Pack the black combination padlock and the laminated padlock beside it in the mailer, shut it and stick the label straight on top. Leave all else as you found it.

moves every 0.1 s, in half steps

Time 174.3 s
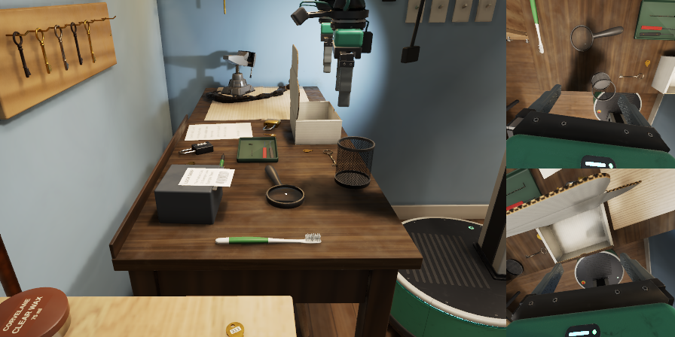C525 R553553539500600501516499599110e617492607 L542548435499600500517500599110e629491398

R503498501 L503498501
B501502500
B502509502
B505518504
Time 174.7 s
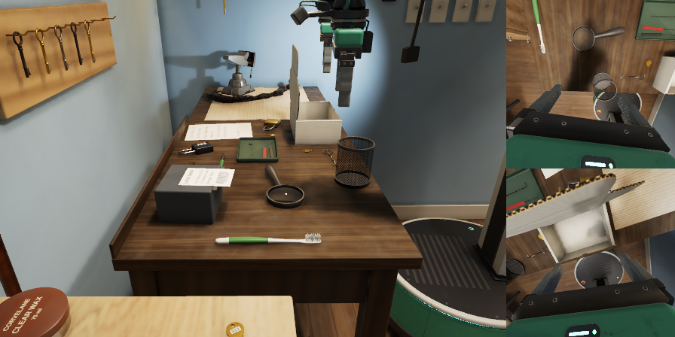C525 R553553537500600500515500599110e616492605 L542547433499600500516500599110e628491396

B507527505
L499502494 B510535506
B511542508
B513549509
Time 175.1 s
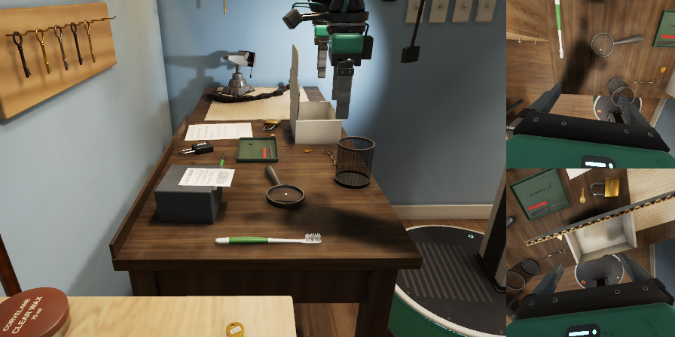C525 R545553518500600501513499599110e608492590 L537548414500600500514500599110e624491381

B514555510
B516560511
B517563512
B517565513
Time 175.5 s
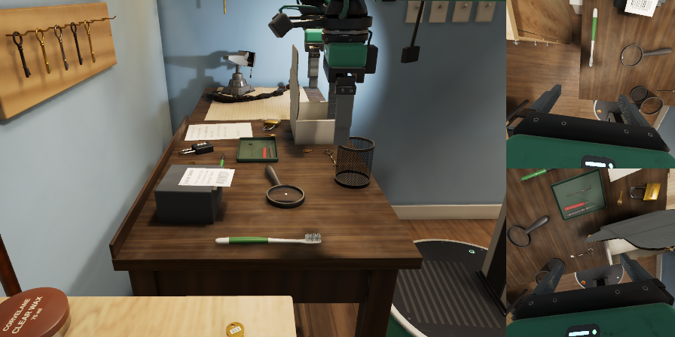C525 R534553488500600501510499599110e595492563 L529548384500600500511500599110e618491355

B517567513
B517566512
B517564512
B517562512
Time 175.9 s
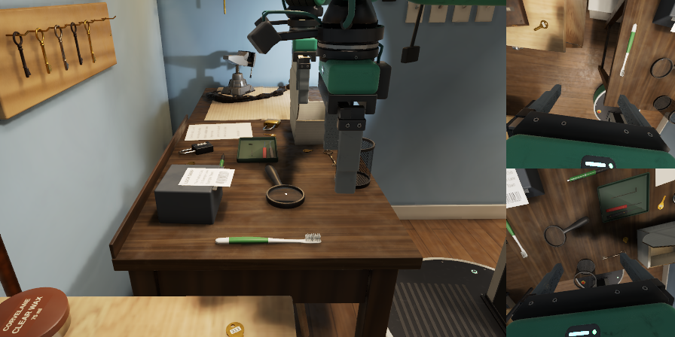C525 R524553455500600501506499600110e582492532 L523548350500600501507499600110e613491325

B515557511
B514552510
B512546509
B510539508
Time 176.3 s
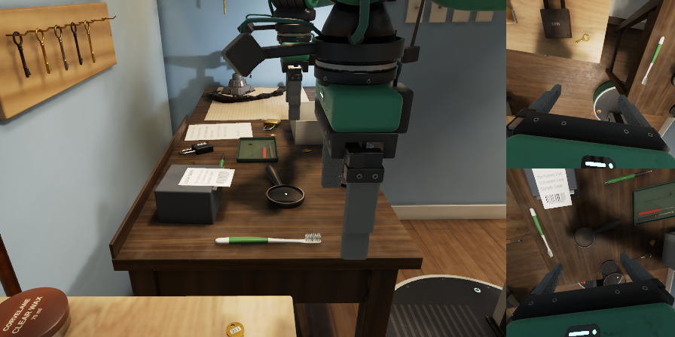C525 R517553430500600501503499600110e572492508 L519548325500600501504499600110e609491301

B508531506
B507523504
B504514502
hold
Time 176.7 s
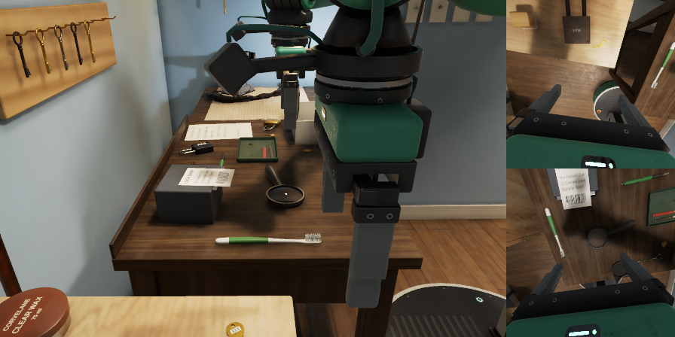C525 R514553419500600501502499600110e568492496 L517548315500600501503499600110e608491290

hold
hold
hold
hold
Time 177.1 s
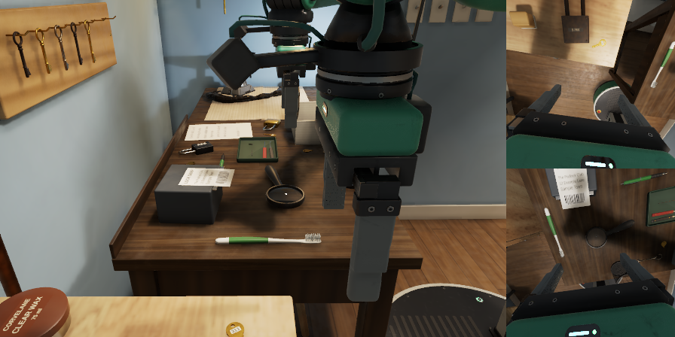C525 R514553420500600501502499600110e568492496 L517548316499600500503500600110e608491290

hold
hold
hold
hold
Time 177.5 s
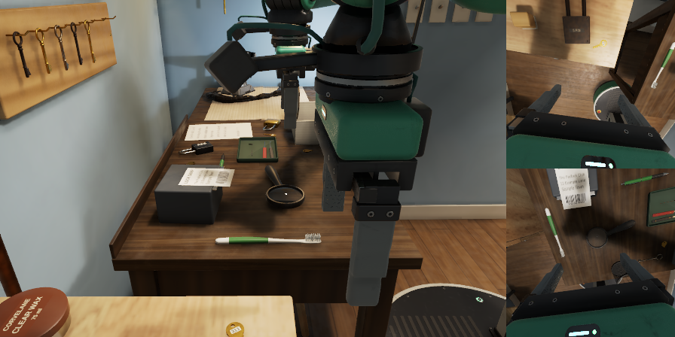C525 R514553420500600501502499600110e567492496 L517548315499600500503500600110e608491290

hold
R502496499
Re495508498 Le495508498
Re494514501 L503496501e494516496
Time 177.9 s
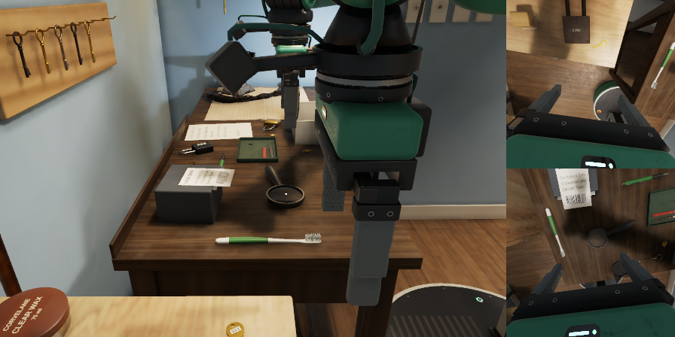C525 R514553420500600501502499600110e567492496 L517548315500600501503499600110e608491290

Re495518503 Le494518496
R502496504e494518501 L501494502e494518496
Re492520502 Le492522497
Re490524503 Le491526495
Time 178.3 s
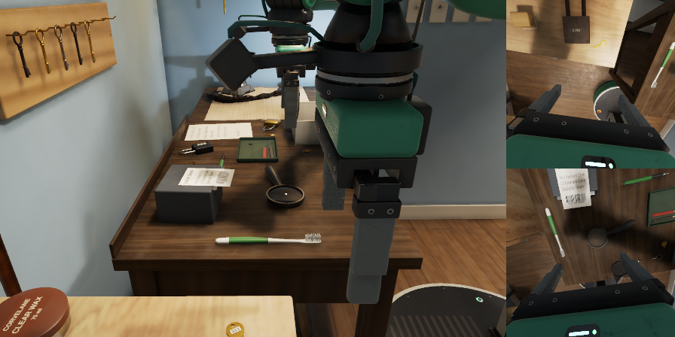C525 R514552420500600501502499600110e566496497 L517548315499600500503500600110e607495289

Re490528503 Le490528494
Re489528501 Le490530494
Re489528501 L501496502e488530494
Re489528501 Le488530494
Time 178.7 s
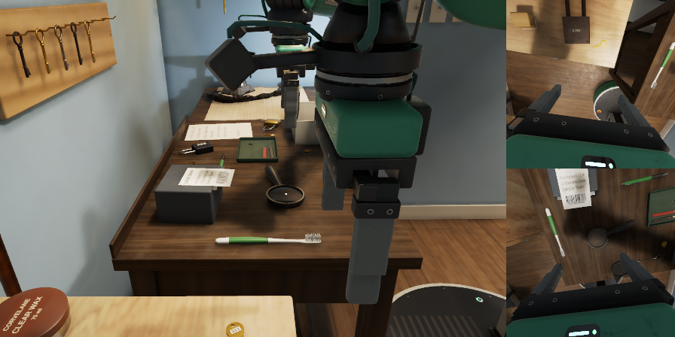C525 R514552420500600501502499600110e564503498 L517548315499600500503500600110e606502287

Re489528501 Le488532494
Re488528499 Le489532496
Re488528499 Le488532497
Re488528499 Le487530495
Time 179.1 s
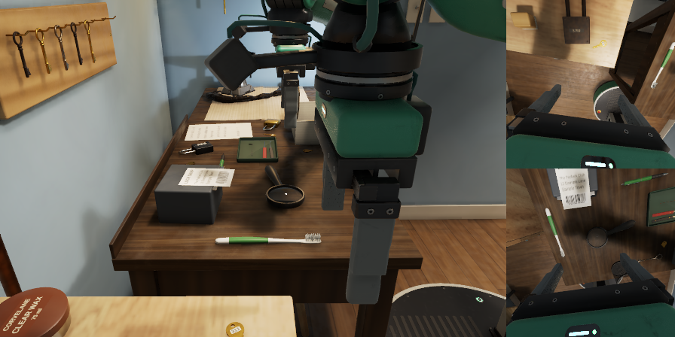C525 R514552420500600501502499600110e562509498 L517548315499600500503500600110e605508286

Re488528499 Le487530495
Re488528497 Le487530495
Re488528497 Le486532498
R503500501e488528497 L502498504e486532498
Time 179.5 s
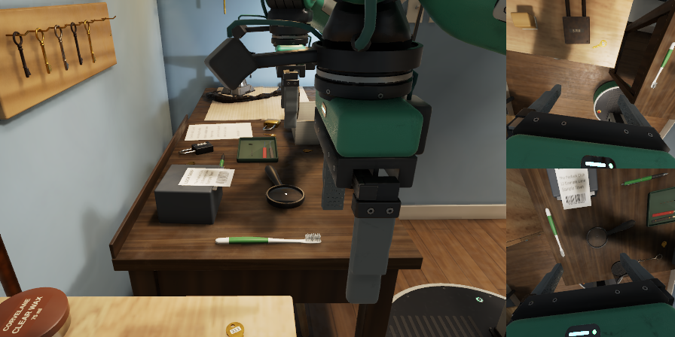C525 R514552420500600501502499600110e560516498 L517547315499600500503500600110e603515284

Re489524496 Le486528498
Re492518497 Le488520499
R502500504e494512496 Le491516500
Re495510498
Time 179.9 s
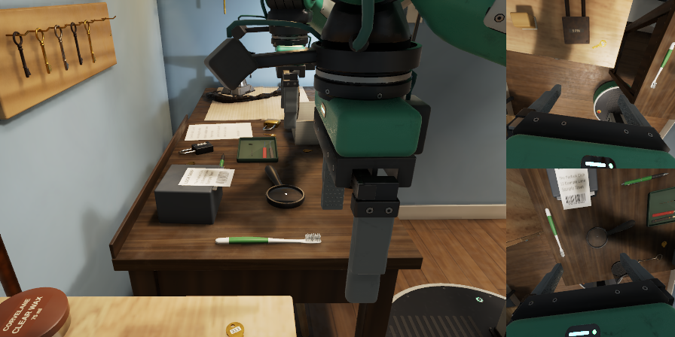C525 R514553420500600501502499600110e558520498 L517548315499600500503500600110e601520283

L503500501
hold
hold
hold
R486504522499496503460e487480524
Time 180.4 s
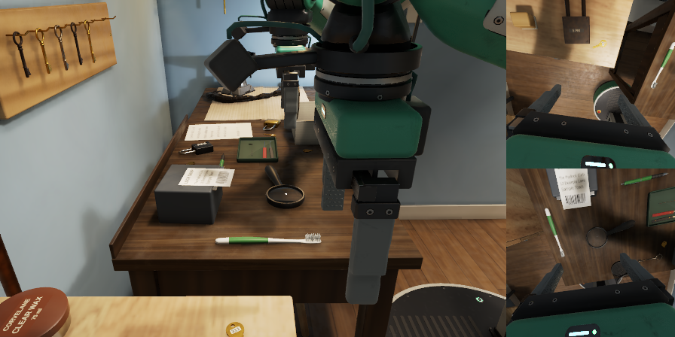C525 R514553420500600501502499600110e558521498 L517548315499600500503500600110e601521283

R469510546500490504460e485468547
R452514570498486505462e496472555
R444518581498484505500e505480556
R438518588499484507500
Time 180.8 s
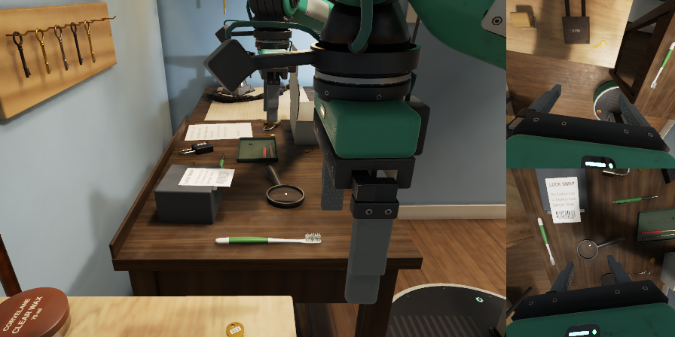C525 R504556433497600500493500600064e557515510 L517548315500600500503500600110e601521283

R437518586499484507500
R437518586497484508500
R437518586497482508500
R436518589499482507500e511492532
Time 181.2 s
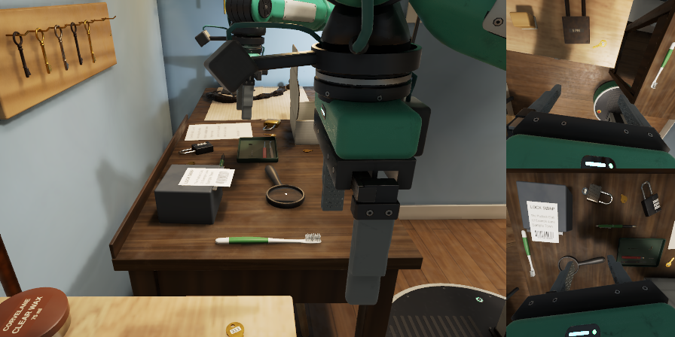C525 R491560452492600498480501598064e559512520 L517548315500600500503500600110e601521283

R438520588499484507500
R438520588497484508500
R438518588497484508500
R439518585497484508500
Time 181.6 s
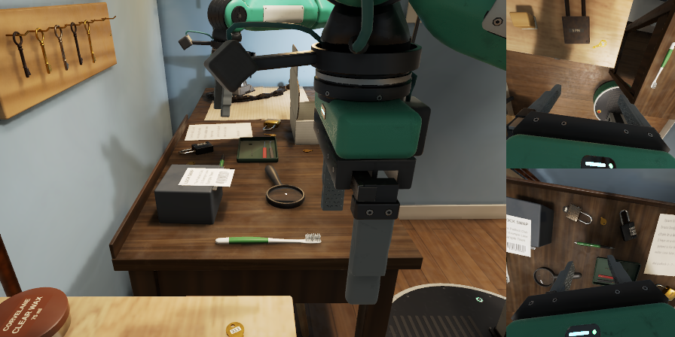C525 R478564468488599495469501595064e561509526 L517548315500600500503500600110e601521283

R439518585497482508500
R440518582499482507500
R443516579499486507500
R456512561499488507500
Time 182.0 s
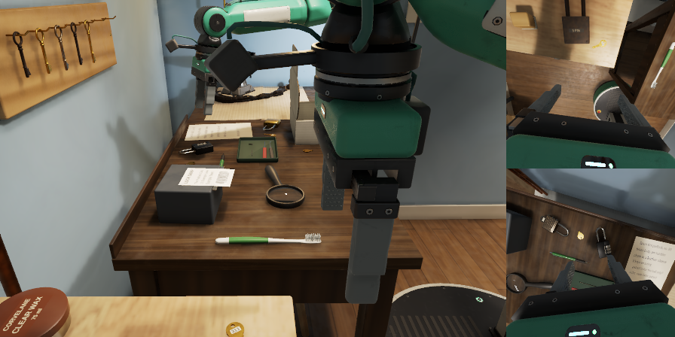C525 R463569489484598491456501590064e559507527 L517548315499600500503500600110e601521283

R470508543498492505500
R487504520499496503500
R498498505
hold
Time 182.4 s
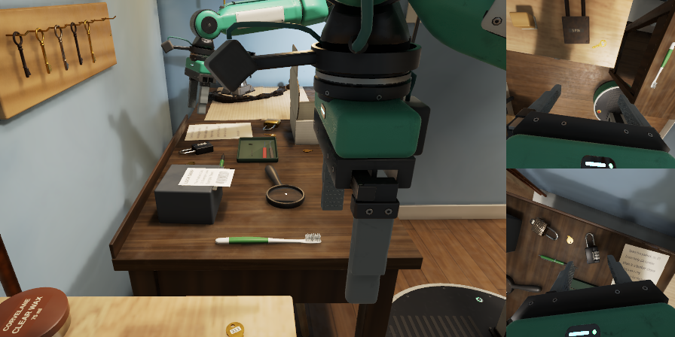C525 R459570494482598490452501588064e558506526 L517548316500600500503500600110e601521283

R503498501
hold
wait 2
R504498500
hold
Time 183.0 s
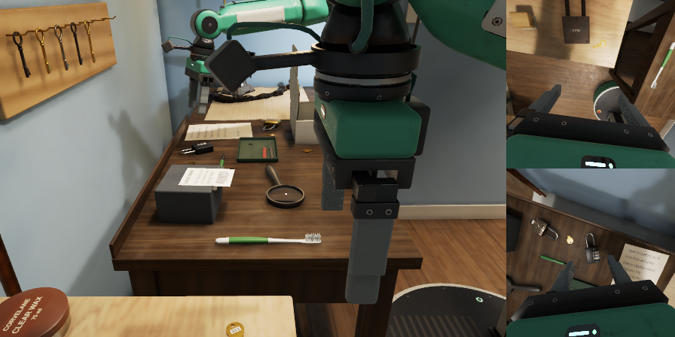C525 R459570494482598490452500588064e558506526 L517548315500600500503500600110e601521283

hold
hold
R497524499
R492552497
R489580496
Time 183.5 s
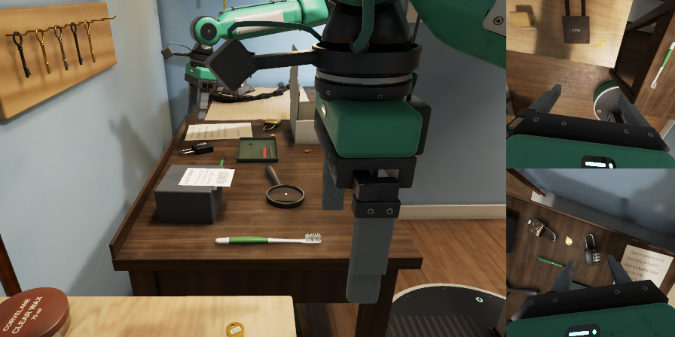C525 R459574494482598490452500588064e557507523 L517548315499600500503500600110e601521283

R489592496
R494588496501502502500
R497570499
R503552501
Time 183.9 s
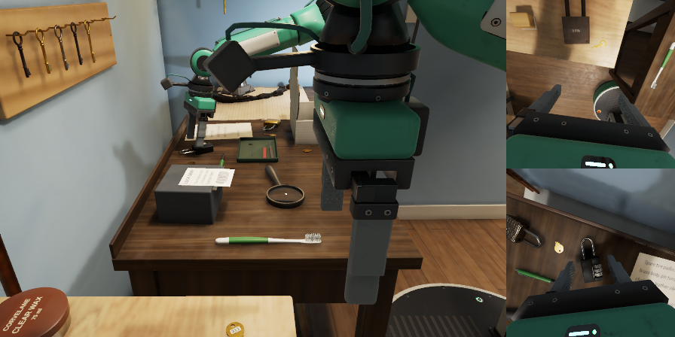C525 R456595493482598490453500588064e554512510 L517548315500600500503500600110e601521283

R504536503
R503520501
R503504501
hold
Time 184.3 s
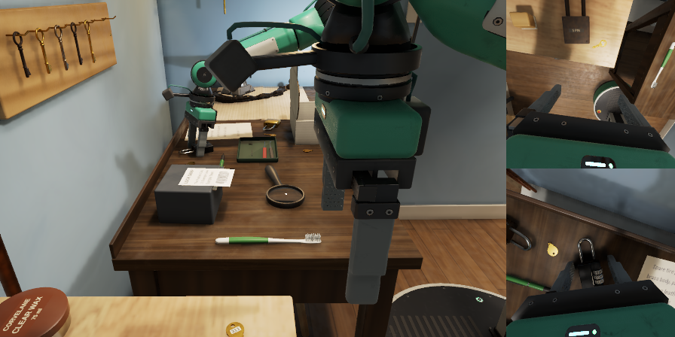C525 R456600493482598490453500588064e553512505 L517548315500600500503500600110e601521283

R504498503500500500460
R504498500500500500460
R504496500500500500460
R504496500500500500490
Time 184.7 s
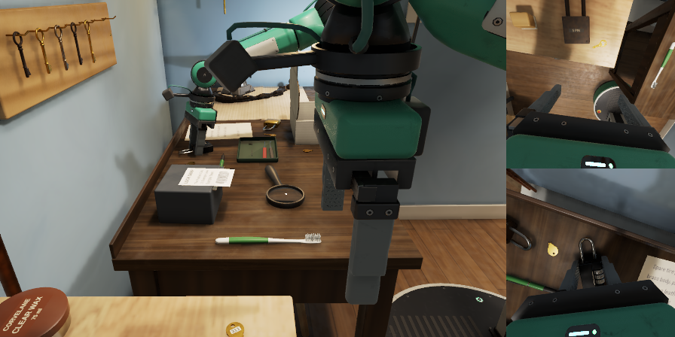C525 R456600493482598490453500588041e553512505 L517548315500600500503500600110e601521283

R503496501500500500490
R503498501500500500490
hold
hold
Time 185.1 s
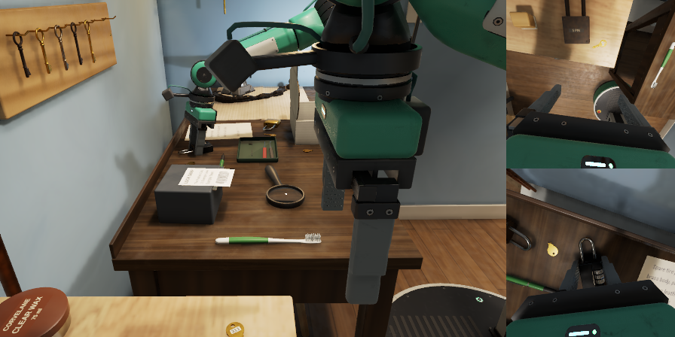C525 R456600493482598490453500588041e553512505 L517548315500600500503500600110e601521283

hold
hold
R504472503
R503444501e508484543
R503416501
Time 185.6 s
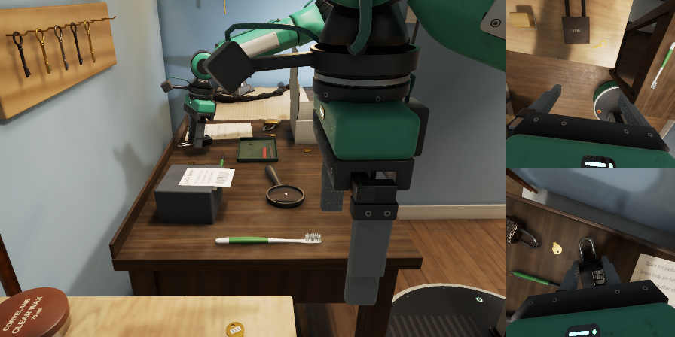C525 R456593493482598491453499588041e554511510 L517548315500600500503500600110e601521283

R506400499
R510394488
R518402473
R533428449
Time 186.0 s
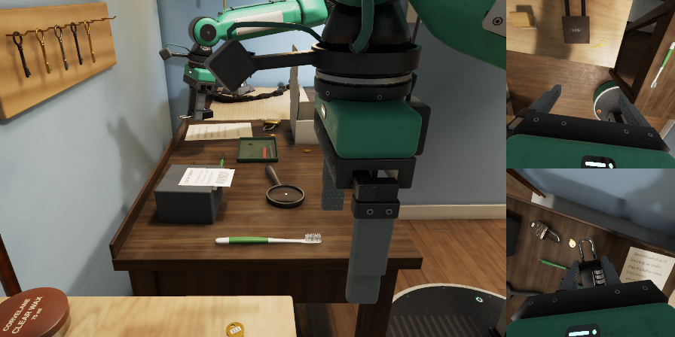C525 R458574491482598491453499588041e557507522 L517548315500600500503500600110e601521283

R547456426498498501500
R556478413
R557490410499498498500
R557494410499496498500e499512485
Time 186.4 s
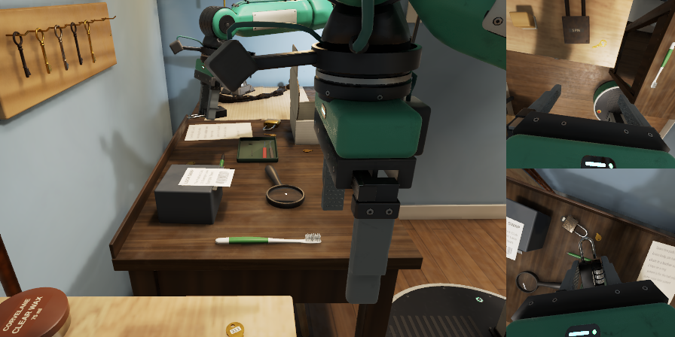C525 R470568470482598490452500588041e560510524 L517548315500600500503500600110e601521283

R556494409
R557492410
R557494410500498500500
R556494413
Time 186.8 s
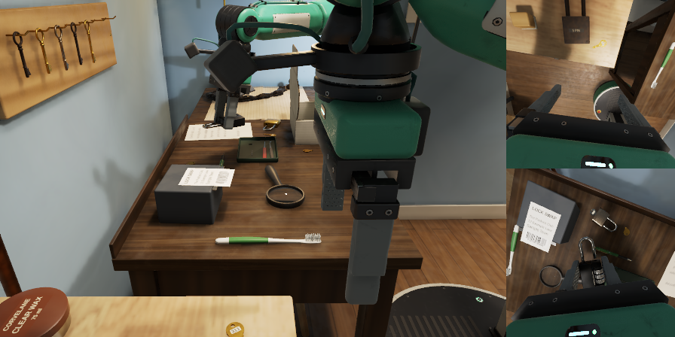C525 R482567451482598490451499587041e560513520 L517548315500600500503500600110e601521283

R557494410499498498500
R557494412499496498500
R557492410
R556494413498498501500e492512455
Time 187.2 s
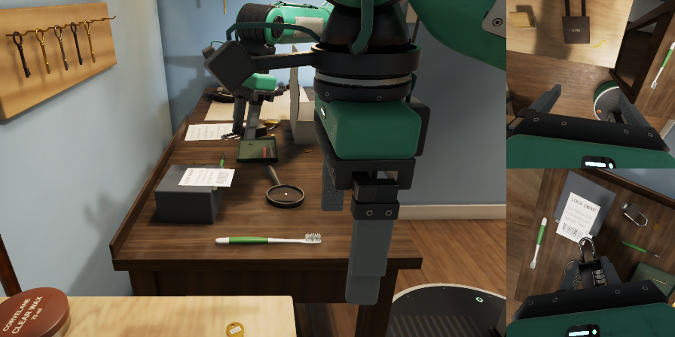C525 R493567431482598490449500586041e559517512 L517548315500600500503500600110e601521283

R556494413
R557492412500498500500
R557494410
R554494414499498498500
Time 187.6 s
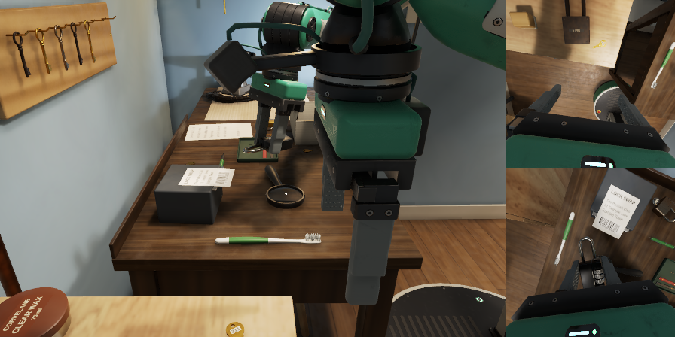C525 R505566411482598490448500585041e558520500 L517548315500600500503500600110e601521283

R551494422
R541494438498498501500
R528494457
R517496481
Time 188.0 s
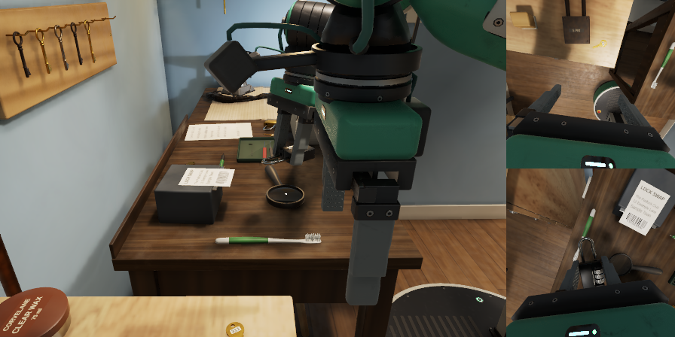C525 R512565399482598489447500585041e558523490 L517548315500600500503500600110e601521283

hold
hold
hold
hold
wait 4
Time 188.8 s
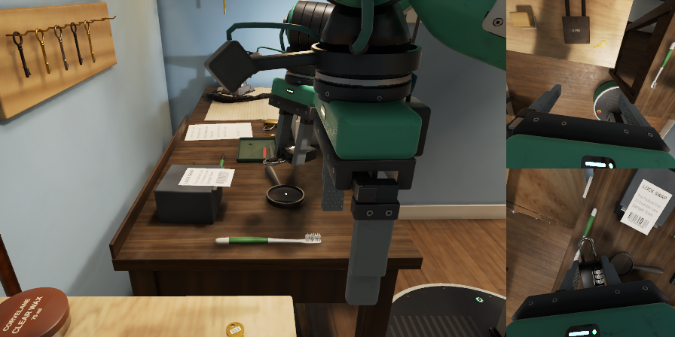C525 R513565399482598489447500585041e558523490 L517548315500600500503500600110e601521283

B500501497
B499502488
B499504475
R502496504 B499505462
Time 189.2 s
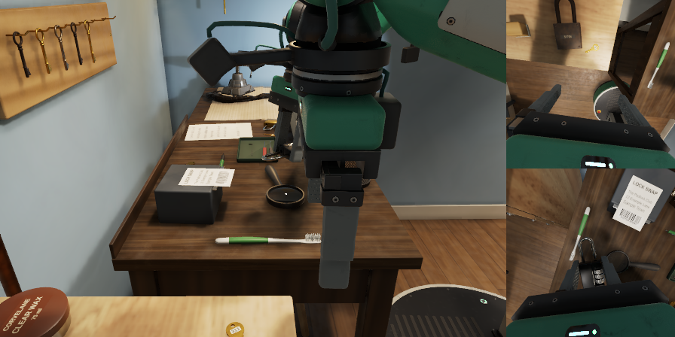C525 R512565404482598490452500588041e561523492 L512548321499600501508500600110e596521284

B498507451
B497509441
B497510433
B498511428
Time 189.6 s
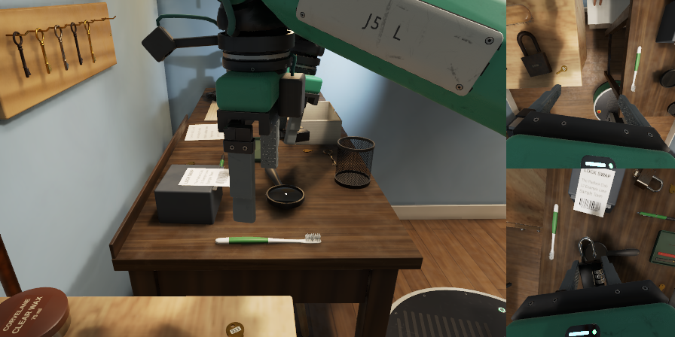C525 R513565426480598493469500595041e576523503 L498548344500600501526500596110e575521292

B498511425
B497512424
B497511427
B498510432
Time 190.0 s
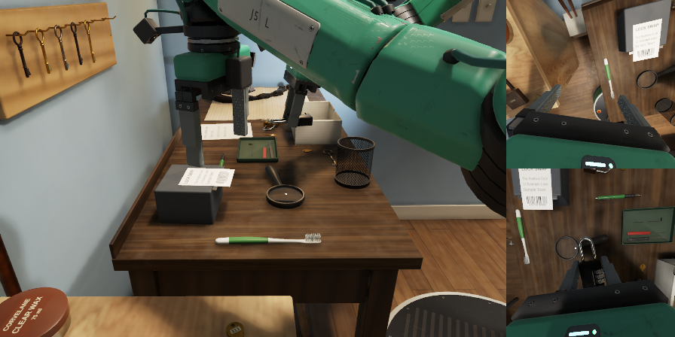C525 R519565452479598498491500600041e598523512 L486548375500600501547500588110e549521307

B498509438
B498508448
B498506459
B499504471
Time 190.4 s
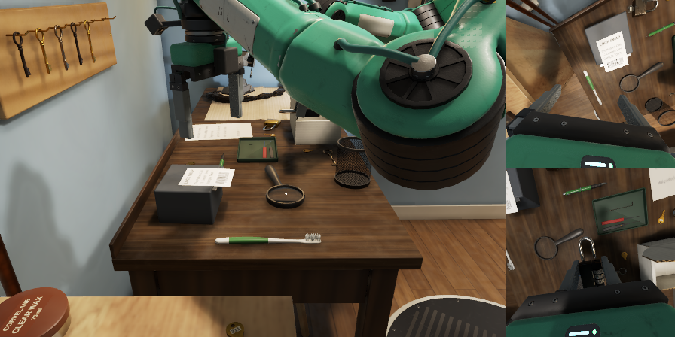C525 R526565467479598501505500600041e615523516 L482548396500600500560500580110e534521321

B499502484
hold
hold
hold
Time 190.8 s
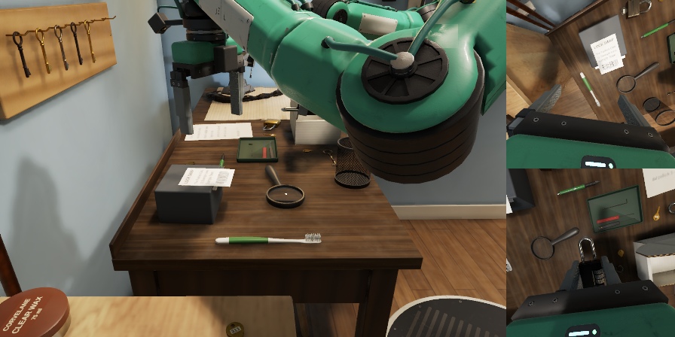C525 R527565469479598501507500600041e618523516 L482548399500600501561500579110e531521324

hold
R528500502 L495502513501508502460e487488504
R554502507 L487508528504518503460e474476506
R578506520500498500500 L480514541504526503460e464468513
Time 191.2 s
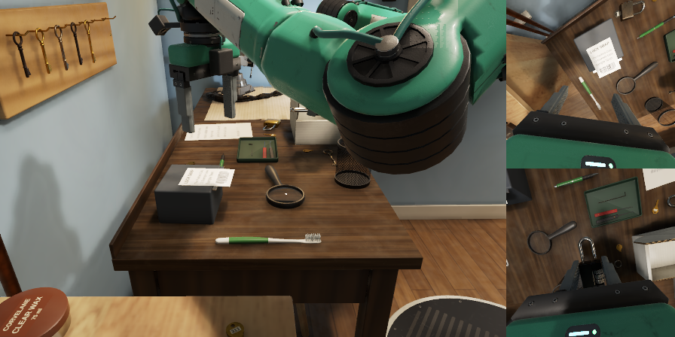C525 R534566470479598501507500600041e622524519 L480550403499600502568499573074e529518324

R589508532 L475518550504530503480e467476527
R580510555 L472518553504532505500
R565510575500498500500 L472520556507534505500
R540506592 L472522556506536504500
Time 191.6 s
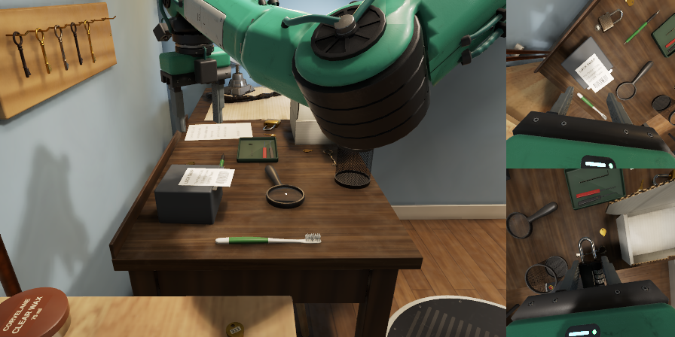C525 R550568483479598501505500600041e638525529 L473555414497600506584499554064e523516331

R519504600 L472522556506536504500
R504502605499498498500 L472520556506534504500
R500502605 L472520556506534504500
R498502606 L472520556506534504500
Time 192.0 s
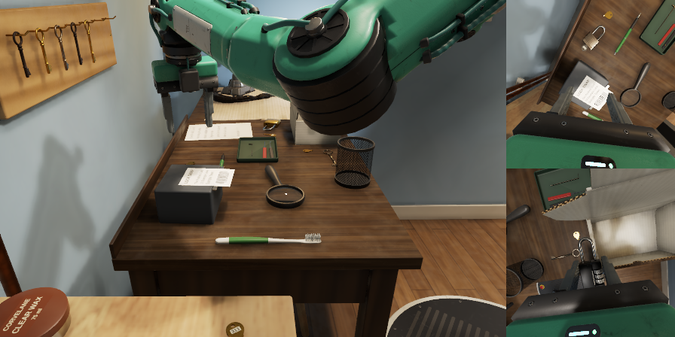C525 R551569505479598500504501600041e648521538 L467560427498599510595499530064e520516342

R500502605 L473520555506534504500
R499500603503498501500 L473518555508534503500
R500502600e512472525 L474520552507534501500e491504564
R498500601 L474520552507534501500
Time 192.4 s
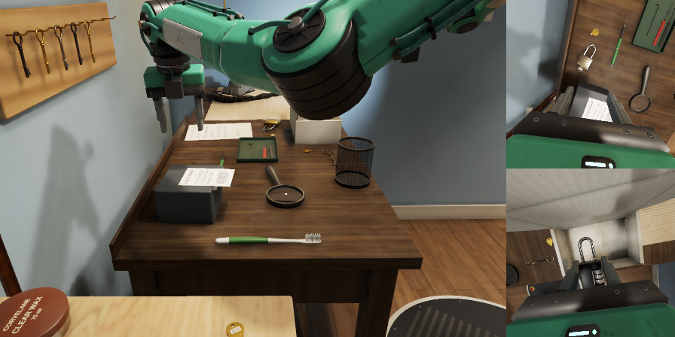C525 R550570528479598501503500600041e653515544 L460565439501599516600499504064e517517354

R499500594500500500500 L473520555507534501500
R499500572 L474518552505532502500
R501498548 L479518548505530502500
R502498523 L484514536505524502500
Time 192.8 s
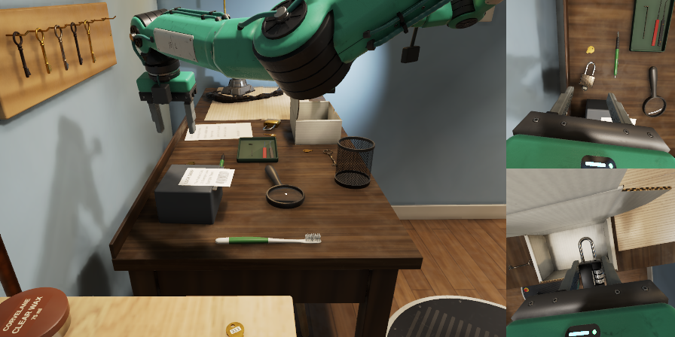C525 R550571542479598501503500600041e654512546 L455569450505598519598499480064e515514368

R503498507 L489508523505516502500
L494500512503508501500
R501496497
R501496497500498500500
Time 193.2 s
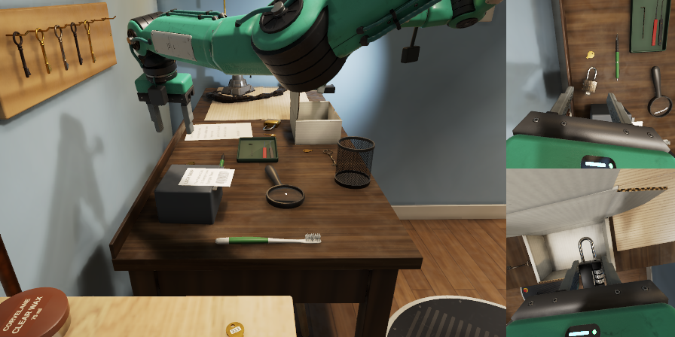C525 R550571542479598501503500600041e654512547 L454570453505598520597500475064e515513373

L501498497
hold
R499500498 L502502499
R490516498 L504524498
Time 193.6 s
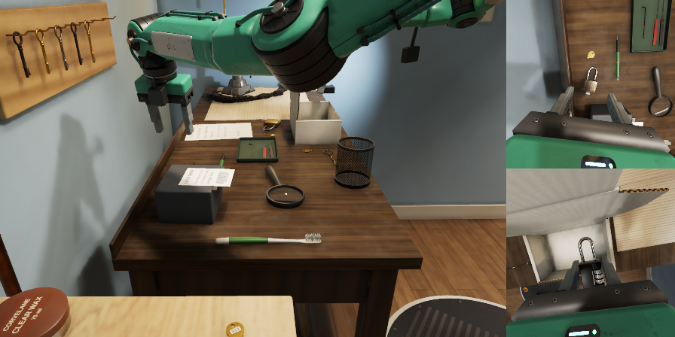C525 R549571542479598501502500600041e654512546 L453571453505598520597500475064e515513373

R479536497 L505552497
R479556497 L505580497
R485566496 L504592498
R494572496 L505588497
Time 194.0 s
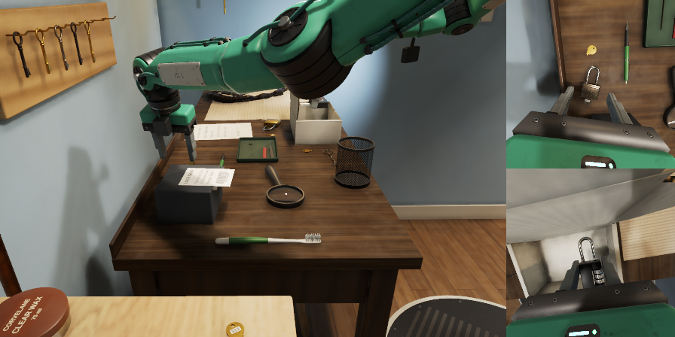C525 R545585542480598500502500600041e649516542 L454589452506598520597499475064e518517377

R499570498 L504570498
R502556499 L504552498
R503540501 L504534498501500502460
R504530498 L502516499501500502460
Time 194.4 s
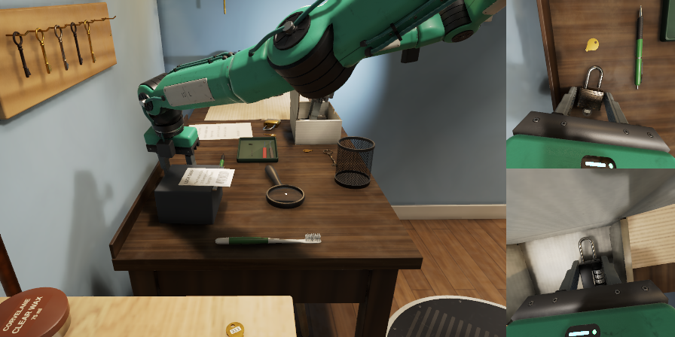C525 R545597542480598500502500600041e647520538 L454600452505598520597500475045e520518383

R504526498500500500517 L501500497500500500460
R502512499 L504474498500500500490
R500498500 L503444501500500500490
R504472498e501488511 L502414499500500500490
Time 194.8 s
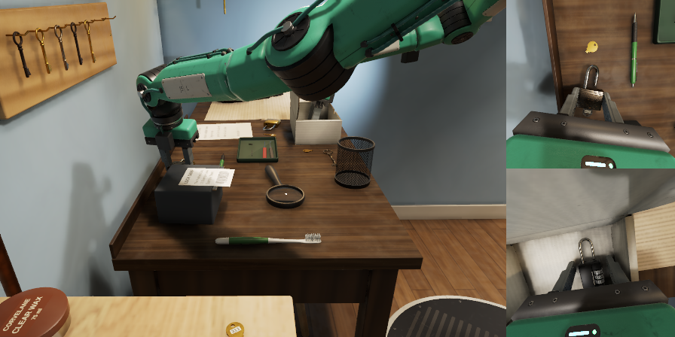C525 R545599542480598500502500600058e646522537 L454593453505598520597500475043e519518380

R506446499e508478521 L504398500
R509420500 L516394501500496500500
R509406500500502500477 L531400505500492500500
R510402506497508499500 L559426511500484500500
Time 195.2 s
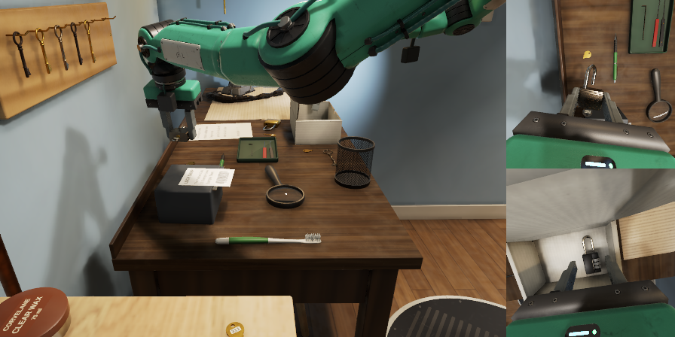C525 R546584542479598501503500600054e650516542 L457574453504598520598500478043e517517371

R511410513496516495500 L585452519500476500500
R510436520495524494500 L599474521500472500500e522528472
R508462525492530493500 L604484523499472498500
R507476528489534492500 L603490521499472498500
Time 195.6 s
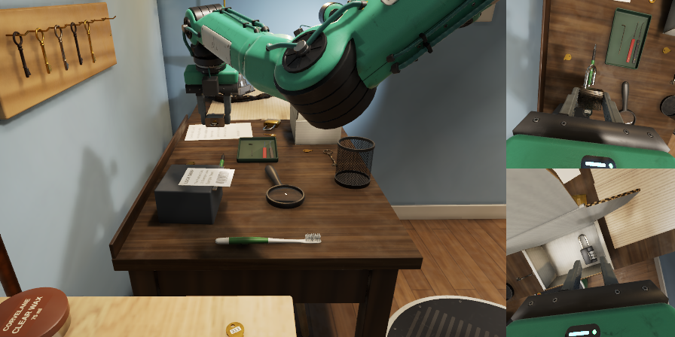C525 R548569547484599499523505597035e651512546 L480567458499598520600501500043e521523364

R506476530492534493500 L603490521502472499500
R508474530492534493500 L606490522502470499500
R509474527491534491500 L604488523500470500500
R509476527491534491500 L606488522499472498500
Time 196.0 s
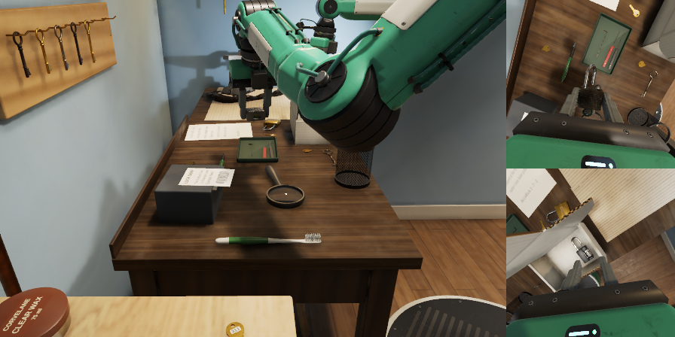C525 R549564553489599496547509588035e648510546 L502565462495598520597501522043e529530363

R507476528492534493500 L603490521499472498500
R506474526494534492500e482484504 L603490521500472500500
R506474526493534490500e480482505 L603488521500472500500
R501476524491534491500 L603488521500470500500
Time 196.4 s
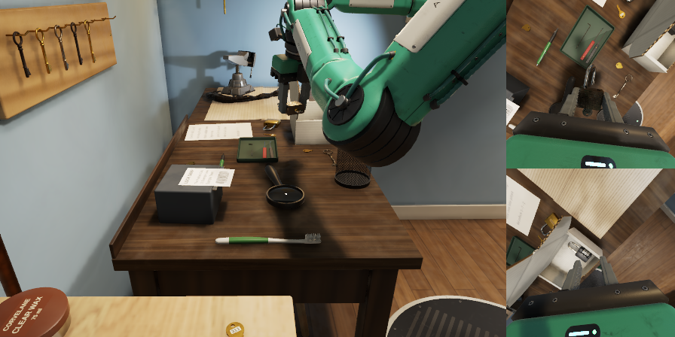C525 R551559560494600492569510572035e646507547 L524562467491598519590500543043e538538367

R495478522492534493500 L603490524500470500500
R486482518492534493500 L600494532500470500500
R479484512492534493500 L592496542498468501500
R470486508494534492500 L576500561500464500500
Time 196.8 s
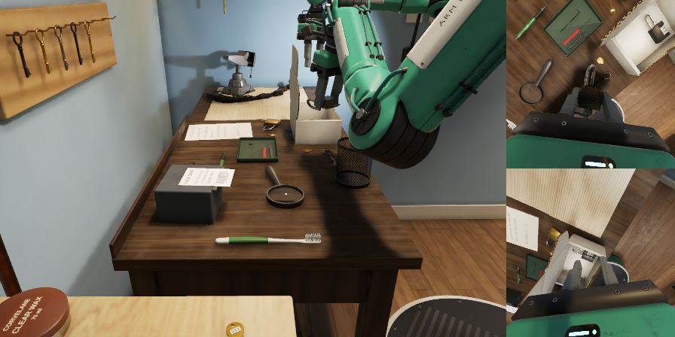C525 R547556563497599486586509551035e639505546 L545562475486598516577501564043e549545378

R466488508493534490500 L559506576500464500500
R463488507492534493500 L537512586500466500500
R462488505492534493500 L519514595501468502500
R464488504494534492500 L508516598503470501500
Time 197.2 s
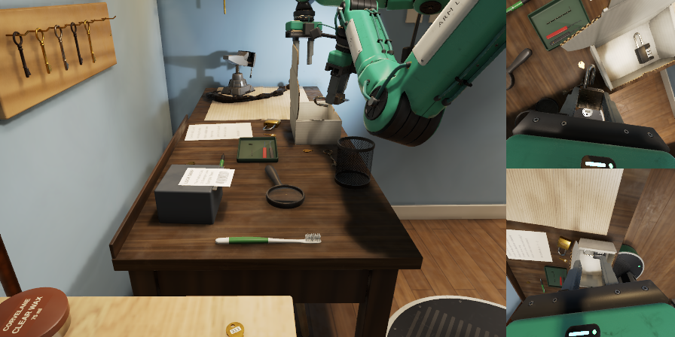C525 R539554565499598480596506527035e627501542 L552565495483598511558501581043e560545398

R464488504494532492500 L499518598503472501500
R464488504494532492500 L495518596502472499500
R466488503495530494500 L497514590502474499500
R474490501496524495500 L496510571503480501500e502454568
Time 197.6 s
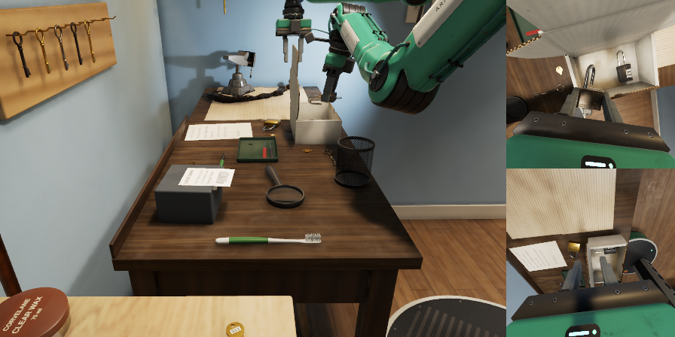C525 R531552567500597475600501504035e615494537 L552569516482598507540501591043e567537418

R484492499496518497500 L499506547501486502500e484458545
R494494496 L496502520e486476522
L497498504e493490508
L499496498502500499500
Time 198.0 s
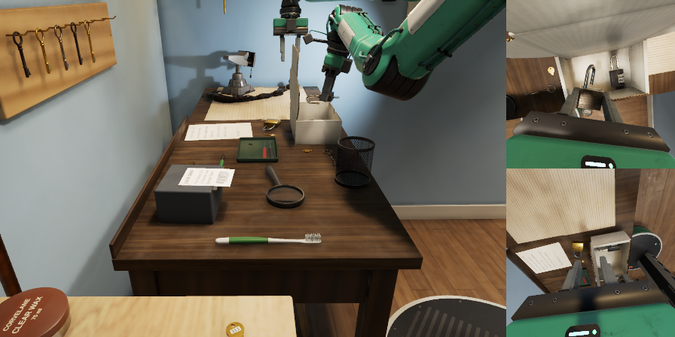C525 R529552567499597474600500498035e611491535 L551570520481598507536501593043e565532424

L501496497
hold
hold
R504496494 L500496496
hold
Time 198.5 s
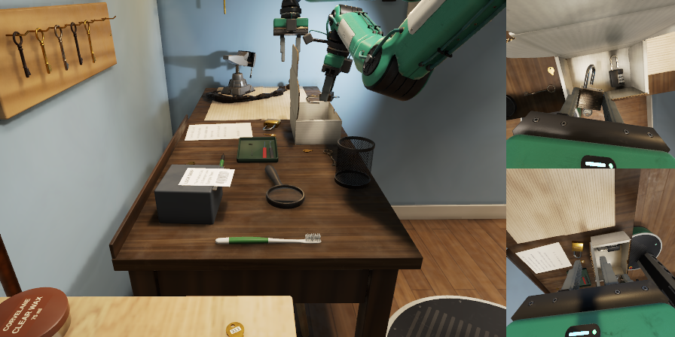C525 R529552567499597474600500498035e611492535 L551570520481598507536500593043e565532424

R504496494 L500496496
hold
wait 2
L487514500
L474536501
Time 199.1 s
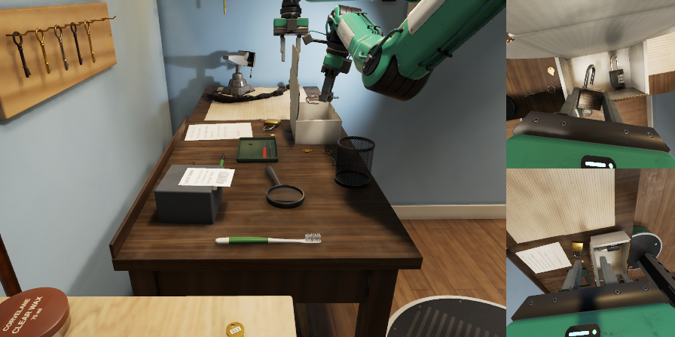C525 R529551567499597474600500498035e611492535 L550572520481598507536500593043e565532424

L472552502
L479562503
L491570500
L498572496e500496504
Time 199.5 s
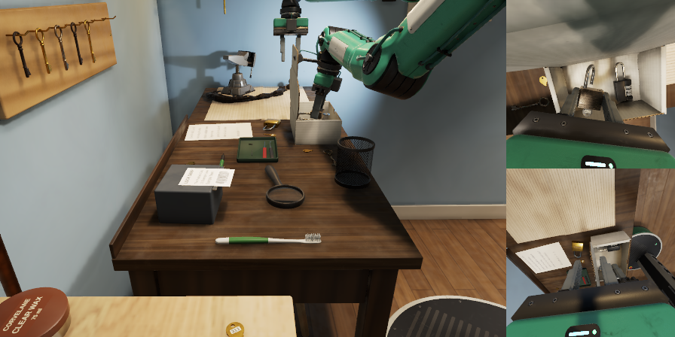C525 R529551567499597474600500498035e611492535 L545586521481598507536501593043e565531424

L503558496e489490505
L499540498503498501500e493490508
L501530497
L500526496500500500515
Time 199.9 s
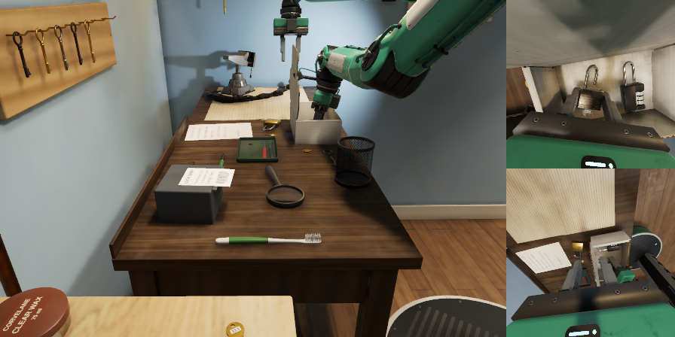C525 R529551567499597474600500498035e611492535 L545596522481598507536500593043e565531425

L501514497
hold
hold
L500494496
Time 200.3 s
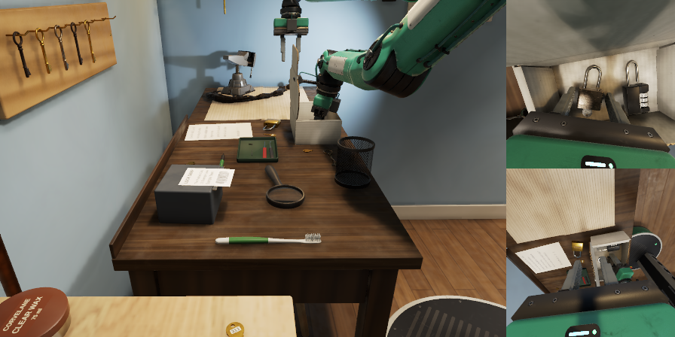C525 R529551567499597474600500498035e611492535 L546599522480598507536500593058e565530425

L503472496
L505444497
L506416499
L507400497500502500477
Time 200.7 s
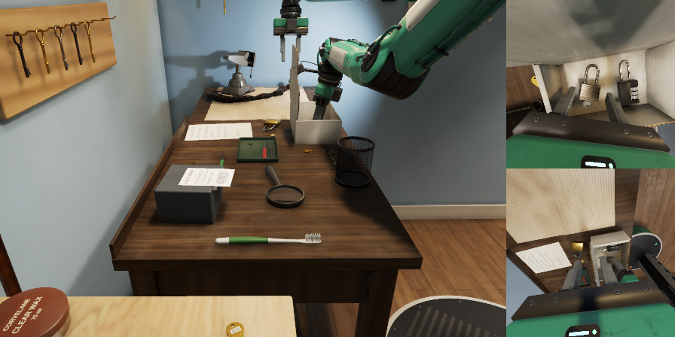C525 R529551567499597474600500498035e611492535 L546588521481598507536500593058e564531424

L508400489503510501500e472496489
L506410479504518505500
L503434470507526505500
L503456465510532506500
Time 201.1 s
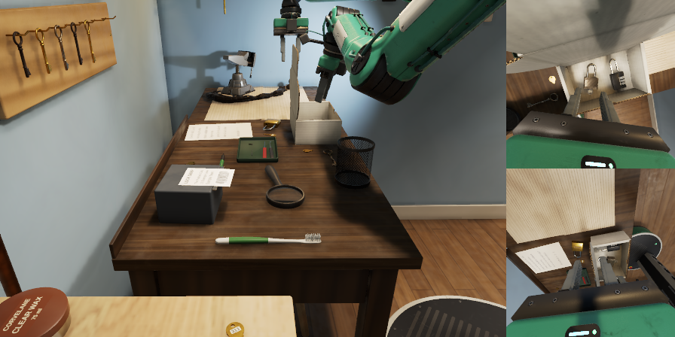C525 R529551567499597474600500498035e611492535 L548569518479597514547498588035e557532418

L504468462510536506500
L504470462510536506500
L502470463510536506500
L502470463510536506500
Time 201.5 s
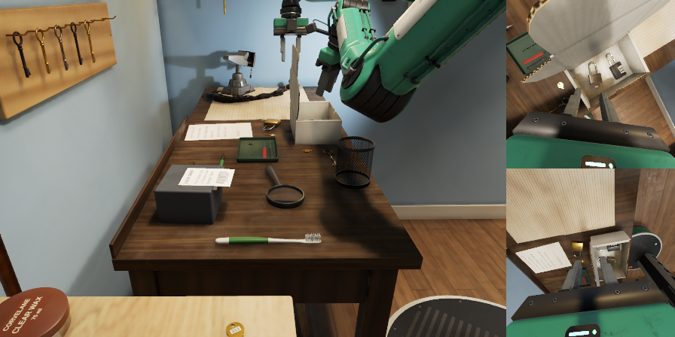C525 R529551567499597474600500498035e611492535 L548563510480594527569494572035e551536406

L502470463510534506500
L498472463510534506500
L488478461510534506500e457494443
L477482462510536506500
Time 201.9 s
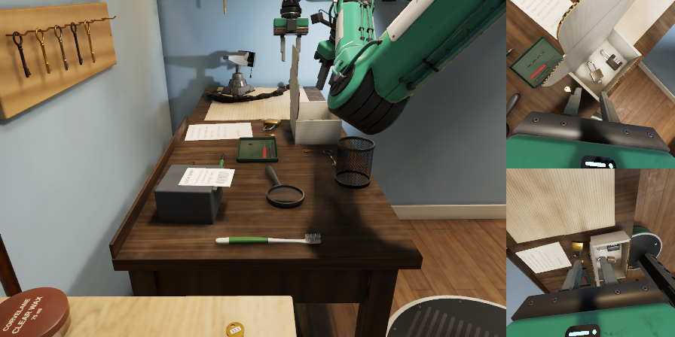C525 R529551567499597474600500498035e611492535 L547557502483591539586494551035e543536393

L466488461510536506500
L457492461510536506500
L454494460512534506500
L451492459512534506500
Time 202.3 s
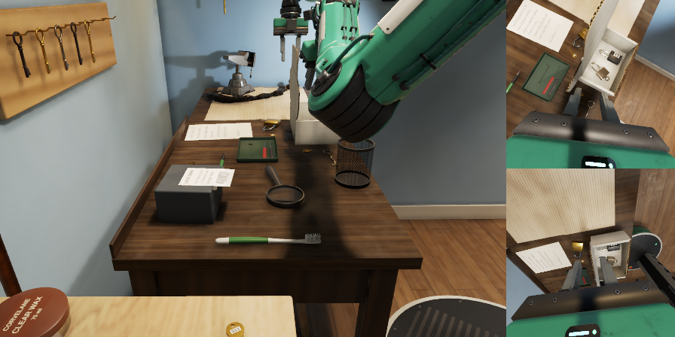C525 R529551567499597474600500498035e611492535 L540556495490587548596496529035e533534378

L454494460510534506500
L458494463510532506500
L466496472509526505500
L477496480506518504500
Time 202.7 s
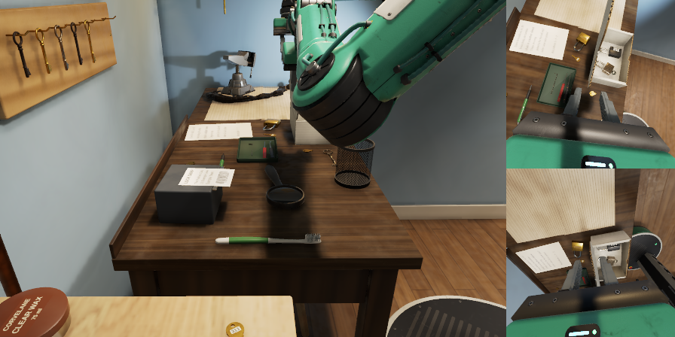C525 R529551567499597474600500498035e611492535 L529555487499582557600499502035e527529364

L490496489
L497498495500502500500
hold
hold
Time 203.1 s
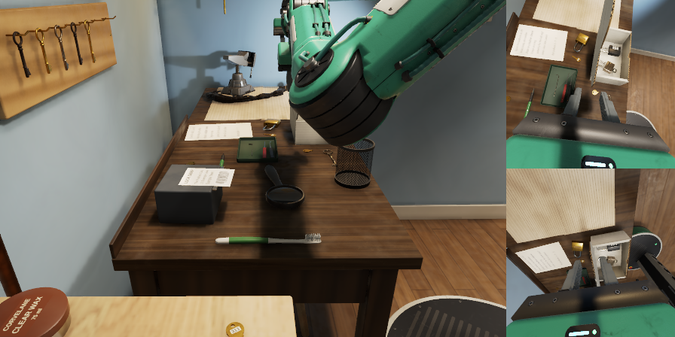C525 R529551567499597474600500498035e611492535 L528554486501582557600500499035e526528362

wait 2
L503498501
hold
L504498500
hold
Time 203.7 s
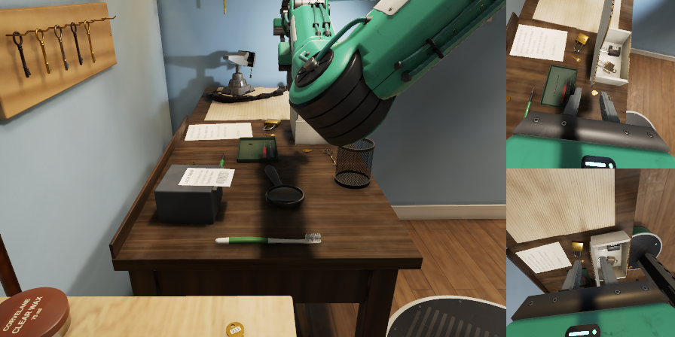C525 R529551567499597474600500498035e611492535 L528554486501582557600500499035e526528363

hold
hold
R505516491 L504522513
R506538484 L507544528
R506550479 L508556536
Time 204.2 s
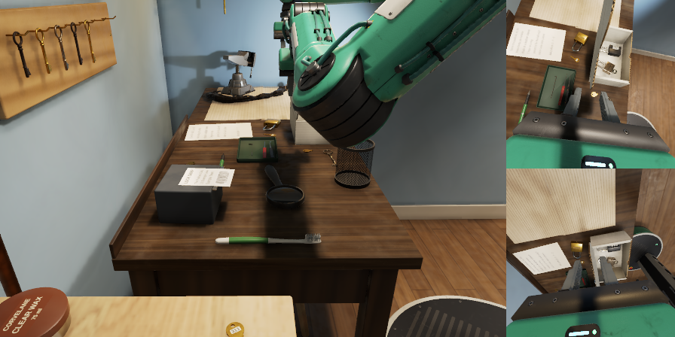C525 R529554566499597474600500498035e612494534 L529558488501582557600500499035e528530365

R506548479 L508558536
R505540482 L506550530
R505530487 L503532521
R503514492 L503516510
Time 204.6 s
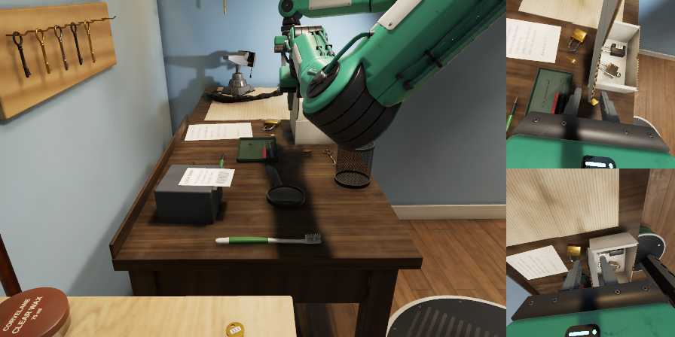C525 R530565562499597474600500498035e612498532 L530570496501582557600500499035e532533371

hold
hold
R504496498500500500465 L501498497500500500465
hold
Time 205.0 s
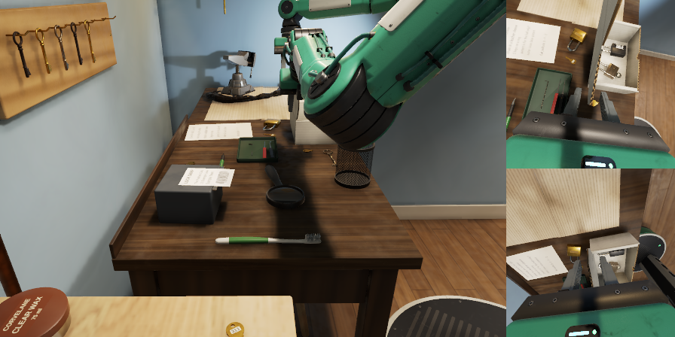C525 R530566562499597474600500498034e611498532 L530571496501582557600500499027e532533371

hold
hold
Le494494505
Le482482504
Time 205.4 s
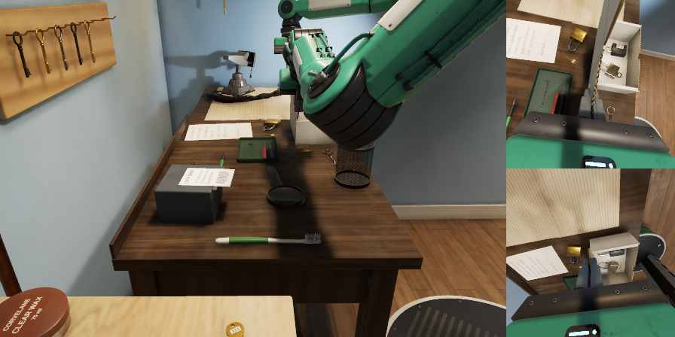C525 R530566562500597474600500498002e611498532 L530571496501582557600500499002e531533371

L502496499e472474502
L502496499500500500500e469470504
R506498495500506500500 L504496500500494500500e491490504
R508498494500516500500 L507496501500484500500e514512506
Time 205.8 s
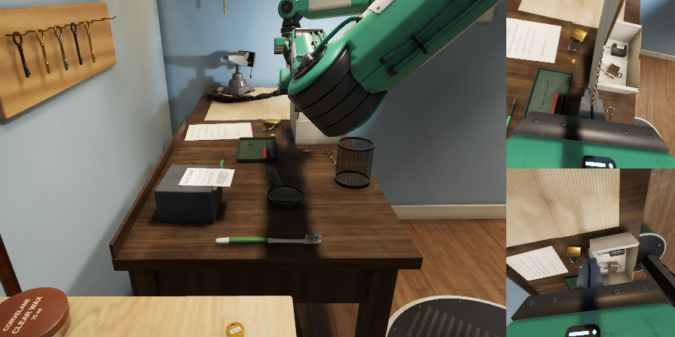C525 R530566562499597474600500496002e612499532 L530571496500582557600500500002e527528371

R513498494500524500500 L512498503500474500500
R514498493500532500500 L517498503500468500500
R514498491500536500500e534520515 L518498505500464500500
R512498492500538500500 L518498505500464500500
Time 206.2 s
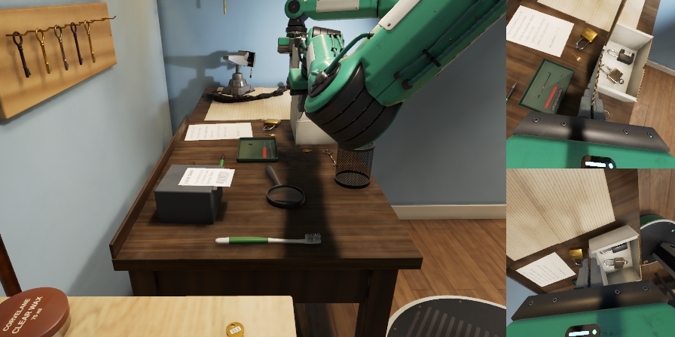C525 R532566562494597475597500478002e620504535 L532571496489582556598500520002e533534373

R512498492500538500500 L517498507500464500500
R511498490500538500500 L517498507500464500500
R512498488500538500500 L515498508500462500500
R512498488500538500500 L514498511500462500500
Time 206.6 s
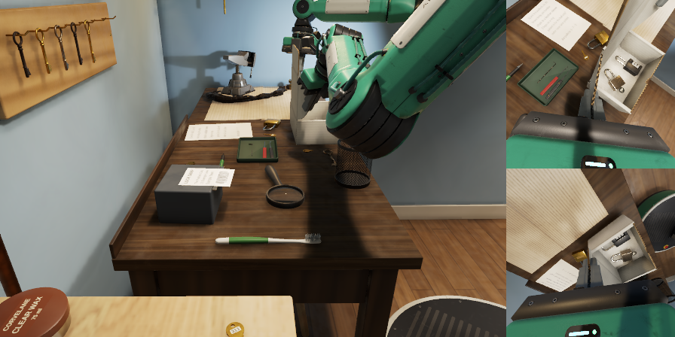C525 R534566561487597478585500448002e628509538 L535571498472582550587500549002e542540378

R512498488500538500500 L514498511500464500500
R509498487500536500500 L516498510500464500500
R508498485500536500500 L514498511498464501500
R508498485500538500500 L512500512498464501500
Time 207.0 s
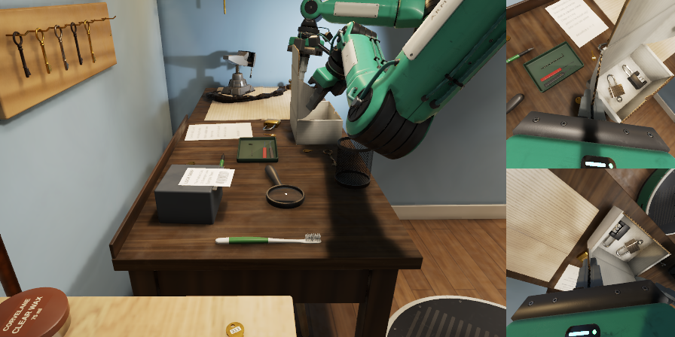C525 R536566559481597483567500426002e635514538 L538571500459582540569500572002e551544386

R508498485500538500500 L511500513500464500500
R506498486500536500500 L511498513500464500500
R506498484500536500500e514512497 L511498513500466500500
R506498484500536500500 L511498513500464500500
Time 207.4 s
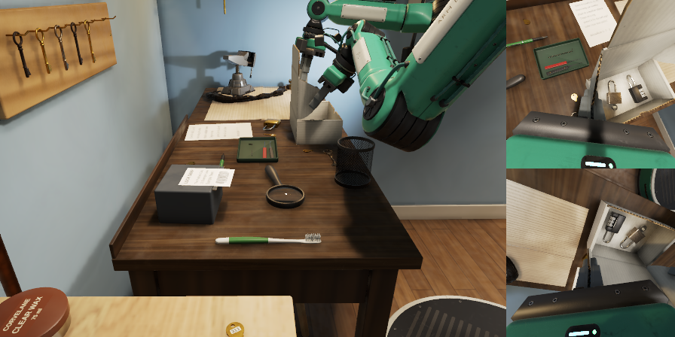C525 R538566557477597489544500410002e640518537 L540571502449582527546500589002e560545396

R506498484500536500500 L509498514498464501500e529490555
R504498485500536500500 L507498514498466501500
R503498483500536500500 L505498515500466500500
R502498481500538500500 L504498513500464500500e521480557
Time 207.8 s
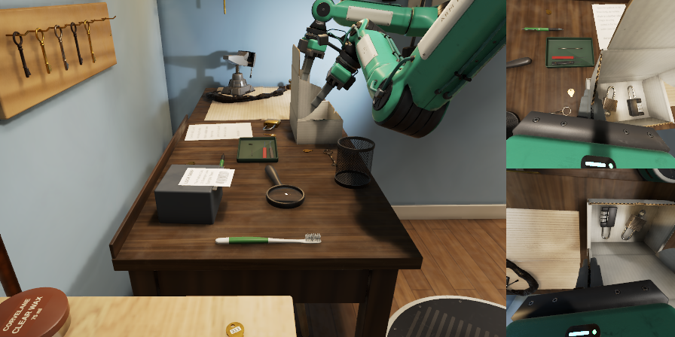C525 R539566555474597496517500402002e643522535 L541571505444582512520500598002e566543407

R502498481498536501500 L504500513499464503500e513474554
R503498483500532504500e500534467 L506500513500468504500e509472551
R509502487498522514500e517556447 L509504509501478515500e498476537
R516508488498512528500e540568441 L512510503501490529500e499486521
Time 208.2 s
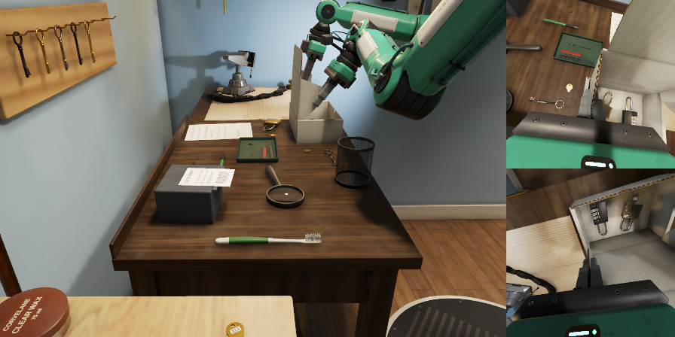C525 R540566553469595502493500400002e646529528 L542571508438579498496499600002e568538417

R521510492500502536500e554568436 L513514500500500536500e507496510
R522512494500498538500e550564429 L514516497498504537500e506496508
R520514495502494537500e546556431 L512518497498506537500e502496508
R516516497503492534500e545540447 L509518496497508535500e503498507
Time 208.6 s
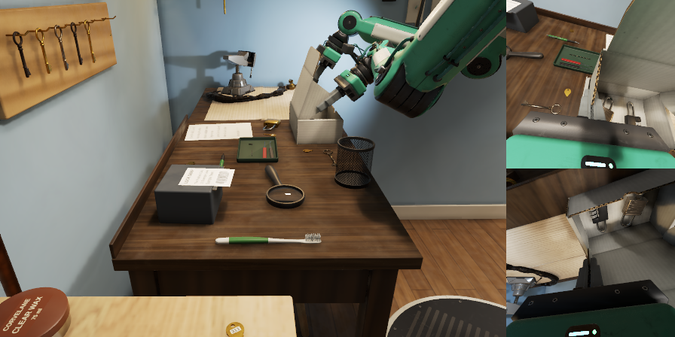C525 R544569553445583502493498400002e658543514 L545575508420559498496498600002e569538418

R512512497504492527500 L506514495496508529500
R510508497503492521514 L505510496496506520500
R505502496503494512500 L503506496497504512500
R503500496
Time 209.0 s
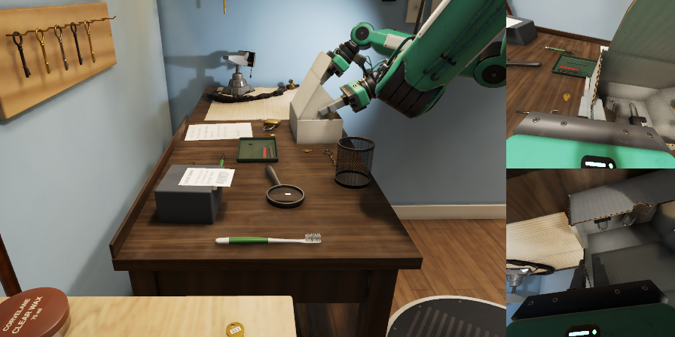C525 R546572553432573501498499400016e665547509 L546577508411546501501500600002e570538418

hold
R501498497
R514484497
R530466499
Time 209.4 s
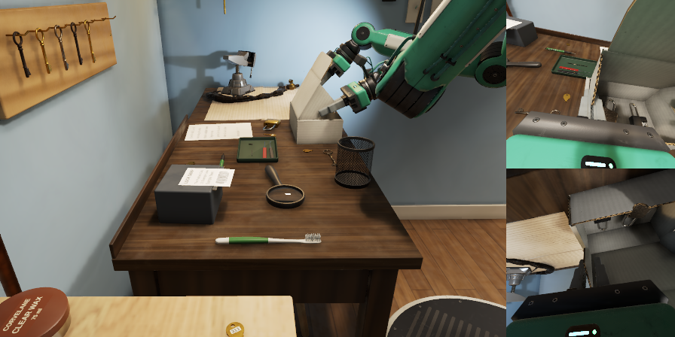C525 R547571553432573501499500400016e666547509 L546577508411545501501500600002e570538418

R534452501503492496500
R524448504507482492500
R509452509510474488500
R494462510512470488500
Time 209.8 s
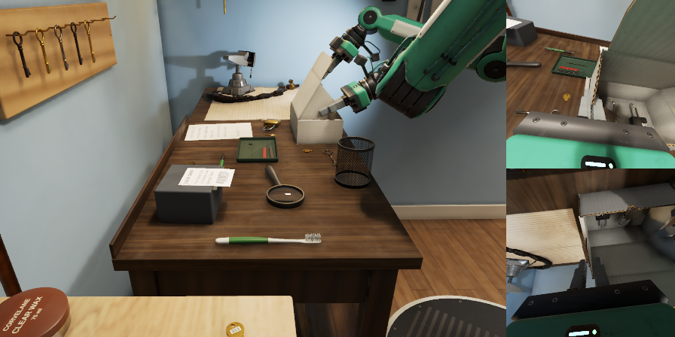C525 R552561554436576497510504401016e668543516 L546577508411545501502500600002e570538418

R488468512514468487500
R488470512512468488500
R489468514512466488500
R488470512512468488500
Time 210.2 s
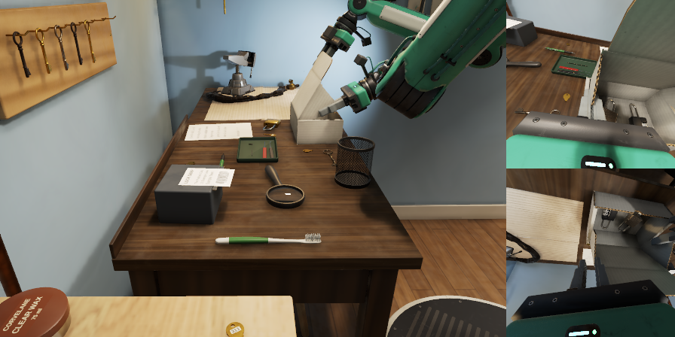C525 R550555557444582490531510406016e661535527 L546577508411545501501500600002e570538418

R488470512514468487500
R488470512514468487500
R487474506514468487500
R487480495514468487500
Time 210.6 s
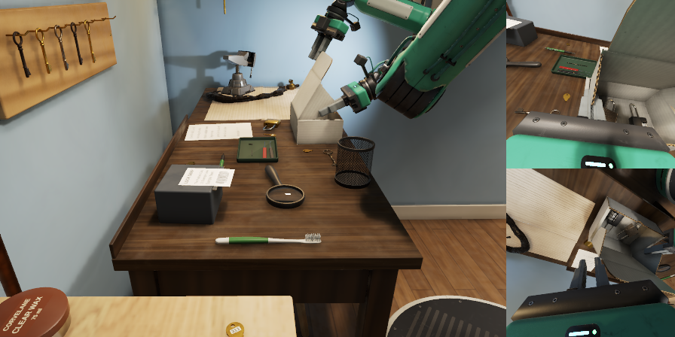C525 R547549560457589486557515419016e653527534 L546577508411545501501500600002e570538418

R485484483512468488500
R484488477512468488500
R485490474514468487500
R485492474514468487500
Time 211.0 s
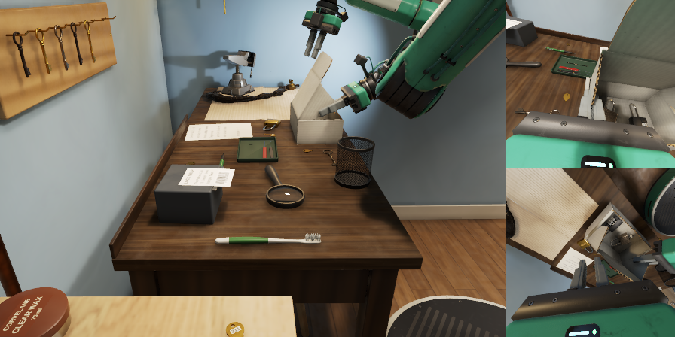C525 R543547557469594485576515437016e645521537 L546577508411545501501500600002e570538418

R483490475512468488500
R483490475512468488500e463470507
R486490476514468487500
R486490476514468487536
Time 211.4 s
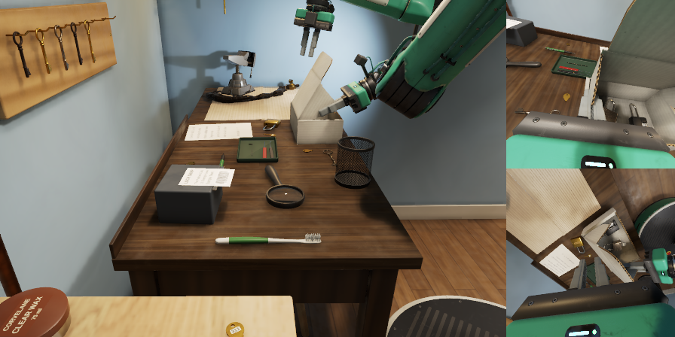C525 R540545552482598488591512459016e637515538 L546577508411545501501500600002e570538418

R487492469512468488500
R489494459513468489500
R496498446513468489500
R502502435512468488500
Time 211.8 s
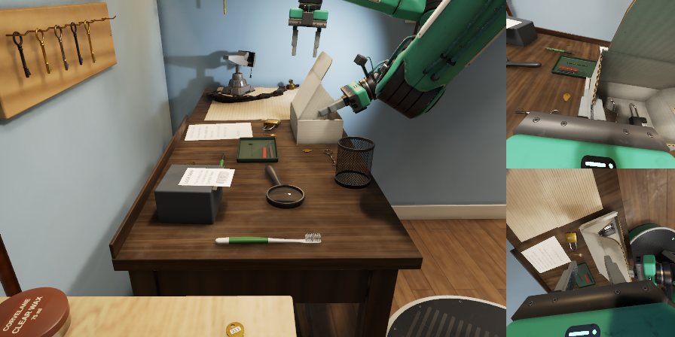C525 R538544543493600495598506483052e631512537 L546577508411545501501500600002e570538418

R511508439510474488500
R523512456507482492500
R534520474505490496500
R541530489
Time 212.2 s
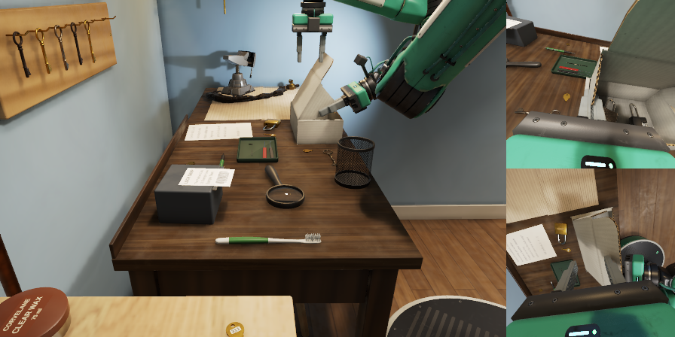C525 R542547534500600500600500498052e632515536 L546577508411545501502500600002e570538418

R538542495
R529552495
R515558495
R503560496500500500504e507514492
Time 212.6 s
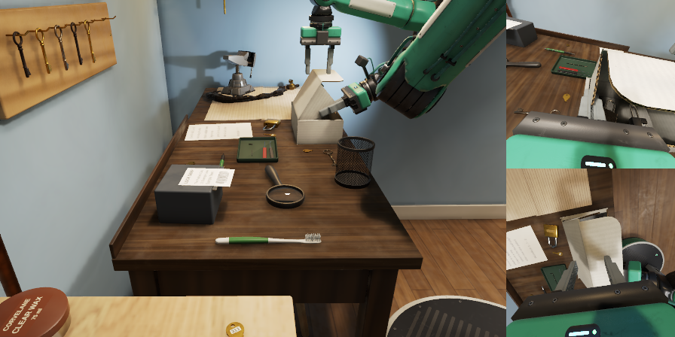C525 R547557534500600500600500499052e638519535 L546578508410544502502500600002e570538418

R492556497e496508491
R483556497
R484532499
hold
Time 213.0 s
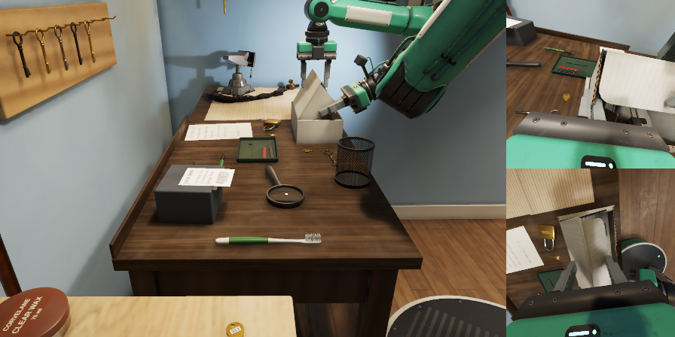C525 R545566534501600500600499499056e637521533 L546578508411545502502499600002e570538418

hold
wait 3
L498500496
hold
hold
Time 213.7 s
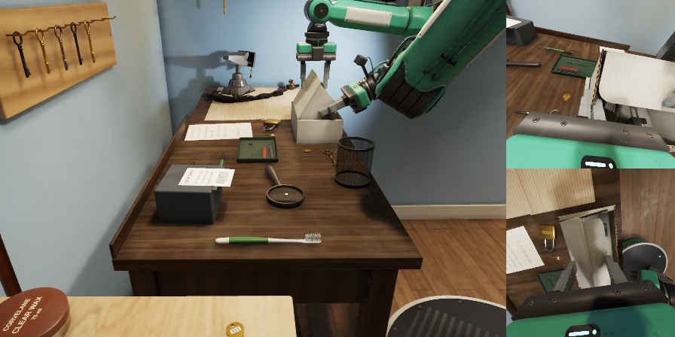C525 R545566534500600500600500499056e637521533 L546578508411545502502500600002e570538418

R499498498500502500485 L498500496499500498514
hold
R496498497
hold
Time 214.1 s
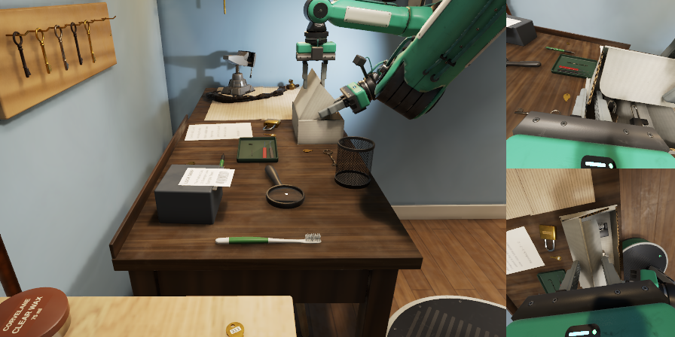C525 R544566534501600500600499498041e637521533 L545578508411546502502500600016e570538418

L508492498
L528482498e494490514
R502502499500500504500 L550474493498502501500
R508506498499500512500 L558468483495512504500
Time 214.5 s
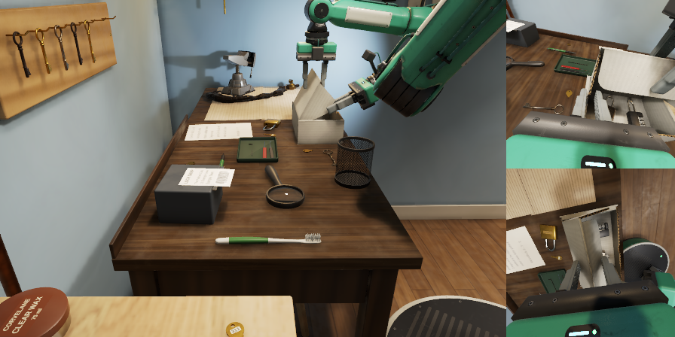C525 R544566534498600500600502498041e637521533 L553574507411545503504501600016e569537419

R516512501501500520500 L558470474492522506500
R523518502500500527500 L540478467490530507500
R526522503500500533500 L523484465486532507514
R521526503500502536500 L512486465483532506500
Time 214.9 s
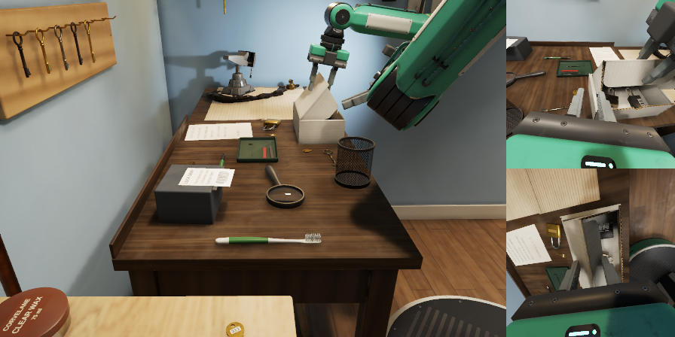C525 R549570534476597500597524499041e652526534 L561569500411542519526511596030e564541410

R519526502500502536500 L506484471480530505500
R514526502501502535500 L499480476477528502500
R514528502501502535500 L494478478475526503500
R512528501500500533500 L493476477475526503500
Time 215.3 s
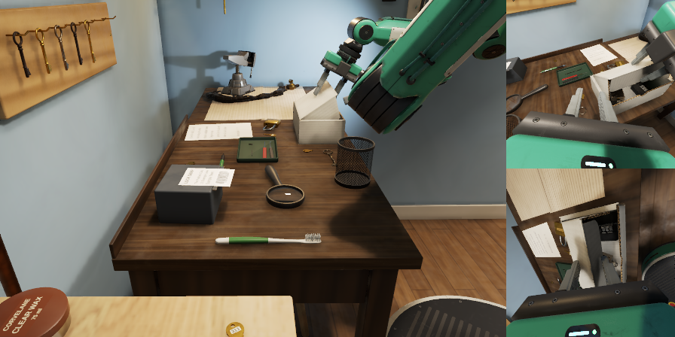C525 R552575534451587501587549499042e669532532 L561565495415544531545528585030e554539403

R510526502501500529500 L493478477474526501500
R507518501501502515500 L493478477474526501500e451478481
R507510501500502500500 L495478476475526503500e449474482
R507504501500502482500 L495476476477526502500
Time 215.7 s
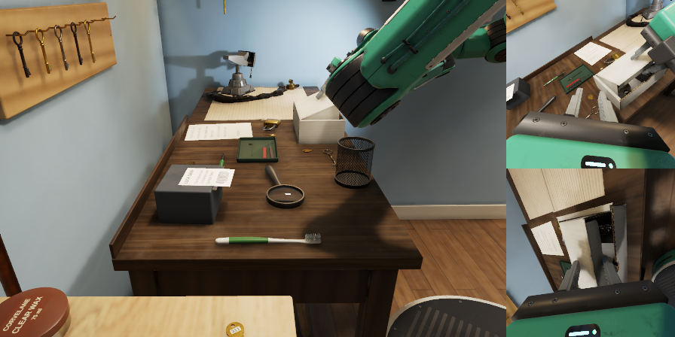C525 R553578534445583500583555499042e677534529 L560561490421549538560543567030e543535398

R507500501500500467510 L495478476474526501500
R509498500500500462500 L495478476474526501500
R509498500500502462518 L494478474475526503500
R513500500501502462500e441480515 L491478473475526503500
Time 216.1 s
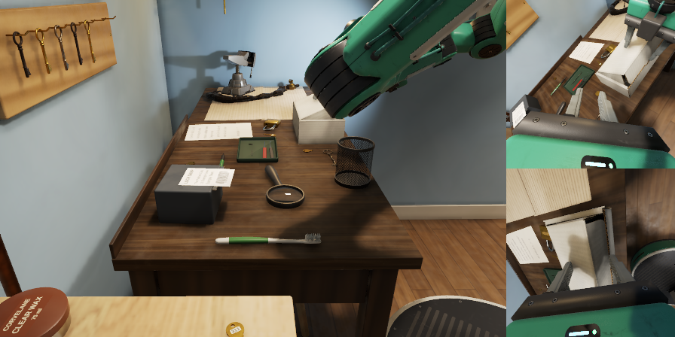C525 R555578534469595500595531498071e667531532 L558556485429555544570556544030e534530394

R513498498502500463500 L485478469475526503500
R519502498500500464500 L471482458477526507500e443456461
R521506497499500465500 L456486446479528508500e435448440
R519516498499500471500 L438488437481528511500e432440420
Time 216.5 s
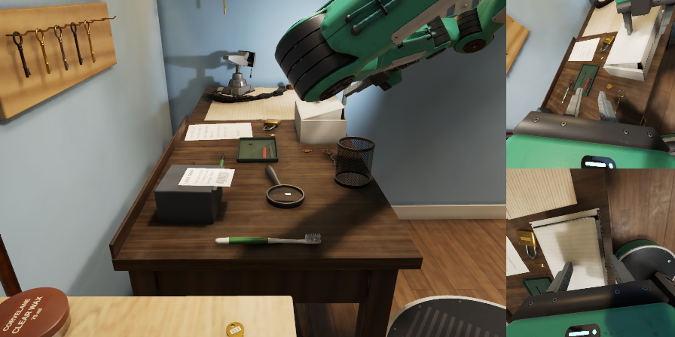C525 R558579534493600500600507498071e656528534 L551553475435559548573565519030e522521385

R513524498499500480500 L427492431482526513500e435436407
R508526498 L421494429485524514500e442432399
R506520499500500496500 L421496429486524513500e453428394
R505512497 L421496429487524515500e465426390
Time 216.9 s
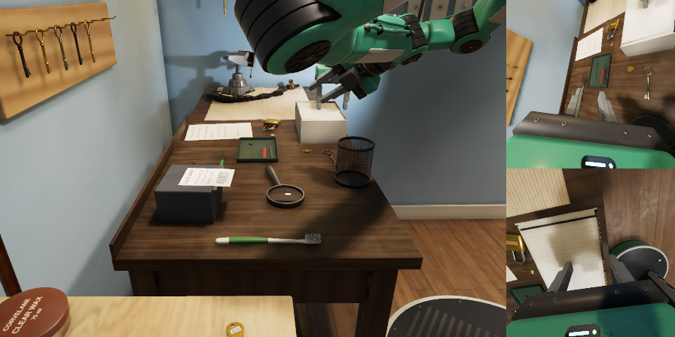C525 R559583534499600500600501498071e653528533 L533552460438558554567574497030e510506363

R504498498 L421494429487524515500e475424390
R504474498 L421494429485524514500e484424390
R493446503500500500460 L421496429485524514500e497426393
R467428518500500500460 L423496428487524515500e507428395
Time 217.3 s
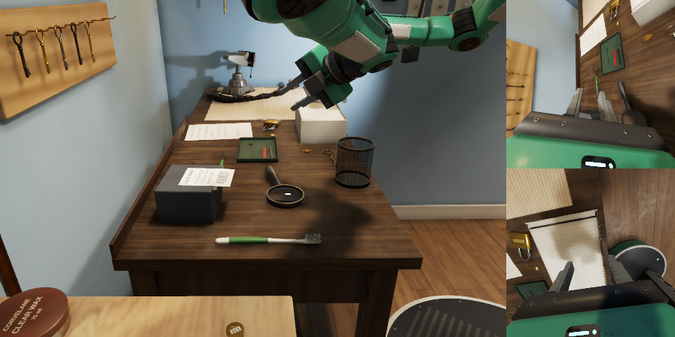C525 R558576535500600500600500498056e652526534 L516552445442557558556580477030e506490339

R443428530500500500460 L423496428487524515500
R428440535500500500460 L423496428486524513500
R426454536500500500474 L424498426487522515500
R442468528 L437506420494518519500
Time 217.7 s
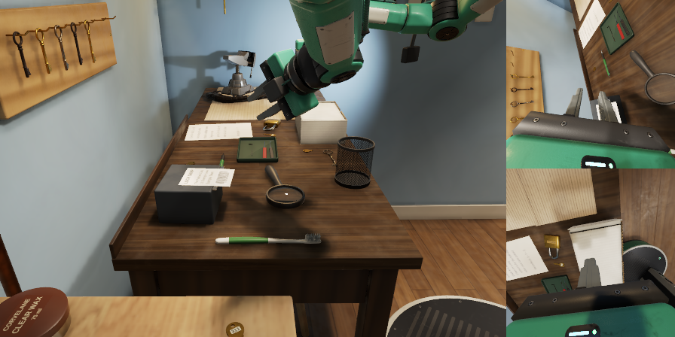C525 R543564542500600500600500498000e637519535 L499551430446556563541583462030e511476317

R463478520 L451514413502512519500
R485488510 L471524407512506521500e544490434
R497494504 L485536409518502523500
L496554422522500523500
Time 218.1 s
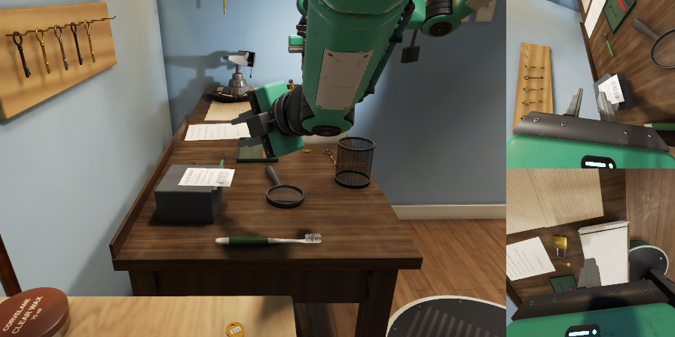C525 R539562544500600500600500498000e632516534 L492559410441541570526591469030e521474302

L499570443524500522500
L501582470523500520500
L505580491519500517500
L504564500515500513500e488564548
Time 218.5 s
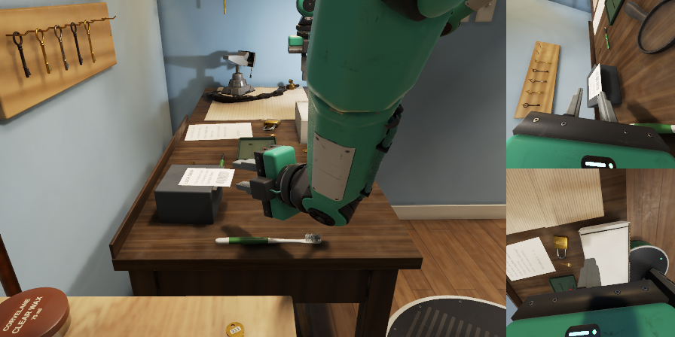C525 R539562544500600500600500498000e632516534 L492574404437523574515597483030e521487307

L504542500509500509500e491542536
L503518501
hold
L502498499
hold
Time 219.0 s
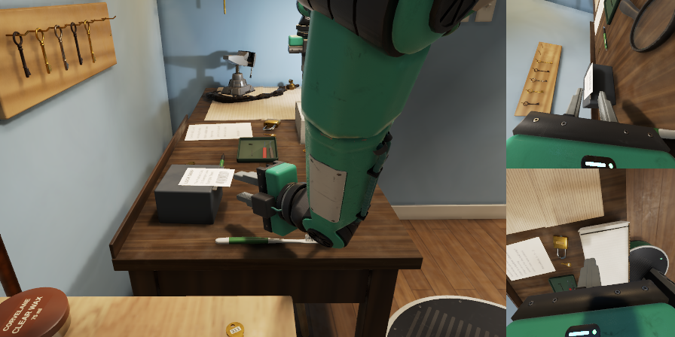C525 R539562544500600500600500498000e632516535 L492580404436517575511599487030e520493312

L503498501
hold
R504500503 L502496504
R503500505 L503496505
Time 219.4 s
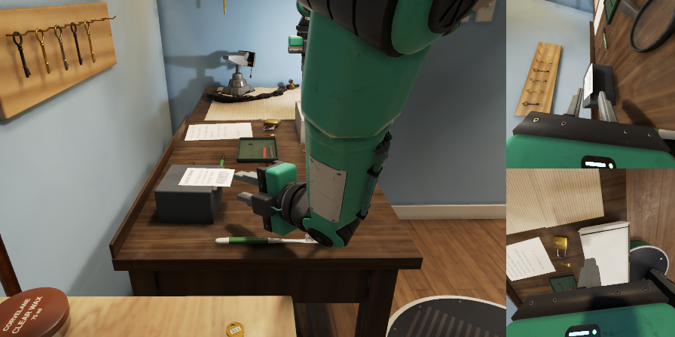C525 R539562545500600500600500498000e632516535 L492580404436517575511599487030e520493312

hold
hold
hold
L491500513
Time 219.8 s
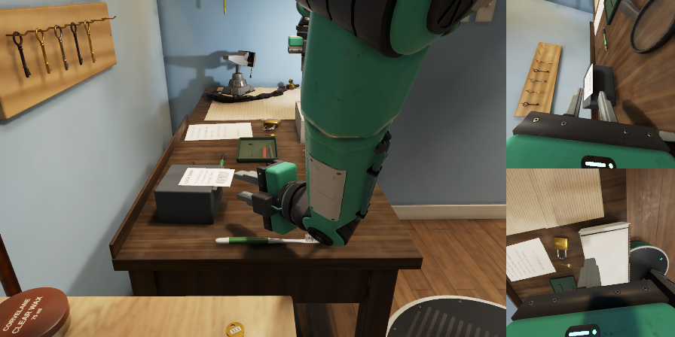C525 R539562545500600500600500498000e632516535 L492580405436517575511598487030e520493312

L482504527
L479506535
L480506532
L484504526
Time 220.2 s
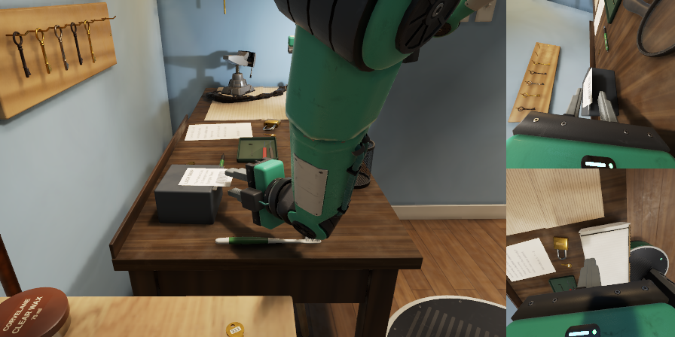C525 R539563545500600500600500498000e632516535 L488582411436517575511599487030e518496316

L486500518
L494498510
hold
L503498501
L503498501500500500470
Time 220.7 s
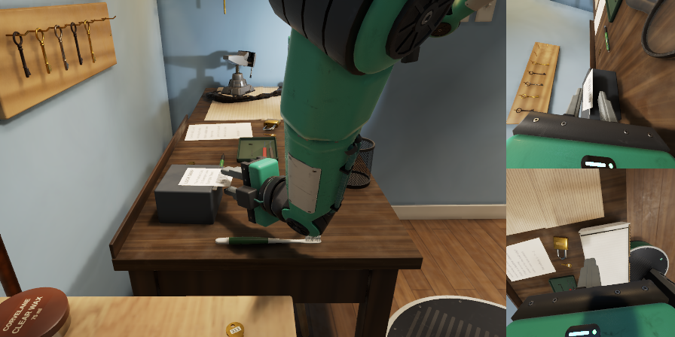C525 R539563545500600500600500498000e632516535 L486582414436517575511598487030e518497318

hold
hold
hold
L502498499
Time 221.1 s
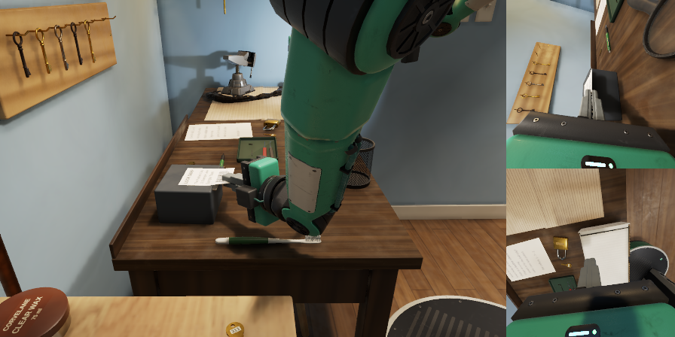C525 R539562545500600500600500498000e632516535 L486582414436516575511599488000e518497318

L502484499
L502464499
L505444497497500499500e498462477
L508428494e500452469
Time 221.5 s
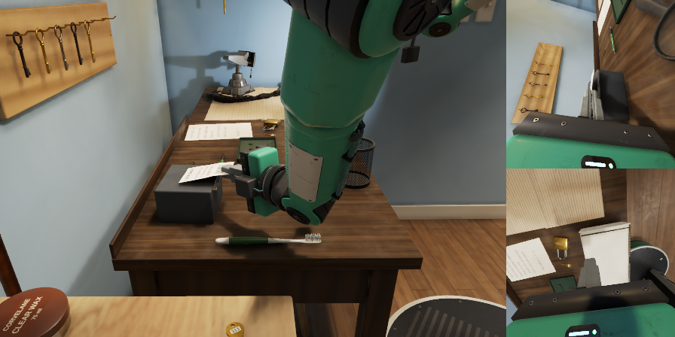C525 R539563545500600500600500498000e632516535 L486575414436517575511598487000e518492315

L509412496497500499500e505442460
L514406502496500497500
L534412519496498497500
L552428539
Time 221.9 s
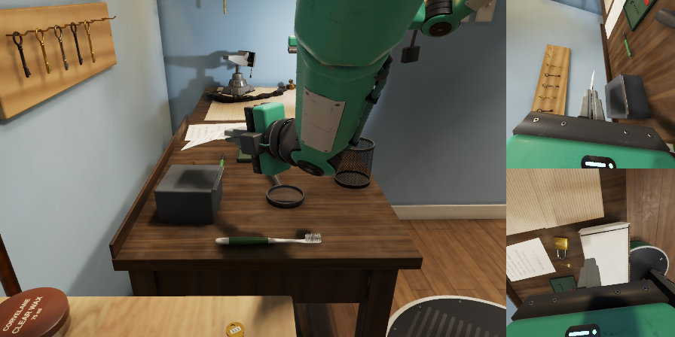C525 R539562545500600500600500498000e632516535 L489556414436521574513598484000e520481306

L566458559
L574484571500498500500e476538552
L578498573e472550567
L578498573500498500500e477556571
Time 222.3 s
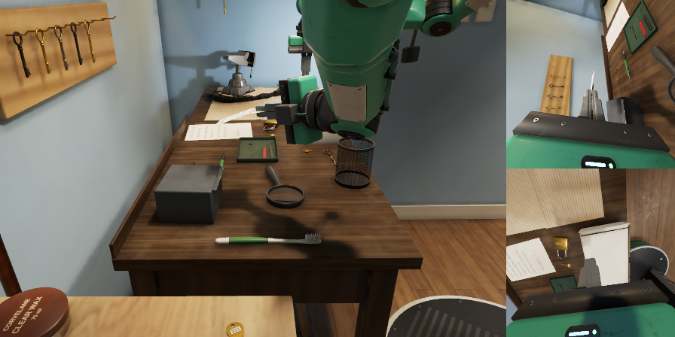C525 R539563545500600500600500498000e632516535 L504551428435521573514598484000e516487315

L579500571e482560578
L579498571501498502500e486564582
L579500571e494566588
L580500573500498500500e500568591
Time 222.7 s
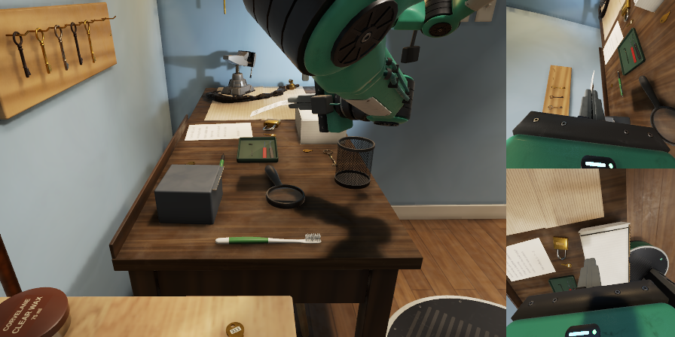C525 R539563545500600500600500498000e632516535 L521551444434520572514598485000e513501332

L578500573e508566594
L578500573500498500500e514566598
L572500576e519560600
L570504580503498501500e527558602
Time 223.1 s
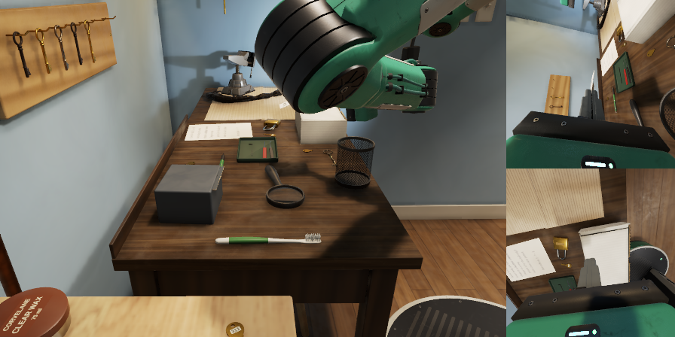C525 R539563545500600500600500498000e632516535 L536551457433521571514598485000e516515353

L562506583504498500500e533552600
L556508588504498500500e536546598
L548512590504498500500e539538594
L541514594506500499500e541532589
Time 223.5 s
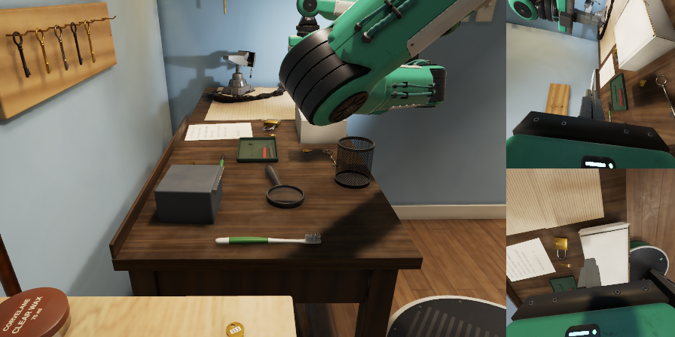C525 R539563545500600500600500498000e632516535 L550554479432518571514598488000e524525374

L533516595509500500500e541526585
L527518596509500500500e543520584
L522520596509500500500e546514580
L521522594509500500500e548512577
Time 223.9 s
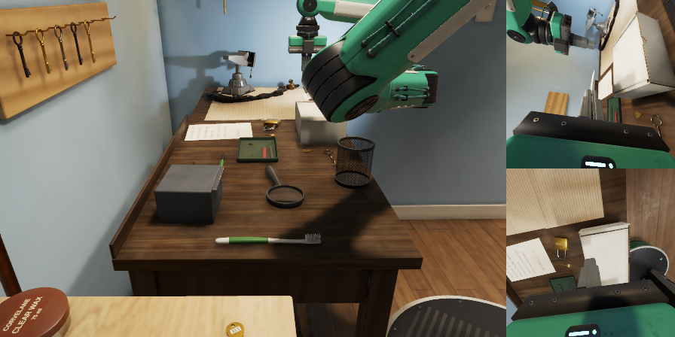C525 R539563545500600500600500498000e632516535 L556558501431513571514599495000e534530392

L519524591507500501500e548508572
L515528586506500499500e549506569
L508532576
L503536565502502499500
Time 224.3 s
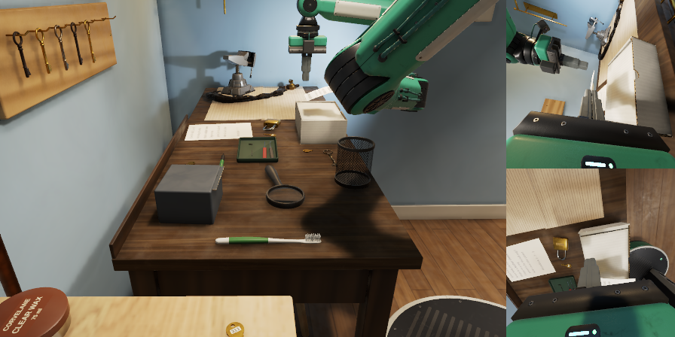C525 R540563545500600500600500498000e632516535 L559563518430510571514599500000e546532407

L499534549
L499526534
L499514516
hold
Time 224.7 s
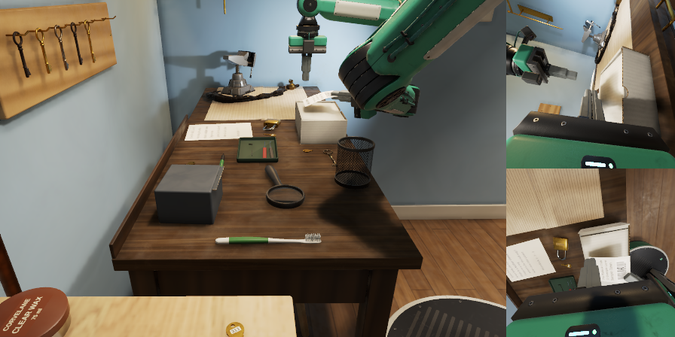C525 R540563545500600500600500498000e632516535 L559570529431509572514599500000e552532414

hold
hold
L501498497
hold
hold
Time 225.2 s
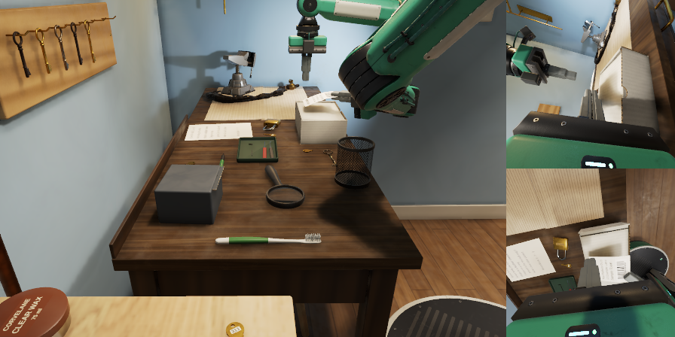C525 R539563545500600500600500498000e632516535 L559570529431510572514599500000e552532414

L501498493
hold
hold
hold
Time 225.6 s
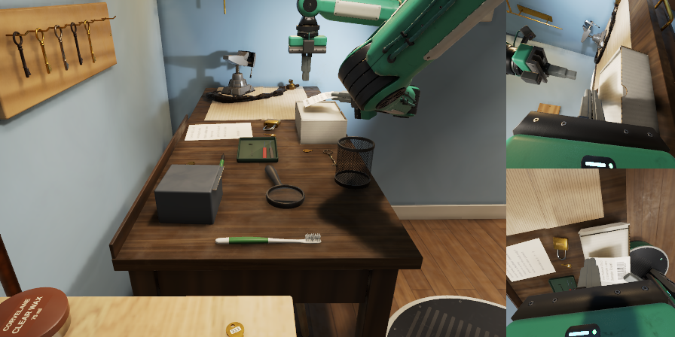C525 R539563545500600500600500498000e632516535 L559570528431510572514599500000e552533413

R506512479 L502510499
R511530459 L501522497
R513546440 L500526496
R514554433 L498524496
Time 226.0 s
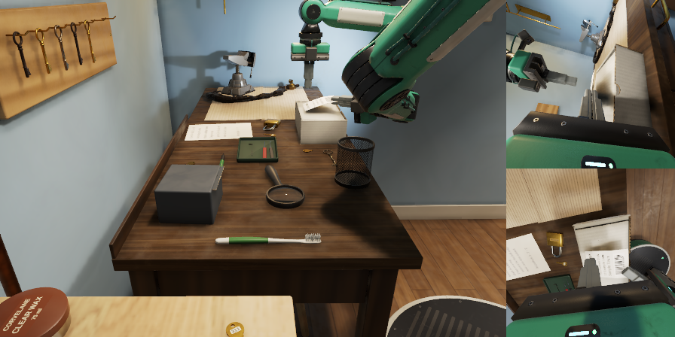C525 R541569538500600500600500498000e634520532 L560574528431510572514599500000e554534413

R511556446e507524479 L499524498
R506552471e502514486 L501520497
R503540488 L501512497
R502526495 L501504497
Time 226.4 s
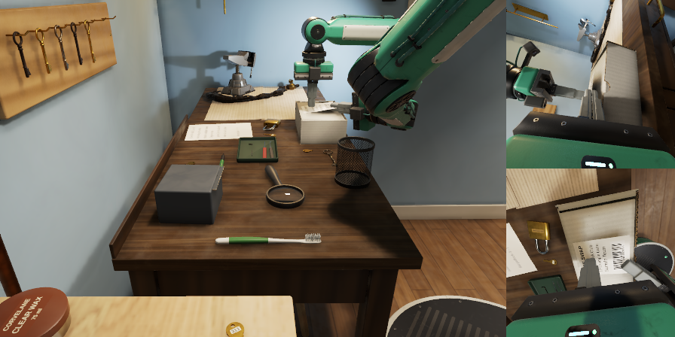C525 R543580531500600500600500498000e636525528 L559579528431510572514599500000e556535414

R501516497
R501514497 L501496497500500500512
R501508497
L501498497
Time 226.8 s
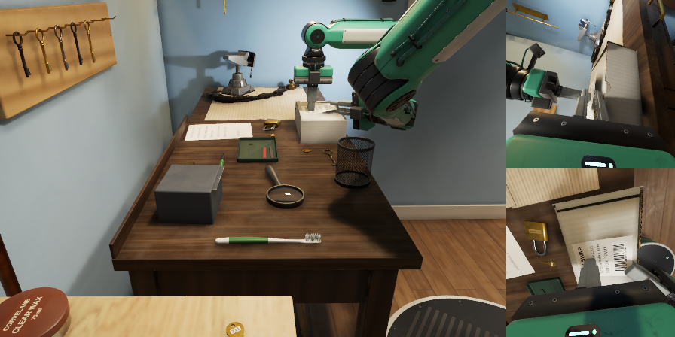C525 R543583531500600500600500498000e636525528 L559578528431510572514599500012e556534414

hold
L504502498
L517502498
L530502499
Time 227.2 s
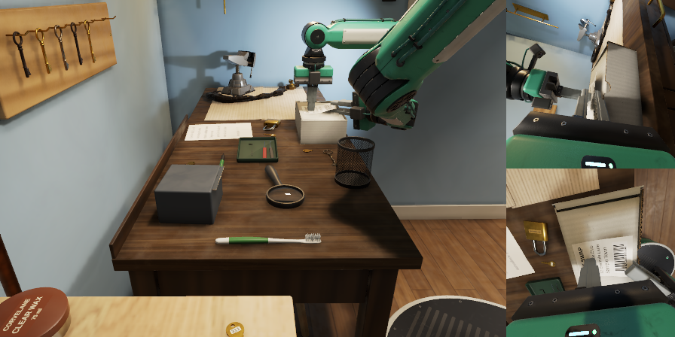C525 R543583531500600500600500498000e636525528 L560578528431509572514599500011e557535414

L539502499e519504511
L543504497e520504510
L543506497e524506508
L532502498500500500533e521504507
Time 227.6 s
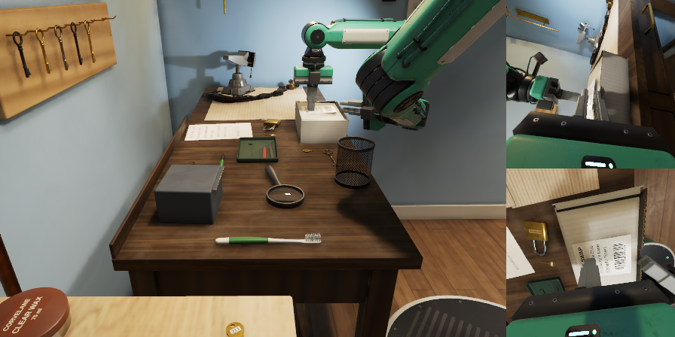C525 R543583531500600500600500498000e636525528 L567578528431509572513599500012e561535416

L521504503e515502508
L510512506
L501524511
R504506498 L498526514
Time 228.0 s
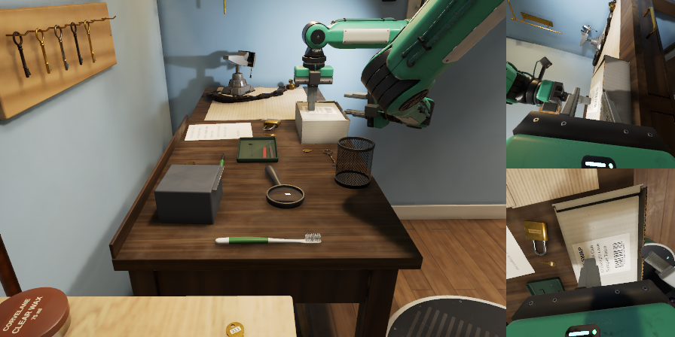C525 R543583530500600501600500498000e635525527 L570578529431508572512599500045e563535418

R517506498 L494516512
R535506499 L498498501
R548506499 L500494496501500497500
R552506497
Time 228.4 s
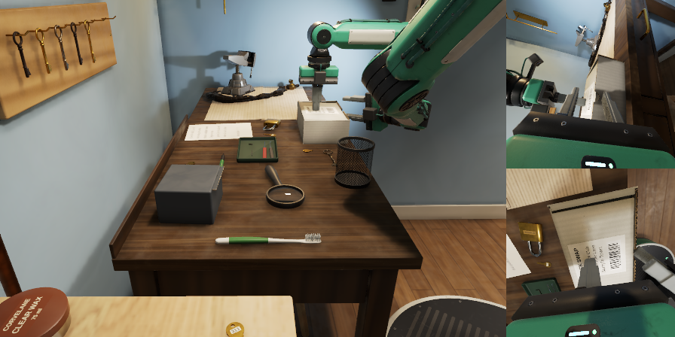C525 R548583531499600500600501498000e641527529 L570580531431510572514599500045e564535418

R552506497
R550506498
R546506498
R539502499 L498498496
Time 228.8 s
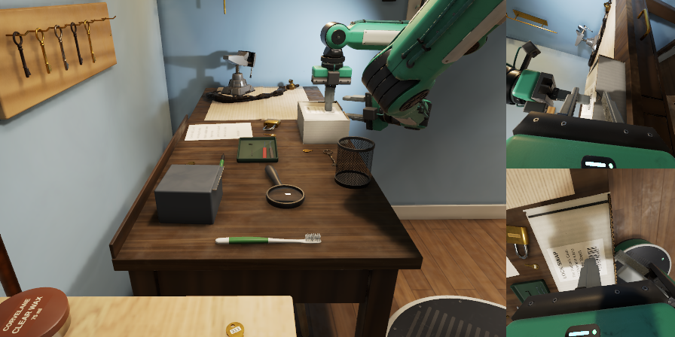C525 R557583530499600500600501498000e651529531 L570580531431510572515599500045e564535418

R528482498 L508494485
R511458499501500497540 L522488472
R494430505499500498540 L536476460
R483416515499500498534e474468524 L543466455
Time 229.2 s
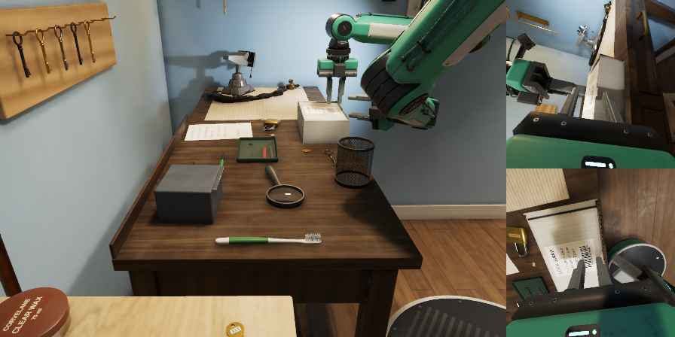C525 R560575531500600500600500498032e652527533 L574577526431510572514599500045e562537415

R475418526 L543460457
R471428532 L539458461e489502487
R476444527 L528466471
R482460518 L519476480
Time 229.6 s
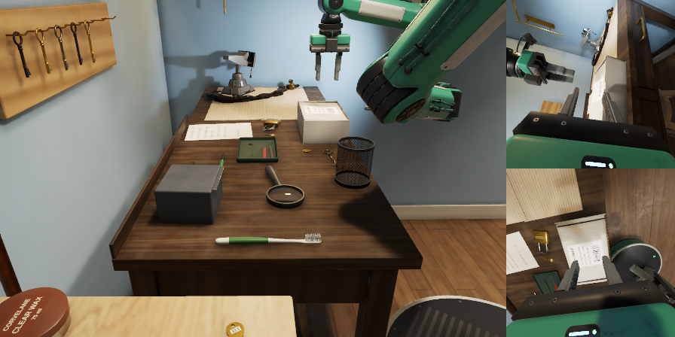C525 R554560537500600500600500498045e646520538 L582569518431510572514599500045e560538411

R490480507 L512486488
R498492501
hold
hold
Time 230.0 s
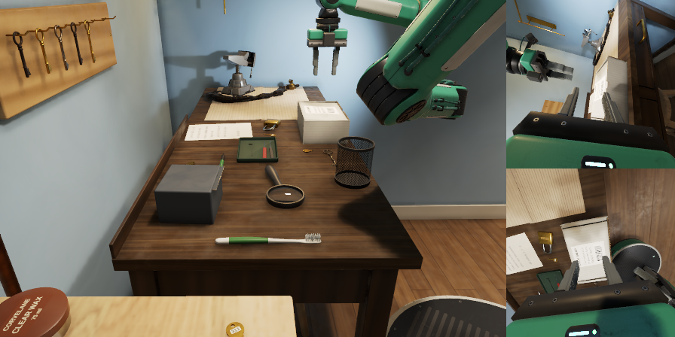C525 R553557539500600500600500498045e644519538 L583568516431510572514599500045e560538410

hold
hold
R499498494
hold
hold
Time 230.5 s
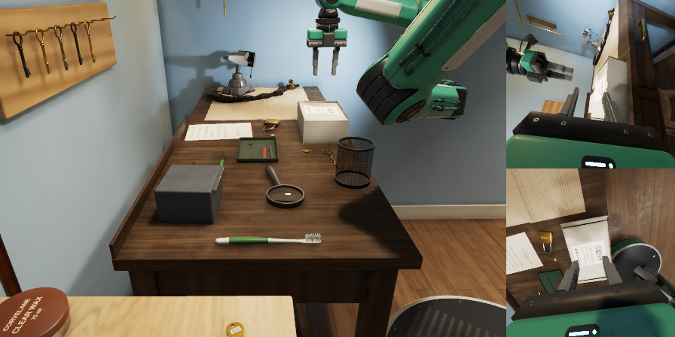C525 R553557538500600500600500498045e644519538 L583568516431510572514599500045e560538410

hold
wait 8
R500498496
hold
hold
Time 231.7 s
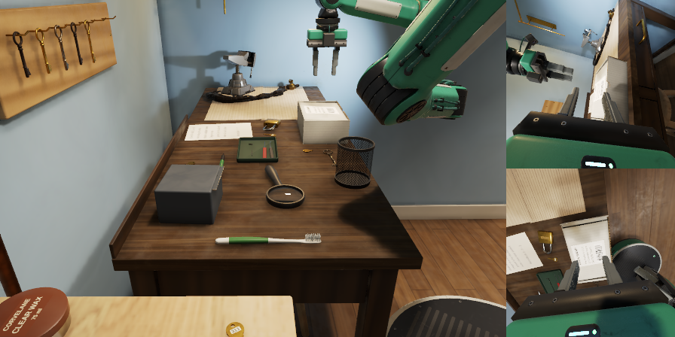C525 R553557538500600500600500498045e644519538 L583568516431510572514599500045e560538410

done
